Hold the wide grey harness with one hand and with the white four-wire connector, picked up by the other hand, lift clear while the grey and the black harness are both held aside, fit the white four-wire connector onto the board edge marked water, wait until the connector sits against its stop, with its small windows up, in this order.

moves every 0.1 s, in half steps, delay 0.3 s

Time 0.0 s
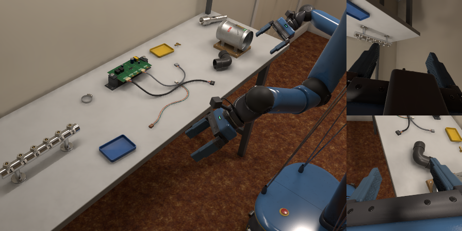C541 R615723637422552465442463573094e725697611 L526703451426565483512488401094e628690508

hold
B501503500
B504509500
B508519500
B512528500
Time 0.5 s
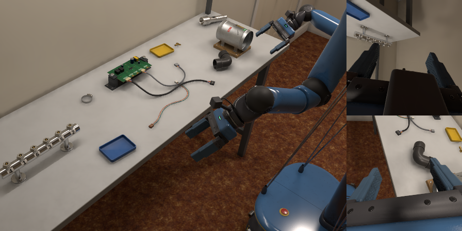C541 R615723637422552465442463573094e725697611 L526703451426565483512488401094e628690508

B515537500
B518544501
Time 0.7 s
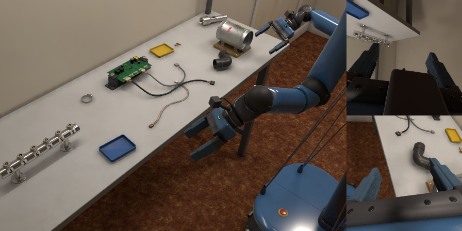C541 R613723636422552465442463573094e724697610 L524702450426565483512488401094e626690507

B520550501
B522555500
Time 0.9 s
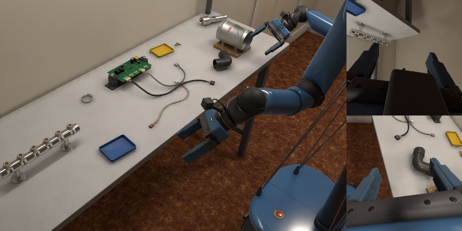C541 R606723633422552465442463573094e718697607 L517702446426565483512488401094e621690504

B524559500
B525560500
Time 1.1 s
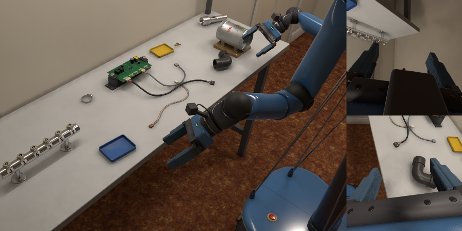C541 R595723627422552464442463573094e709697603 L507703440426565483512488401094e611690499

B525561501
B525560501
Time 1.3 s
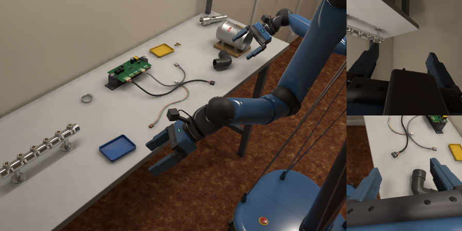C541 R583723621422552465442463573094e697697597 L494702434426565483512488401094e600690493

B524558500
B522554500
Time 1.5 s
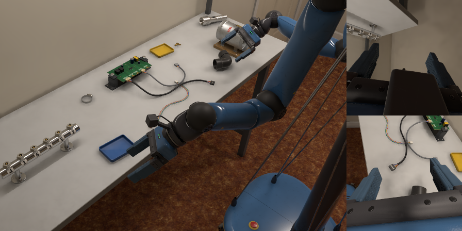C541 R567723612422552464442463573094e677697587 L478703426426565483512488401094e580690483

B520549500
B518543500
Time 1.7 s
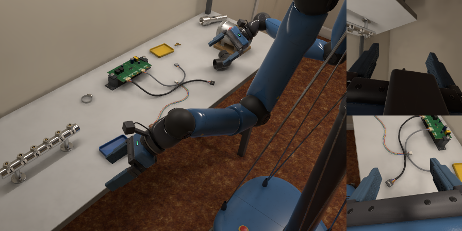C541 R553723606423552464442463573094e664697580 L465703419426566483512488401094e567690477

B515535500
B511527501
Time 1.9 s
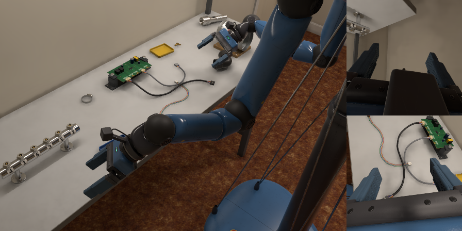C541 R545723601423552464442463572094e659697577 L457703414426566483512488401094e562690474

B507518501
B503509500
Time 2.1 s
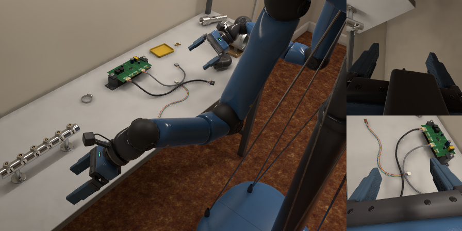C541 R536723597423552465442463572094e649697573 L448703410426566483512488401094e552690469

hold
hold
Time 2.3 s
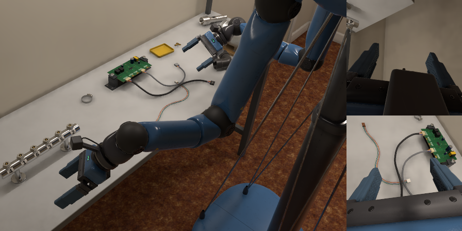C541 R531723594423552464442463572094e643697569 L442703407427566483512488401094e546690466

hold
hold
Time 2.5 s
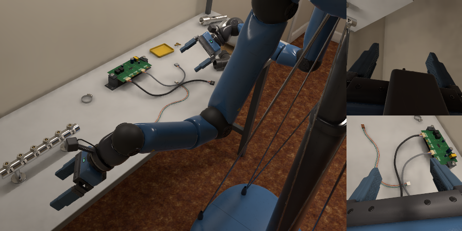C541 R530723593423552464442463572094e641697568 L441703406427566483512488401094e544690465

hold
hold
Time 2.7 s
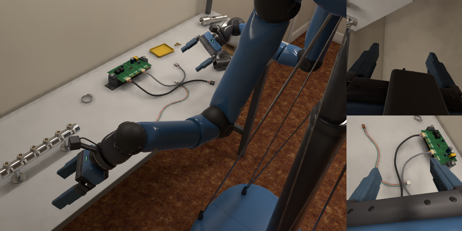C541 R531723594422552464442463572094e641697568 L443702407426565483512488401094e544690465

hold
hold
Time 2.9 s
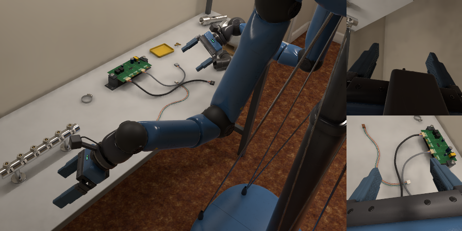C541 R531723594422552464442463573094e641697568 L443702407426565483512488401094e544690465

hold
R502500502500500500460 L506500515494506499460
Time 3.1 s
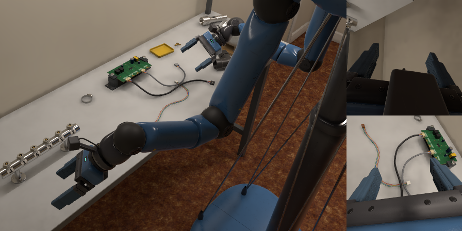C541 R530723593423552464442463572094e641697568 L442703407426566483512488401094e544690465

R500502502498500498460 L511504529488514499460
R500504502498498498460 L519506550482526496460
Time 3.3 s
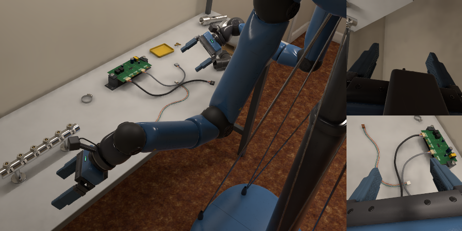C541 R530723593422552464442463572094e641697568 L442703407426565483512488401094e544690465

R500504504498498498500 L527508567474534495500
R502504504498498498500 L535510584468542494460
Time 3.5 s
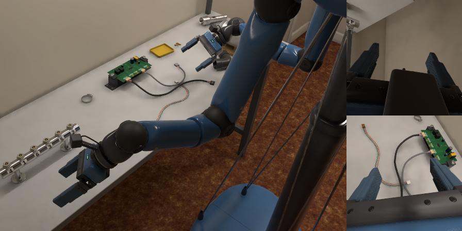C541 R531723594423552464442464573094e641697568 L444703410426565484507483402094e546691467

R504506504498498498460 L537510597464548494460
R503506506496498496472 L539510599462550494472
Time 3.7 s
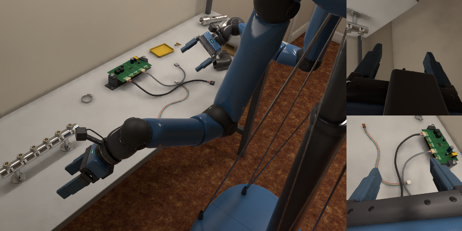C541 R530724594423553463441464572091e640697569 L445704415425565486497477403075e548692468

R501508506496498496500 L539512601462550496500
R499508506496498496500 L539512601462550498500
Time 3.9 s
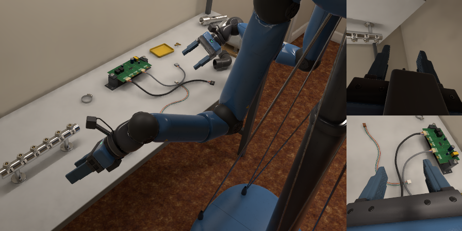C541 R530724594424553462440465572063e640697569 L450705425425565490481464409054e553694473

R501510508496496496500 L539512599462550500500
R503510508495496493500 L539512599462550500500
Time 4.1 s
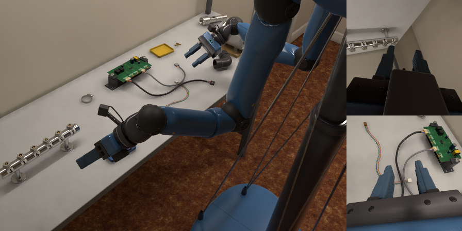C541 R531725595425554461439468572042e639697570 L454706436425566495463452420031e559696478

R503510510495496493500 L541512599462550500500
R503512510495496491500 L535510586468544500500
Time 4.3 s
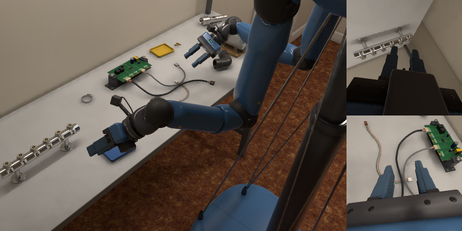C541 R531726596427554460438469572042e638697571 L459707447425566499449441437026e566696484

R501512510497496494500 L519504548484526500500
R499508506498498496500 L505502513
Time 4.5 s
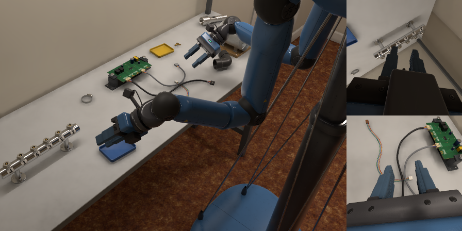C541 R531727597429555457436473572042e636696572 L463709459425566504439433457026e573697488

R500502500
hold
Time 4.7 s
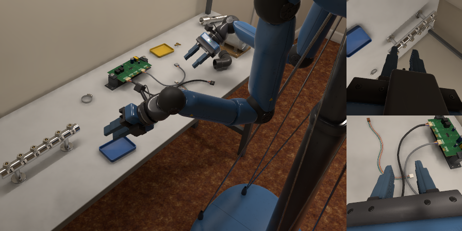C541 R531729598431557455434476571042e634696574 L467710467426567507434429474026e580696490

hold
R502502500 L497502512496504500500
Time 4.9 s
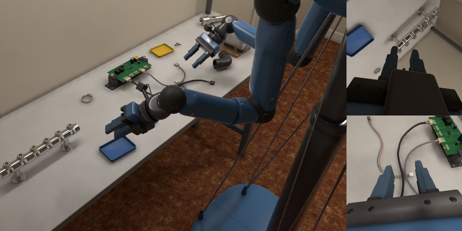C541 R531730599432557454433477571042e633696575 L467710468426567508434429476026e581696490

R500502502498498498500 L491506527490512501500
R500502502 L481512546484520500500
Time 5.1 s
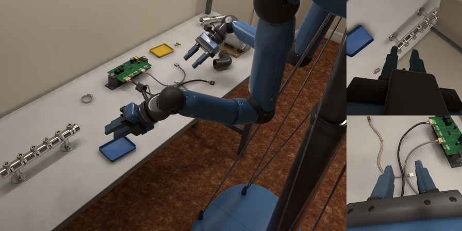C541 R531730598432557454433477571042e633696575 L467710467426567509433430475026e581696490

R498502502500500498500 L475516562480528498500
R498504502500498496500 L475518578476536499500
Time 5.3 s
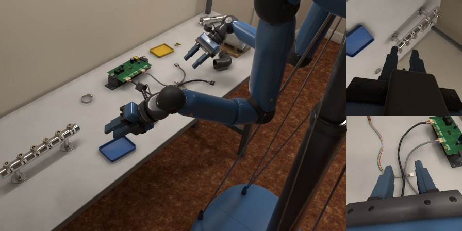C541 R532730598432557454433477571042e633696575 L466710469426567509433429479026e581696490

R500504502498498496500 L480520592472542501500
R500506504496498496500 L489518599470544501500
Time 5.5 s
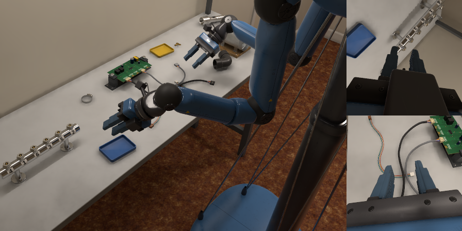C541 R532730599433558453432478570042e633696575 L464712475427568511431428490026e580696489

R502506504496498496500 L499516600470544501500
R502506504498498496500 L509514602472544503500
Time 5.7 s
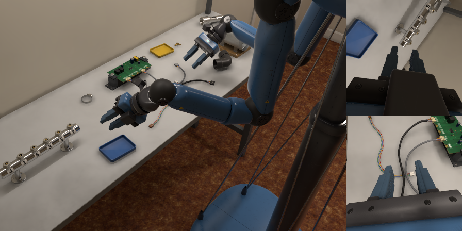C541 R531730599434559453431479570042e632696576 L461714484429569514431428507026e579696488

R500508504499496494500 L515512600471544505500
R500508504497496492500 L523510599471544507500
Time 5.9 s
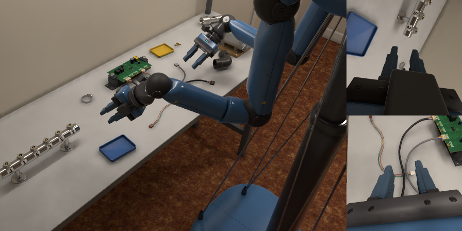C541 R531731599436559452431482570042e631696577 L460716495432571517434430527026e577696487

R499508506497496492500 L529510598473546509500
R499510508497496494500 L538508595473546509500
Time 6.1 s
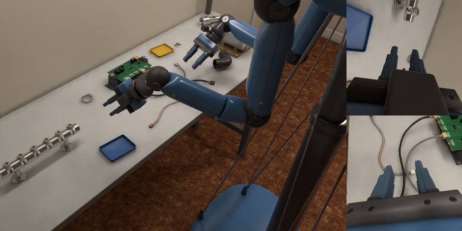C541 R531732600437560451430483569042e630696577 L461718507434572520441433546026e577696486

R499510506497496494500 L544506591473546511500
R500508504497498492500 L551506588473546511500
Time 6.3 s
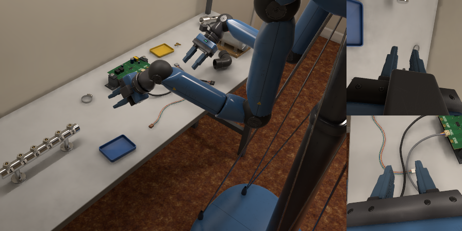C541 R531733600440561449428487568042e628695579 L464719518436573523452438563026e577696485

R500508504499498492500 L557504585473546511500
R502508504499496494500 L561502581474546513500
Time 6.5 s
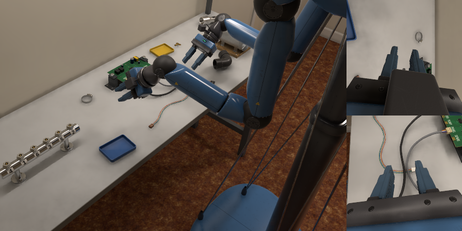C541 R531735601443562447426490567042e626694581 L470720531437573527471446579026e578696483

R500506504496496496500 L566502578474548515500
R500506504498498496500 L570500572474548517500
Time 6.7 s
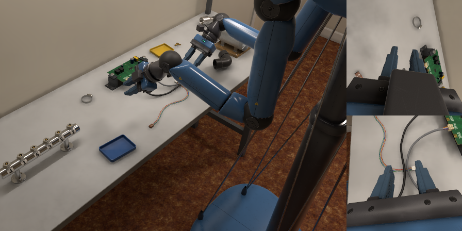C541 R531735602445563446426492567042e625694582 L474721538439573529484452586026e578696483

R500506504499498494500 L575498569476548519500
R500504502498498496500 L579498563476548519500
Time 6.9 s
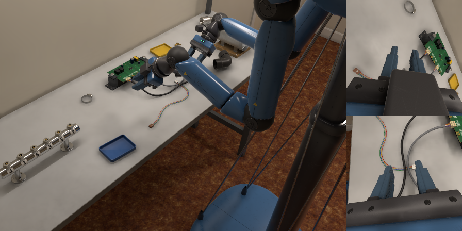C541 R531736602447564444425494566042e624694583 L481721547440573532503461592026e578696481

R500504502498498496500 L580496557478548520500
L573494548482542520500
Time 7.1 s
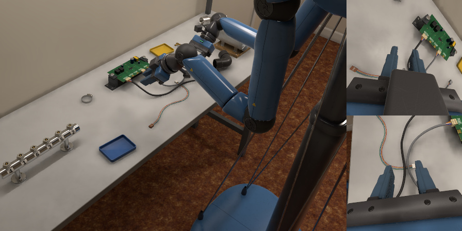C541 R531737602449565444424496565042e622693584 L489721555441572536522472593026e579696479

R500502502 L562496539484536516500
R500502502500498498500 L543498527489526511500
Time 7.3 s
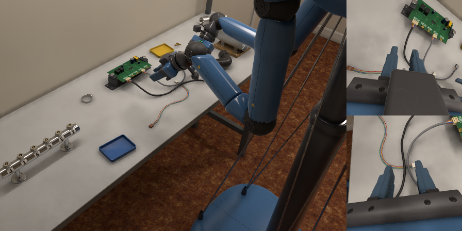C541 R531738603451565442423499564042e621693585 L501721564443571541545486588026e579696475

L528498515493516507500
R500500500 L513498508498508504500
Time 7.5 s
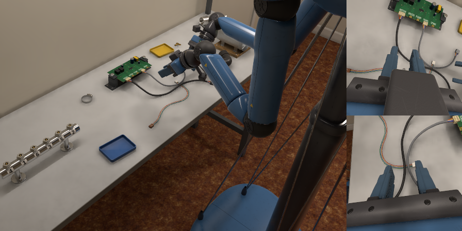C541 R531738603451565442423499564042e620693586 L508720568444570544558495581026e578695473

hold
hold
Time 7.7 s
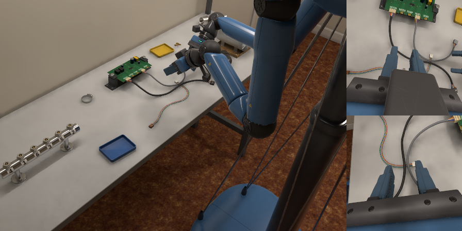C541 R531738603452566442423500563042e620692586 L511720570444569546563499578026e578695472

hold
R498514498
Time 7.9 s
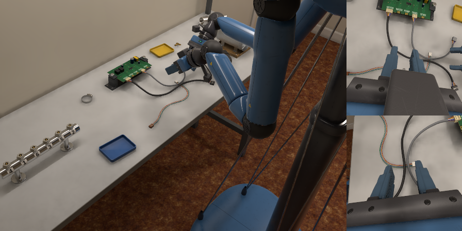C541 R531738603452566442423500563042e620692586 L512720570445569546564500577026e578695472

R496530496
R493542493498500500500
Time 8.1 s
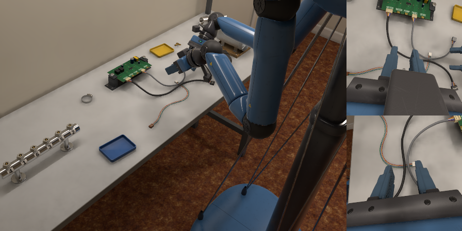C541 R531738603452566442423500563042e620692586 L512720570445569546564500577026e578695472

R491552491
R493546491
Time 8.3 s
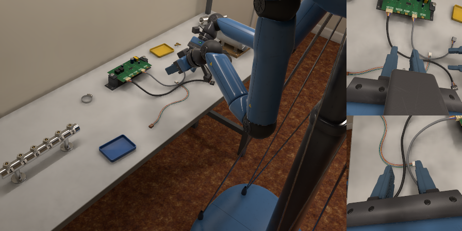C541 R530741603452566442423500563042e620692586 L512720570445569547564499577026e578695472

R495534493
R494524495
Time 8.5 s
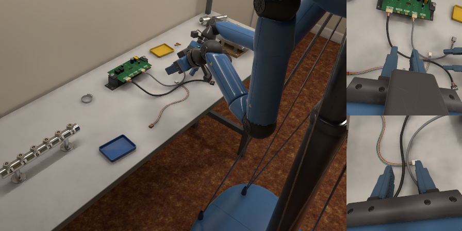C541 R529746602452565441423500563042e619692587 L512720570445569546564499577026e578695472

R497518494
R498510496
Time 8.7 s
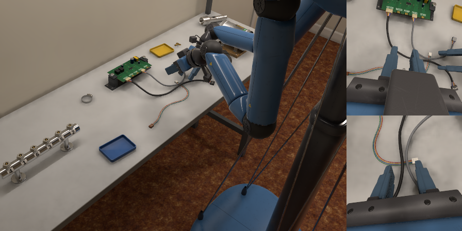C541 R529751601452565441423500563042e617692587 L511720570445569546564499577026e578695472

hold
hold
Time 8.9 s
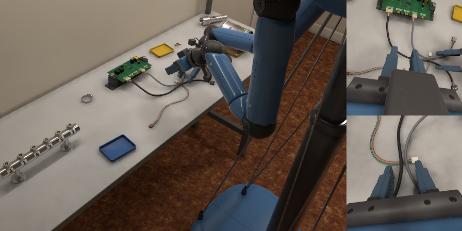C541 R528754600452565441423500563042e616691588 L512720570445569546564499577026e578695472

R500500500500500500495
hold
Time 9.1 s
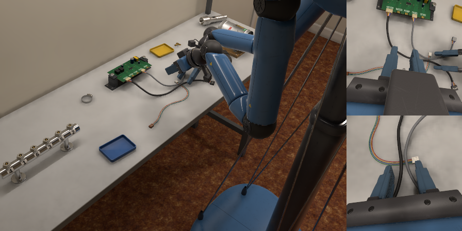C541 R528754600452565441423500563042e616691588 L512720570445569546564499577026e578695472

hold
R502500500500500500495
hold
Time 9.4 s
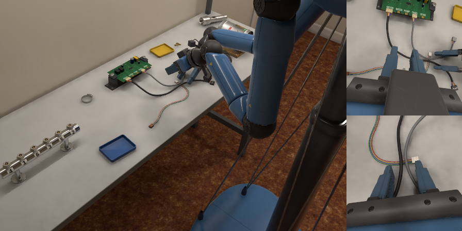C541 R528754600452565441423500563040e616691588 L512720570445569546564499577026e578695472

R500498500500500500495
hold
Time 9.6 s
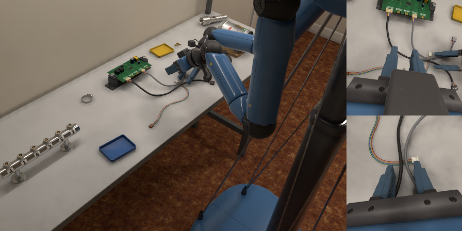C541 R528754600452565441423500563032e616691588 L512720570445569546564499577026e578695472

R500500500500500500495
hold
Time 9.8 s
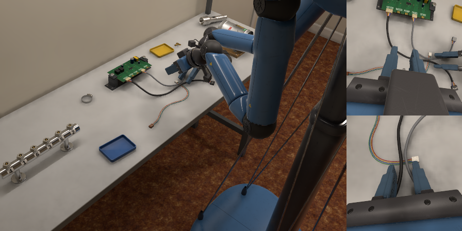C541 R528754600452565441423500563027e616691588 L512720570445569546564499577026e578695472

R500500500500502500495
hold
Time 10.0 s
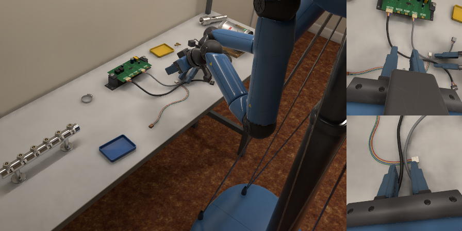C541 R528754600452565441423500563022e616691588 L512720570445569546564499577026e578695472

R500500500500500500495
hold
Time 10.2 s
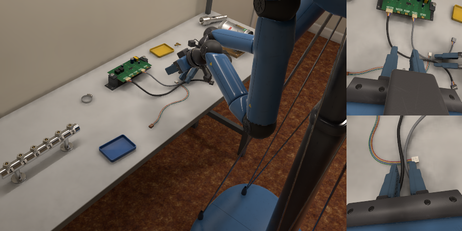C541 R528754600452565442423500564017e616691588 L512720570445569546564499577026e578695472

R500500500500500500496
hold
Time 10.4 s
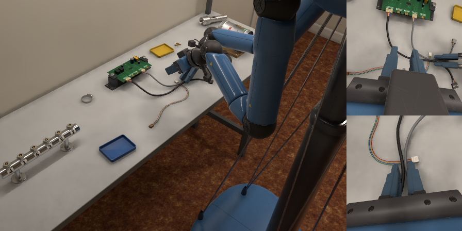C541 R528754600452565442423500564012e616691588 L512720570445569546564499577026e578695472

hold
hold
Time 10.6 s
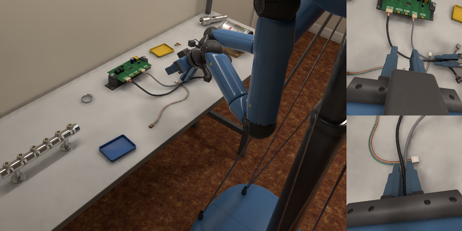C541 R528754600452565442423500564011e616691588 L512720570445569546564499577026e578695472

R500500500500500500497
hold
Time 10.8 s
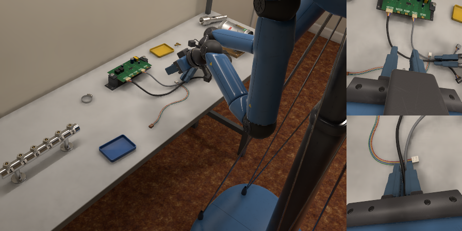C541 R528754600452565442423500564011e616691588 L512720570445569546564499577026e578695472

hold
hold
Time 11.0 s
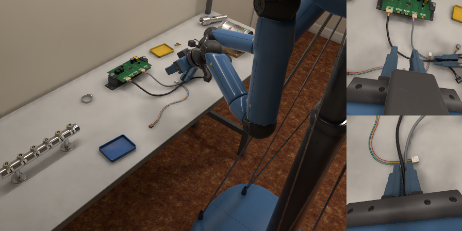C541 R528754600452565442423500564011e616691588 L512720570445569546564499577026e578695472

hold
hold
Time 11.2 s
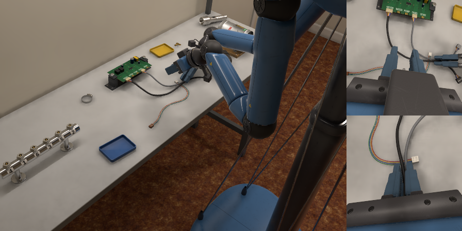C541 R528754600452565441423500564011e616691588 L512720570445569546564499577026e578695472

hold
hold
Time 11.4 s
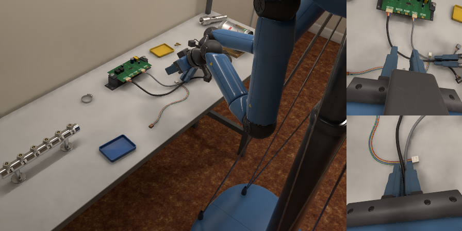C541 R528754600452565441423500564011e616691588 L512720570445569546564499577026e578695472

hold
hold
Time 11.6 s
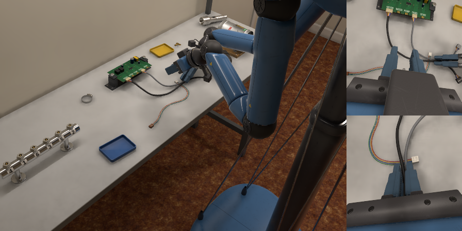C541 R528754600452565441423500564011e616691588 L512720570445569546564499577026e578695472

hold
hold
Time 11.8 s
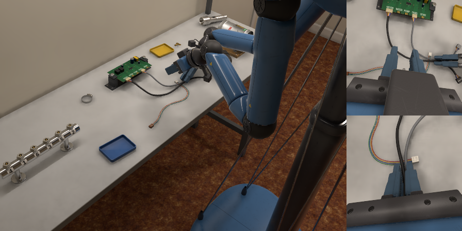C541 R528754600452565441423500564011e616691588 L512720570445569546564499577026e578695472

hold
hold
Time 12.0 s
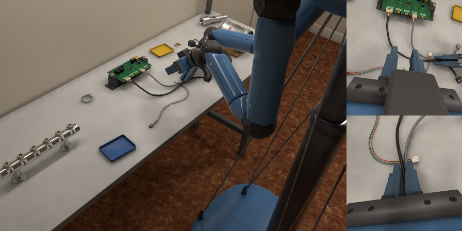C541 R528754600452565441423500564011e616691588 L512720570445569546564499577026e578695472

hold
hold
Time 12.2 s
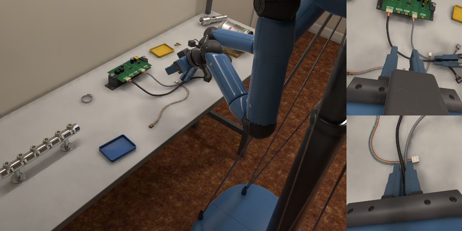C541 R528754600452565441423500564011e616691588 L512720570445569546564499577026e578695472

hold
hold
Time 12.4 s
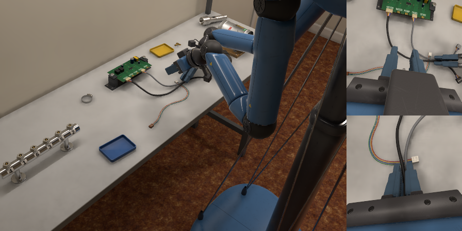C541 R528754600452565441423500564011e616691588 L512720570445569546564499577026e578695472

hold
hold
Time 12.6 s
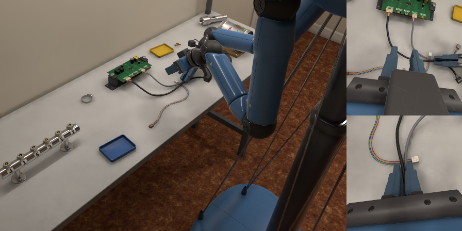C541 R528754600452565441423500564011e616691588 L512720570445569546564499577026e578695472

hold
hold
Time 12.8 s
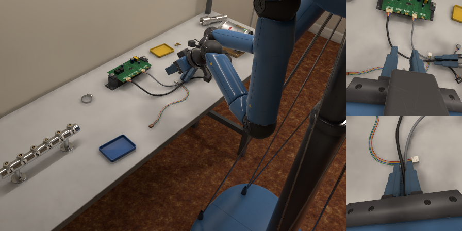C541 R528754600452565441423500564011e616691588 L512720570445569546564499577026e578695472

hold
hold
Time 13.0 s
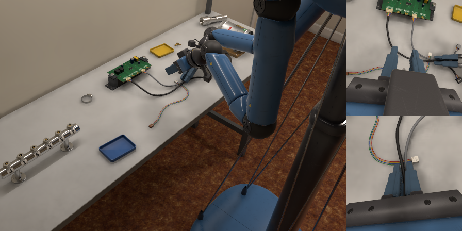C541 R528754600452565441423500564011e616691588 L512720570445569546564499577026e578695472

hold
hold
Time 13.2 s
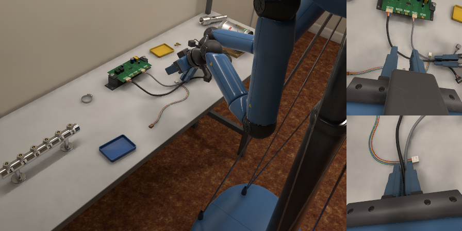C541 R528754600452565441423500564011e616691588 L512720570445569546564499577026e578695472

hold
hold
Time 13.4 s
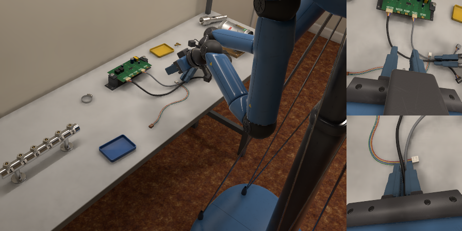C541 R528754600452565441423500564011e616691588 L512720570445569546564499577026e578695472

hold
hold
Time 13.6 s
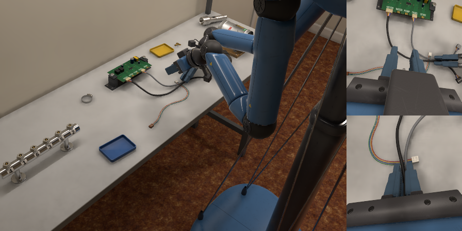C541 R528754600452565441423500564011e616691588 L512720570445569546564499577026e578695472

hold
hold
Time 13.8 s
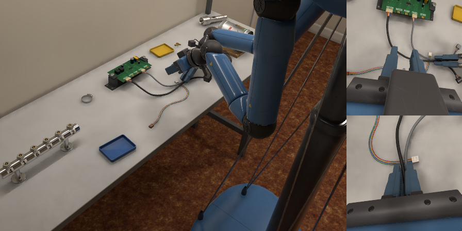C541 R528754600452565441423500564011e616691588 L512720570445569546564499577026e578695472

hold
hold
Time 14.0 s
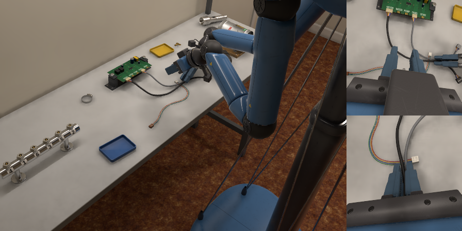C541 R528754600452565441423500564011e616691588 L512720570445569546564499577026e578695472

hold
hold
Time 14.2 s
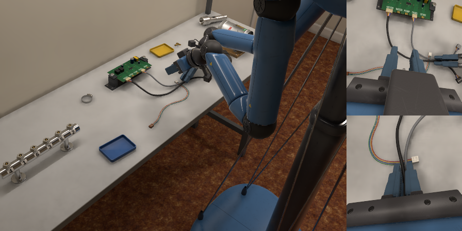C541 R528754600452565441423500564011e616691588 L512720570445569546564499577026e578695472

R498488500
R496474502
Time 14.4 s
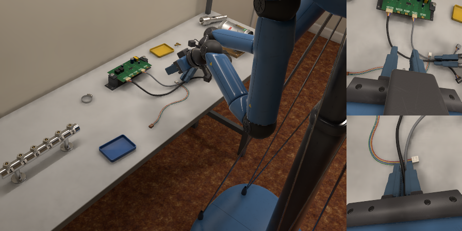C541 R528754600452565441423500564011e616691588 L512720570445569546564499577026e578695472

R492460503
R489448507
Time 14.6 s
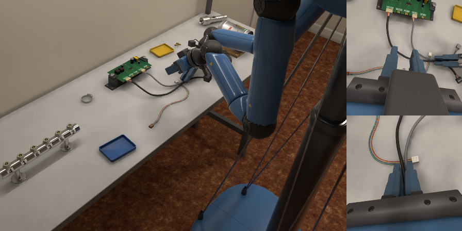C541 R528754600452565441423500564011e616691588 L512720570445569546564499577026e578695472

R484444518498498502500
R477450530 L502502500
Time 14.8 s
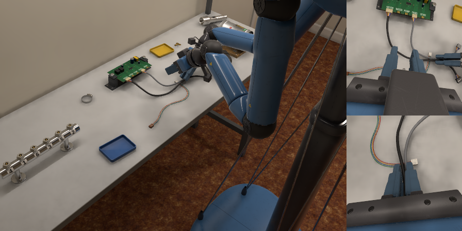C541 R527750600452565442423500564011e617691587 L512720570445569546564499577026e578695472

R469466541 L503508508
R466480549498500502500 L506516519
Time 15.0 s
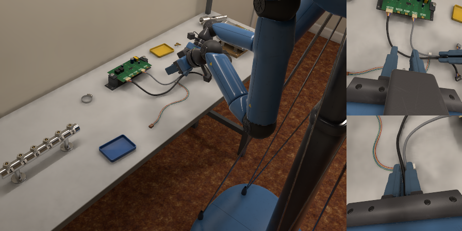C541 R526744602452565441423500564011e617691587 L512720570445569546564499577026e578695472

R466488551 L512528534
R469492547 L519538546500500502500
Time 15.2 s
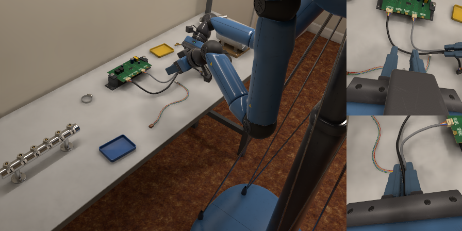C541 R523739605452564441422500563011e614690590 L512720570445569546564500577026e578695472

R478494536 L522546553
R487496523 L524550557502500502500
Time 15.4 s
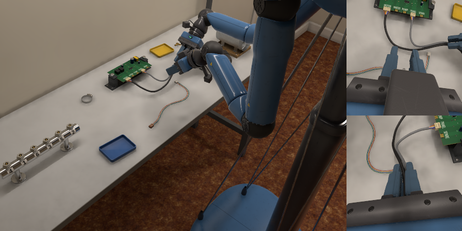C541 R519737611451564440422500563011e609687594 L513723573445569546564500577026e577695473

R493498509 L524550557
L524550555
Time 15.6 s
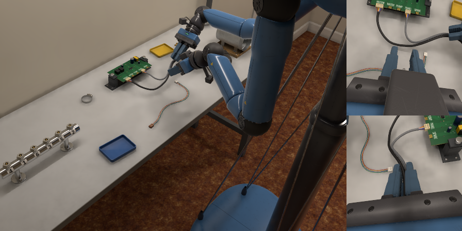C541 R516737616451563440422500563011e605683599 L515727579444569546564500577026e575696476

L522546551
L519540546502500500500
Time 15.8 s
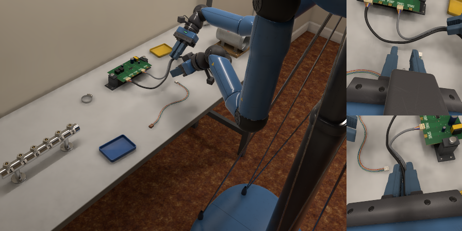C541 R515736618451563440422500563011e602681602 L518735587443568547564500577026e572697482

L514528534
L510516521
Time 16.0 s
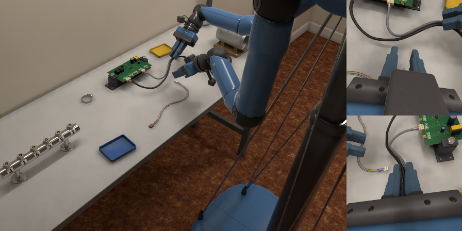C541 R515736618451564440422500563011e602681602 L520739591443568547564500577026e571697485

L505508509
hold
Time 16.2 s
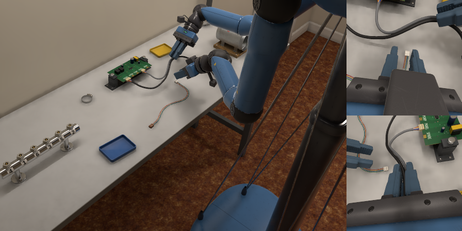C541 R515737618451564440422500563011e602681602 L522744597443567547563500577026e570696491

hold
hold
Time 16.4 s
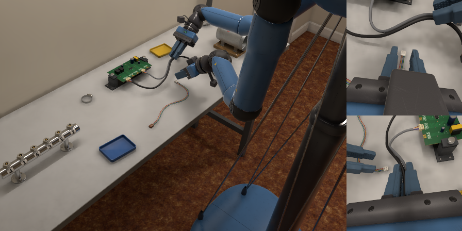C541 R515737618451564440422500563011e602681602 L523745598443567547563500577026e570696492

L500500500500500502500
hold
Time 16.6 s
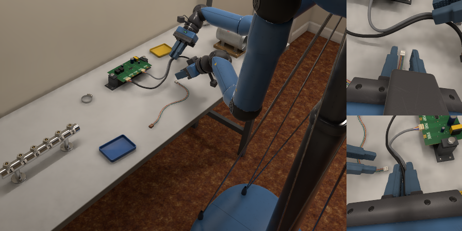C541 R515737618451564440422500563011e602681602 L523745598443567547563500577026e570696492

hold
hold
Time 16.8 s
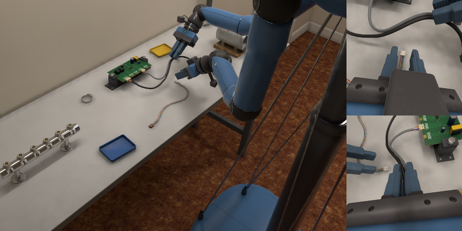C541 R515737618451564440422500563011e602681602 L523745598443567547563500577026e570696492

hold
hold
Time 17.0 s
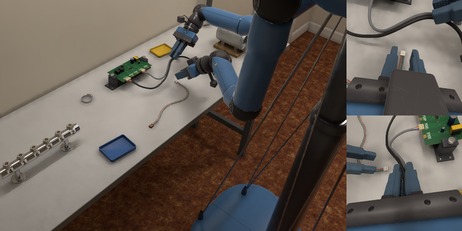C541 R515737618451564440422500563011e602681602 L523745598442567547563501577026e570696492

hold
hold
hold
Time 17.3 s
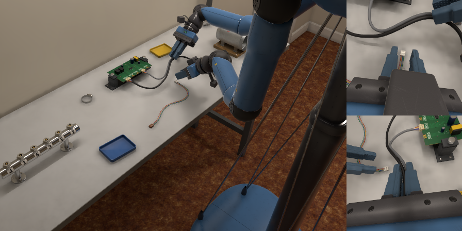C541 R515737618451564440422500563011e602681602 L523745598442567547563500577026e570696492

hold
hold
hold
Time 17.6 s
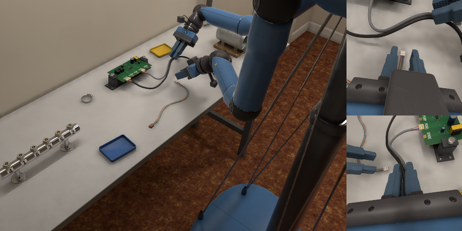C541 R515737618451564440422500563011e602681602 L523745598442567547563500577026e570696492

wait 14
L500500500
L496510504
L491520507
L491526507500500498500
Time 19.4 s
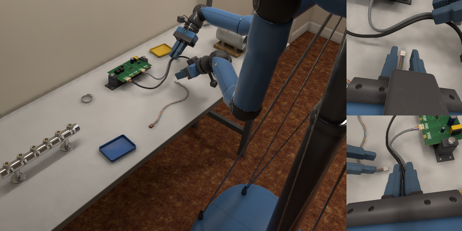C541 R515737618451564440422500563011e602681602 L523745598442567547563500577026e570696492

L491528509
L491522507
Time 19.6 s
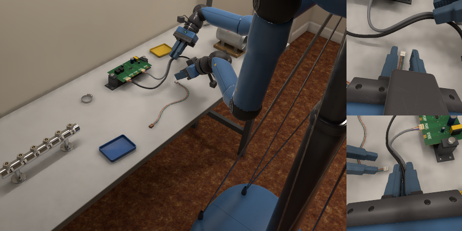C541 R515736618451564440422500563011e602681602 L522746599442567547563500577026e570696493

L496516504
L498514502
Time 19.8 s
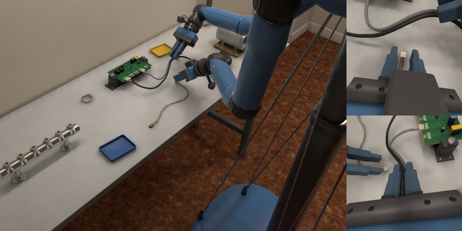C541 R515737618451564440422500563011e602681602 L521750600443567547563500577026e569696495

L498512502
hold
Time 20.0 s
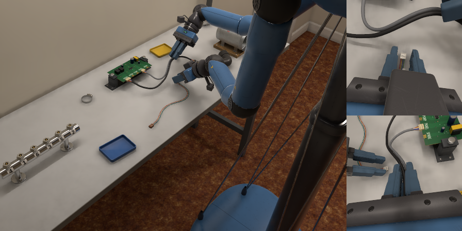C541 R515737618451564440422500563011e602681602 L520752600443567547563500577026e569696496

L500502500
L500500500500500500474
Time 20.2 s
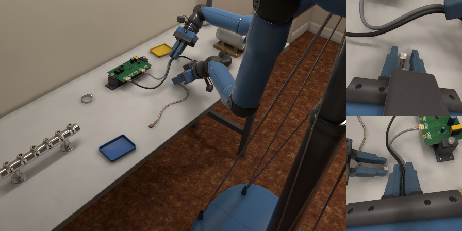C541 R515737618451564440422500563011e602681602 L520753601443567547563500577026e569696496

hold
hold
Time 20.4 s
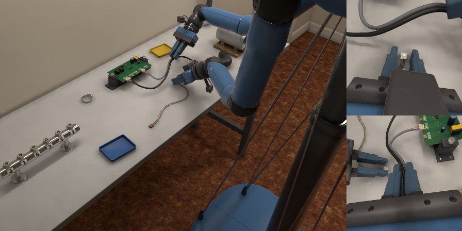C541 R515737618451564440422500563011e602681602 L520754601443567547563500577026e569696497

hold
hold
hold
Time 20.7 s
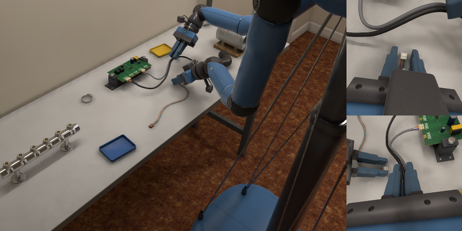C541 R515737618451564440422500563011e602681602 L520754601443567547564500577026e569696497

hold
hold
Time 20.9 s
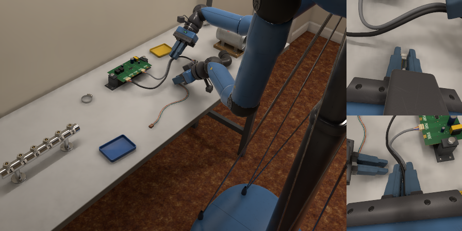C541 R515737618451564440422500563011e602681602 L520754601443567547563500577011e569696497

hold
hold
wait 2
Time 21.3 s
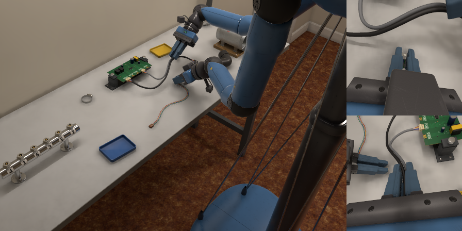C541 R515737618451564440422500563011e602681602 L520754601443567547563500577011e569696497

hold
hold
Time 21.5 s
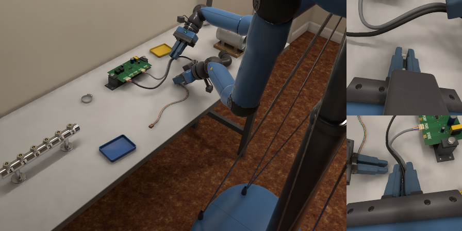C541 R515737618451564440422500563011e602681602 L520754601443567547563500577011e569696497

L507488495
L511476491
L513462487
L514452485
L505438489
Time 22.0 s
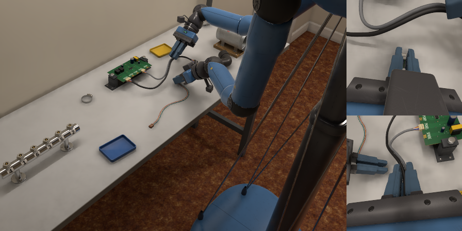C541 R515737618451564440422500563011e602681602 L521752600443567547563500577011e569696495

L493430491
L471434491
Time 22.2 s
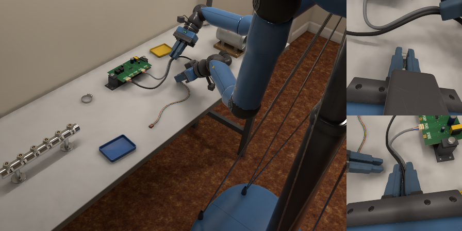C541 R515737618451564440422500563011e602681602 L522749599443567547564500577011e570696494

L451448490502500502500
L432478492
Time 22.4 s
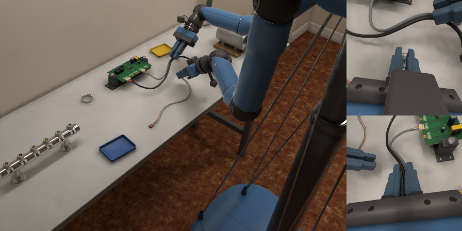C541 R515737618451564440422500563011e602681602 L523742598443567547564500577011e570696491

L422504493
L418514493
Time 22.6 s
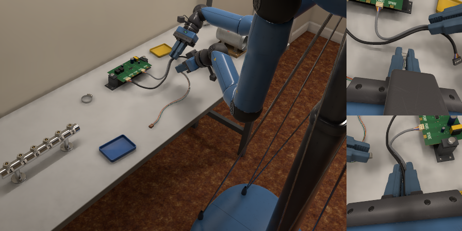C541 R515736618451564440422500563011e602681602 L520735597443567547564500577011e570697491

L418514493
L424514494
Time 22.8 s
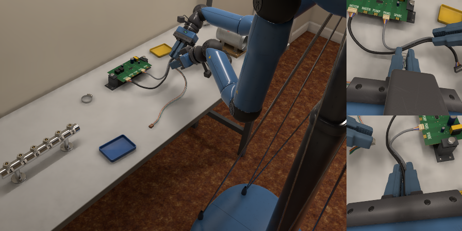C541 R515736618451564440422500563011e602681602 L513732596443567548564500577010e569696491

L434512493
L452508495
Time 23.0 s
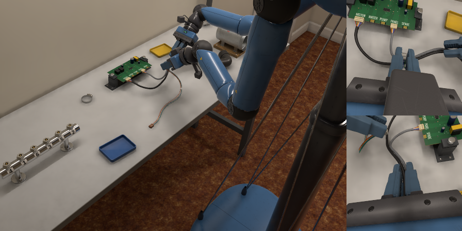C541 R515737618451564440422500563011e602681602 L501734595443567548564500577010e567696494

L470504497
L486502496
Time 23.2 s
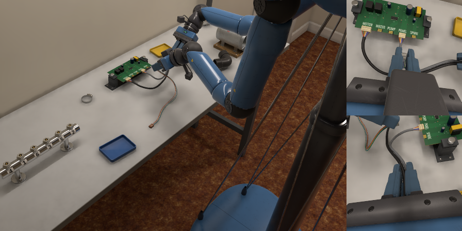C541 R515737618451564440422500563011e602681602 L495735594443567548564500577010e566696496

hold
hold
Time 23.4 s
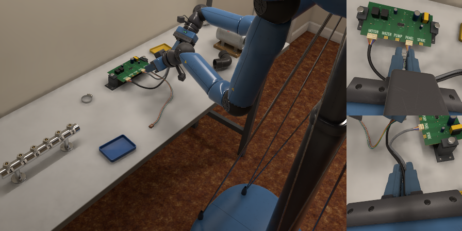C541 R515737618451564440422500563011e602681602 L489736594443567548564500577011e564696497

hold
hold
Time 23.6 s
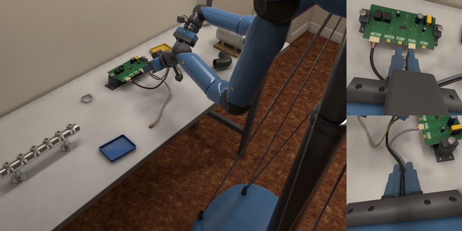C541 R515737618451564440422500563011e602681602 L487737594443567548564500577011e564696498

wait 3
L489504495
L477510489
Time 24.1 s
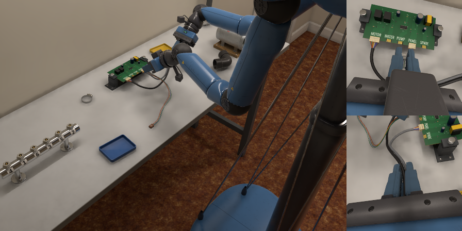C541 R515737618451564440422500563011e602681602 L487737593443567548564500577011e564696498

L468516484498500500500
L464520482
L469518487
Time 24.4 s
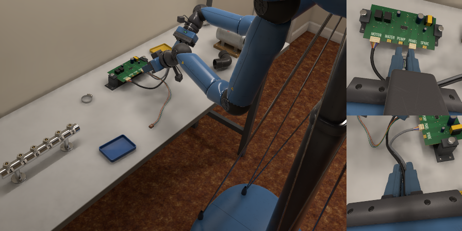C541 R515737618451564440422500563011e602681602 L486737593443567548564500577011e563696498

L481516494
L486514498
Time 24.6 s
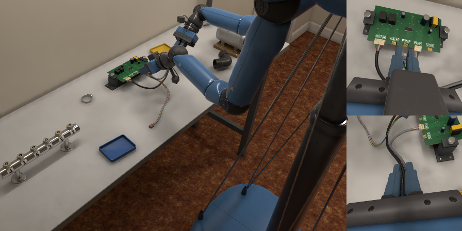C541 R515736618451564440422500563011e602681602 L483739591443567547564500577011e562695498

L490510501
L496506502
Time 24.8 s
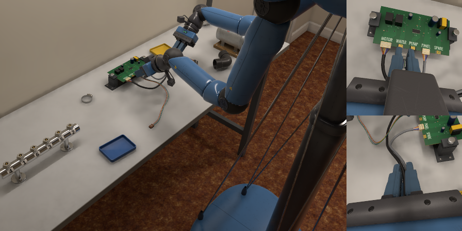C541 R515737618451564440422500563011e602681602 L478742590443567547564500577011e561695499

hold
hold
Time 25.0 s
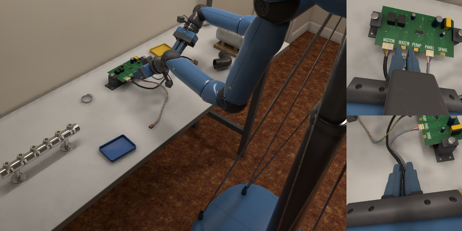C541 R515737618451564440422500563011e602681602 L477743590443567547564500577011e560695500

L500500498
hold
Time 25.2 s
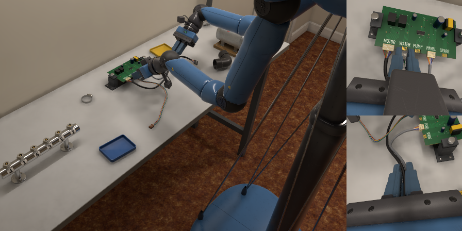C541 R515737618451564440422500563011e602681602 L477744590443567547564500577011e560695500

hold
hold
hold
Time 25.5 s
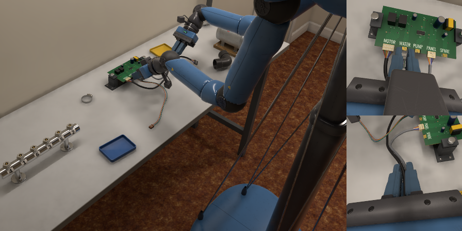C541 R515737618451564440422500563011e602681602 L476744590443567547564500577011e560695500

L498500502
hold
L496500502
L496500502
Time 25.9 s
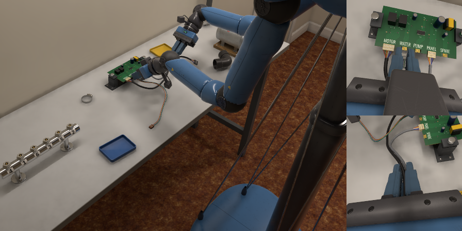C541 R515737618451564440422500563011e602681602 L476744590443567547564500577011e560695500

L496498504
L495498506
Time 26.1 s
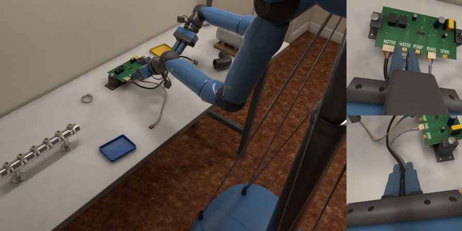C541 R515737618451564440422500563011e602681602 L476744590443567547564500577011e560695501

L495500506
L491500505
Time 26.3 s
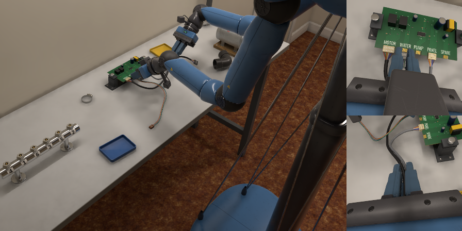C541 R515737618451564440422500563011e602681602 L476744590443567547564500577011e559695501

L491500505
L489500507
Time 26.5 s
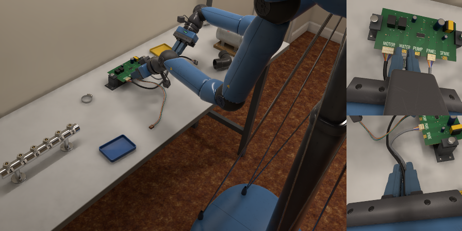C541 R515736618451564440422500563011e602681602 L475744591443567547564500577011e559694502

L489502507
L487502509
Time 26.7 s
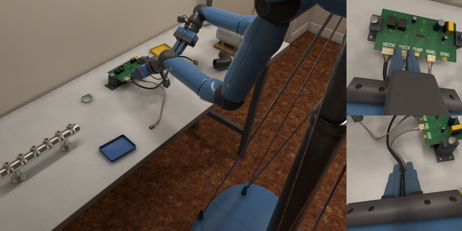C541 R515736618451564440422500563011e602681602 L475744591443567547564500577011e558694502

L487502509
L498502502500500500500
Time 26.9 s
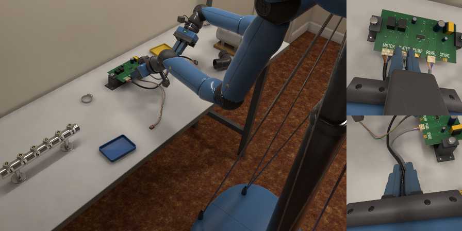C541 R515736618451564440422500563011e602681602 L474744592443568547564500577011e558694503

L498502500
hold
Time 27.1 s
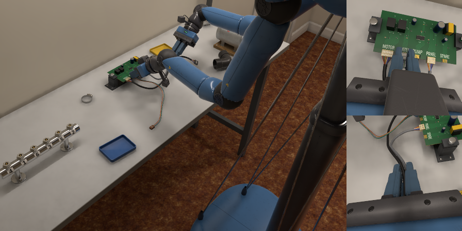C541 R515736618451564440422500563011e602681602 L474744592443568547564500577011e557694503

hold
hold
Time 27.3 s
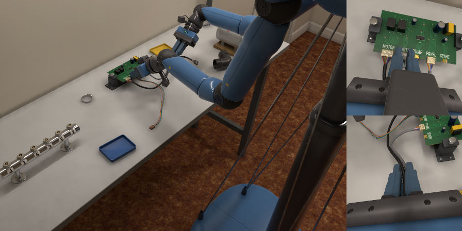C541 R515736618451564440422500563011e602681602 L474744592443568547564500577011e558694503

hold
hold
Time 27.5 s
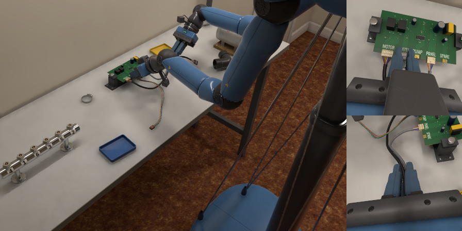C541 R515737618451564440422500563011e602681602 L474744592443568547564500577011e558694503

hold
hold
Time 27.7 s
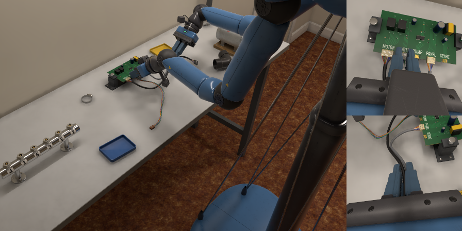C541 R515736618451564440422500563011e602681602 L474744592443567547564500577011e557694503

hold
L498500500
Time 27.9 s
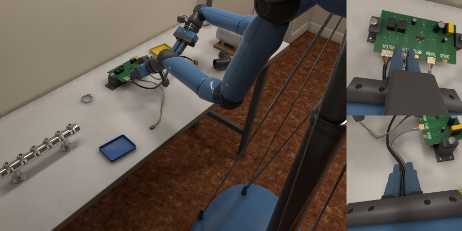C541 R515736618451564440422500563011e602681602 L474744592443568547564500577011e557694503

L498500498
L500500498
L500500496
hold
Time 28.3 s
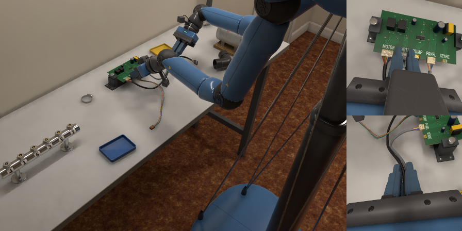C541 R515736618451564440422500563011e602681602 L474744592443568547564500577011e557694503

hold
hold
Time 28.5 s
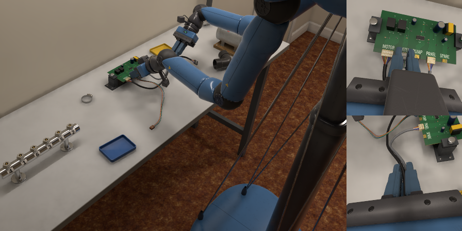C541 R515737618451564440422500563011e602681602 L474744592443568547564500577011e558694503

L500500496500498500514
L500500496500498500509
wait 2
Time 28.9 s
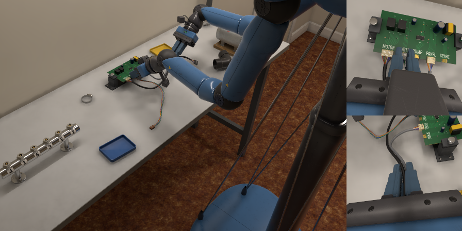C541 R515737618451564440422500563011e602681602 L474744592443567547564500577011e558694503

hold
hold
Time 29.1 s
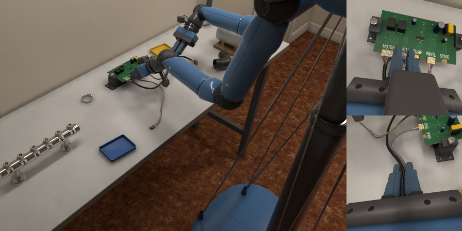C541 R515737618451564440422500563011e602681602 L474744592443567547563500577011e558694502

hold
L502494496
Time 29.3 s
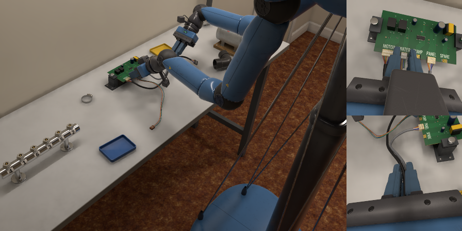C541 R515736618451564440422500563011e602681602 L474744591443567547563500577019e558694502

L507484493
L512470485
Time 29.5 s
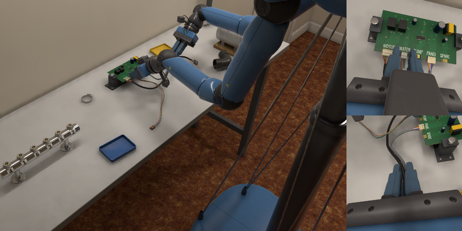C541 R515737618451564440422500563011e602681602 L474744591443567547563500577019e558694502

L519462476
R505502489 L524456462498500498500
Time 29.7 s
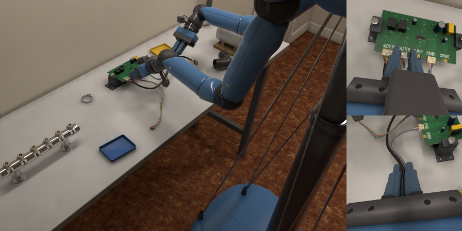C541 R515737618451564440422500563011e602681602 L474743591443567547563500577019e558694502

R513506477 L527452453496500496500
R521512460502500498500 L525454453
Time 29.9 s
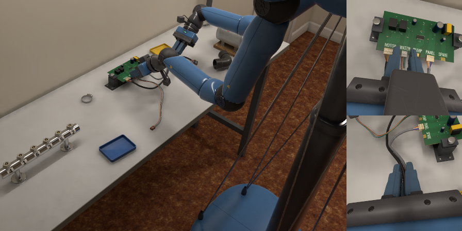C541 R515737618451564440422500563011e602681602 L476739589443567547563500577020e561695499

R527518443 L521460456498500498500
R531530435502502498500 L516472468498500498500
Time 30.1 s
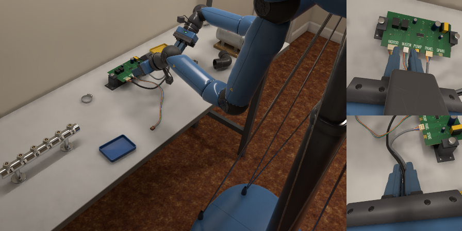C541 R515737617451564440422500563011e603681601 L478735586443568546563500577020e562696497

R533540435502502498500 L510482481
R530546449 L505490491
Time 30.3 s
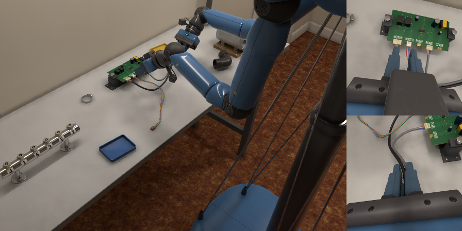C541 R517738613452564441422500563011e606684598 L481730581444569546563500577020e565696493

R522548464
R512540481
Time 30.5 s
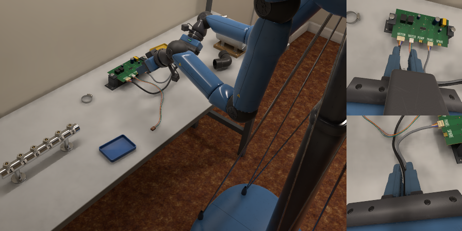C541 R522743604452566442423500564011e613690589 L483727576445570545564500577020e568697490

R507532493
R502518498
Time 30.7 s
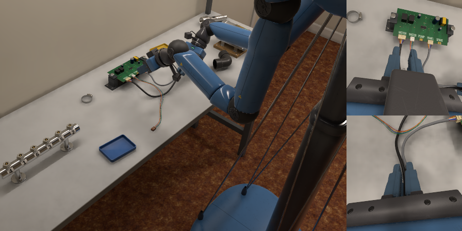C541 R524746599452566442423500564011e615691587 L484726575445570545564500577020e568697489

hold
hold
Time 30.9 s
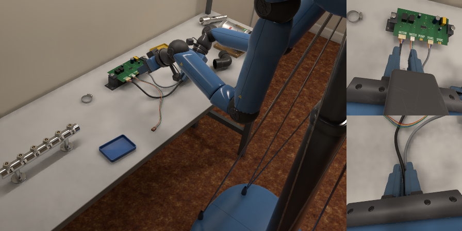C541 R526751597452566442423500564011e616691586 L484726575445570545563500577020e568697489

hold
hold
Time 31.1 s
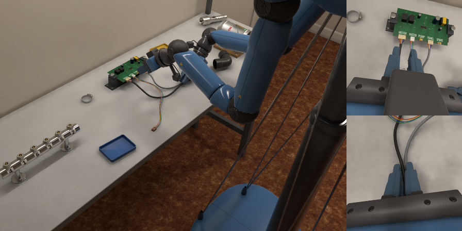C541 R526754597452566442423500564011e616691586 L484726576445570545563500577020e568697489

hold
R500500500500500500525
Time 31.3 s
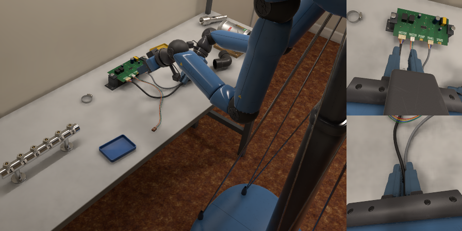C541 R526754597452566442423500564011e616691586 L484726575445570545563500577020e568697489

hold
hold
hold
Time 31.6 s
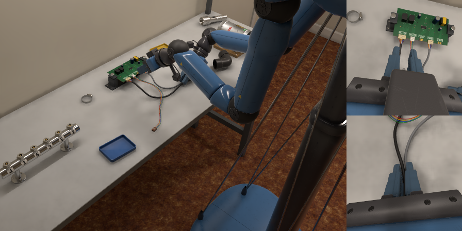C541 R526754597452566442423500564011e616691586 L484726576445570545563500577020e568697489

hold
hold
hold
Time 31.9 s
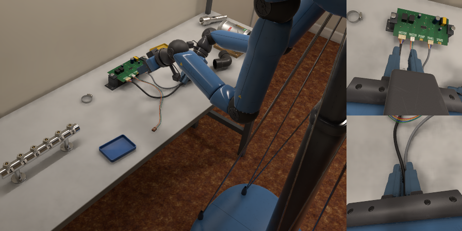C541 R526754597452566442423500564014e616691586 L484726576445570545563500577020e568697489

R500490500
R500478500
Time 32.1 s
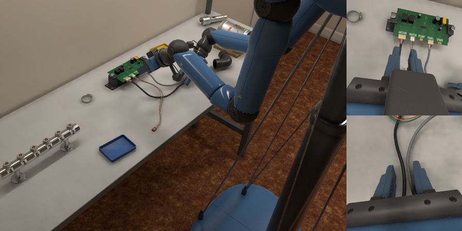C541 R526754597452566442423500564036e616691586 L484726575445570545563500577020e568697489

R504464502
R506448505
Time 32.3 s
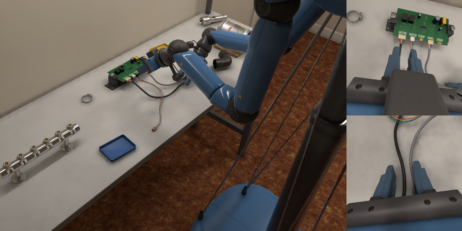C541 R526754597452566442423500564036e616691586 L484726576445570545563500577020e568697489

R515436512502500498500
R526428519504500496500
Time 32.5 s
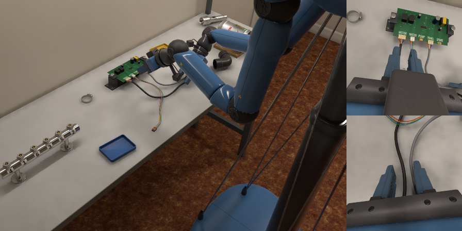C541 R526751597452566442423500564036e617692586 L484726576445570545563500577020e568697489

R528430519504500496500
R526440517502500496500
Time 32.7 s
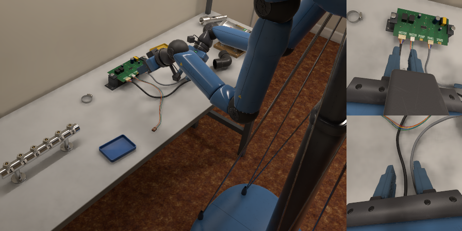C541 R527744598452566442423500564036e619693585 L484726575445570545563500577020e568697489

R521456514
R513470510500498498500
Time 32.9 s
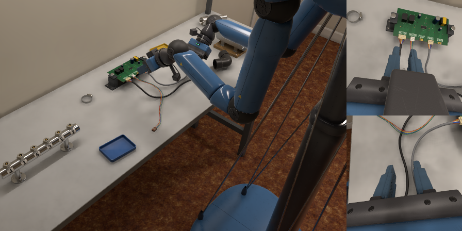C541 R529738600453567443423500564036e620693584 L484726575445570545563500577020e568697489

R506484505
R502494502
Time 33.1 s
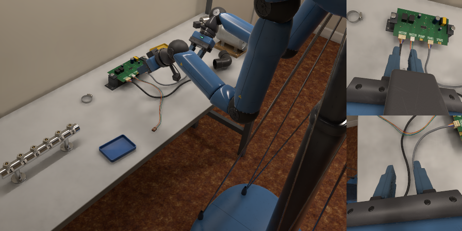C541 R533730602453569445423500564036e622693584 L484726575445570545563500577020e568697489

R500498500500500500500
hold
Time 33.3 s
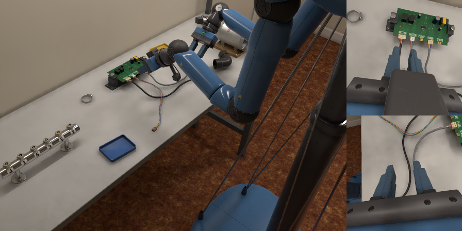C541 R534727603454569444423500564036e622693584 L484726575445570545563500577020e568697489

hold
hold
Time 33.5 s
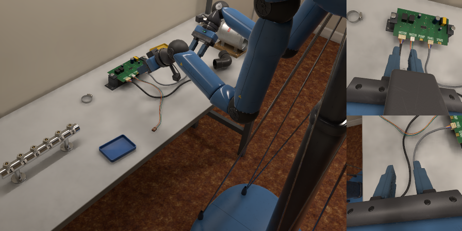C541 R534727603454569444423500564036e622693584 L484726576445570545563500577020e568697489

hold
hold
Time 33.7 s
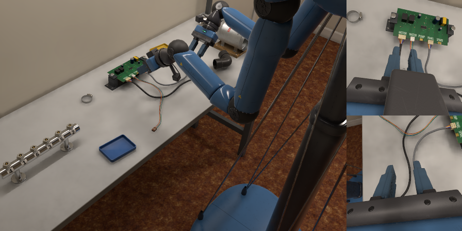C541 R534727603454569444423500564036e622693584 L484726576445570545563500577020e568697489

hold
hold
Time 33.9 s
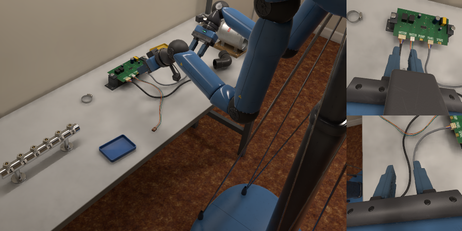C541 R534727603454569444423500564036e622693584 L484726575445570545563500577020e568697489

hold
hold
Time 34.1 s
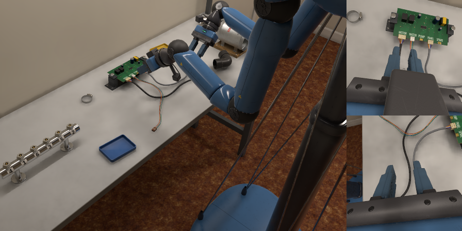C541 R534727603454569444423500564036e622693584 L484726576445570545563500577020e568697489

hold
hold
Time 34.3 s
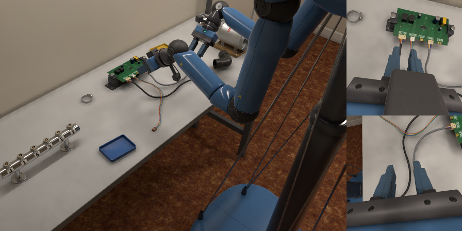C541 R534727603454569444423500564036e622693584 L484726576445570545563500577020e568697489

hold
hold
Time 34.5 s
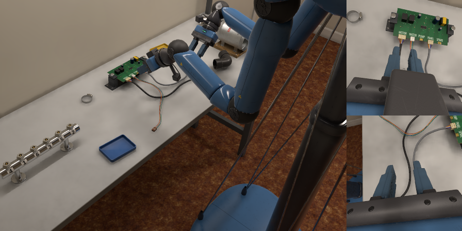C541 R534727603454569444423500564036e622693584 L484726575445570545563500577020e568697489

hold
hold
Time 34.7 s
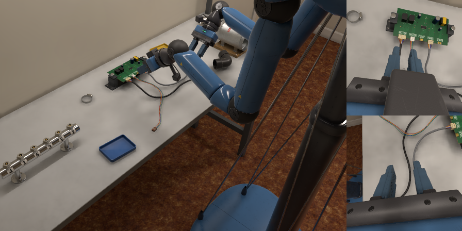C541 R534727603454569444423500564036e622693584 L484726576445570545563500577020e568697489

hold
hold
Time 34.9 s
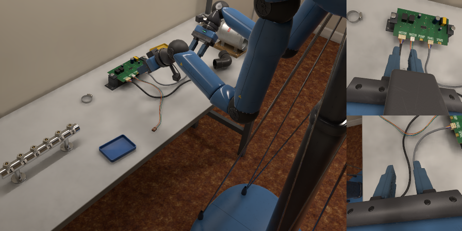C541 R534727603454569444423500564036e622693584 L484726576445570545563500577020e568697489

done
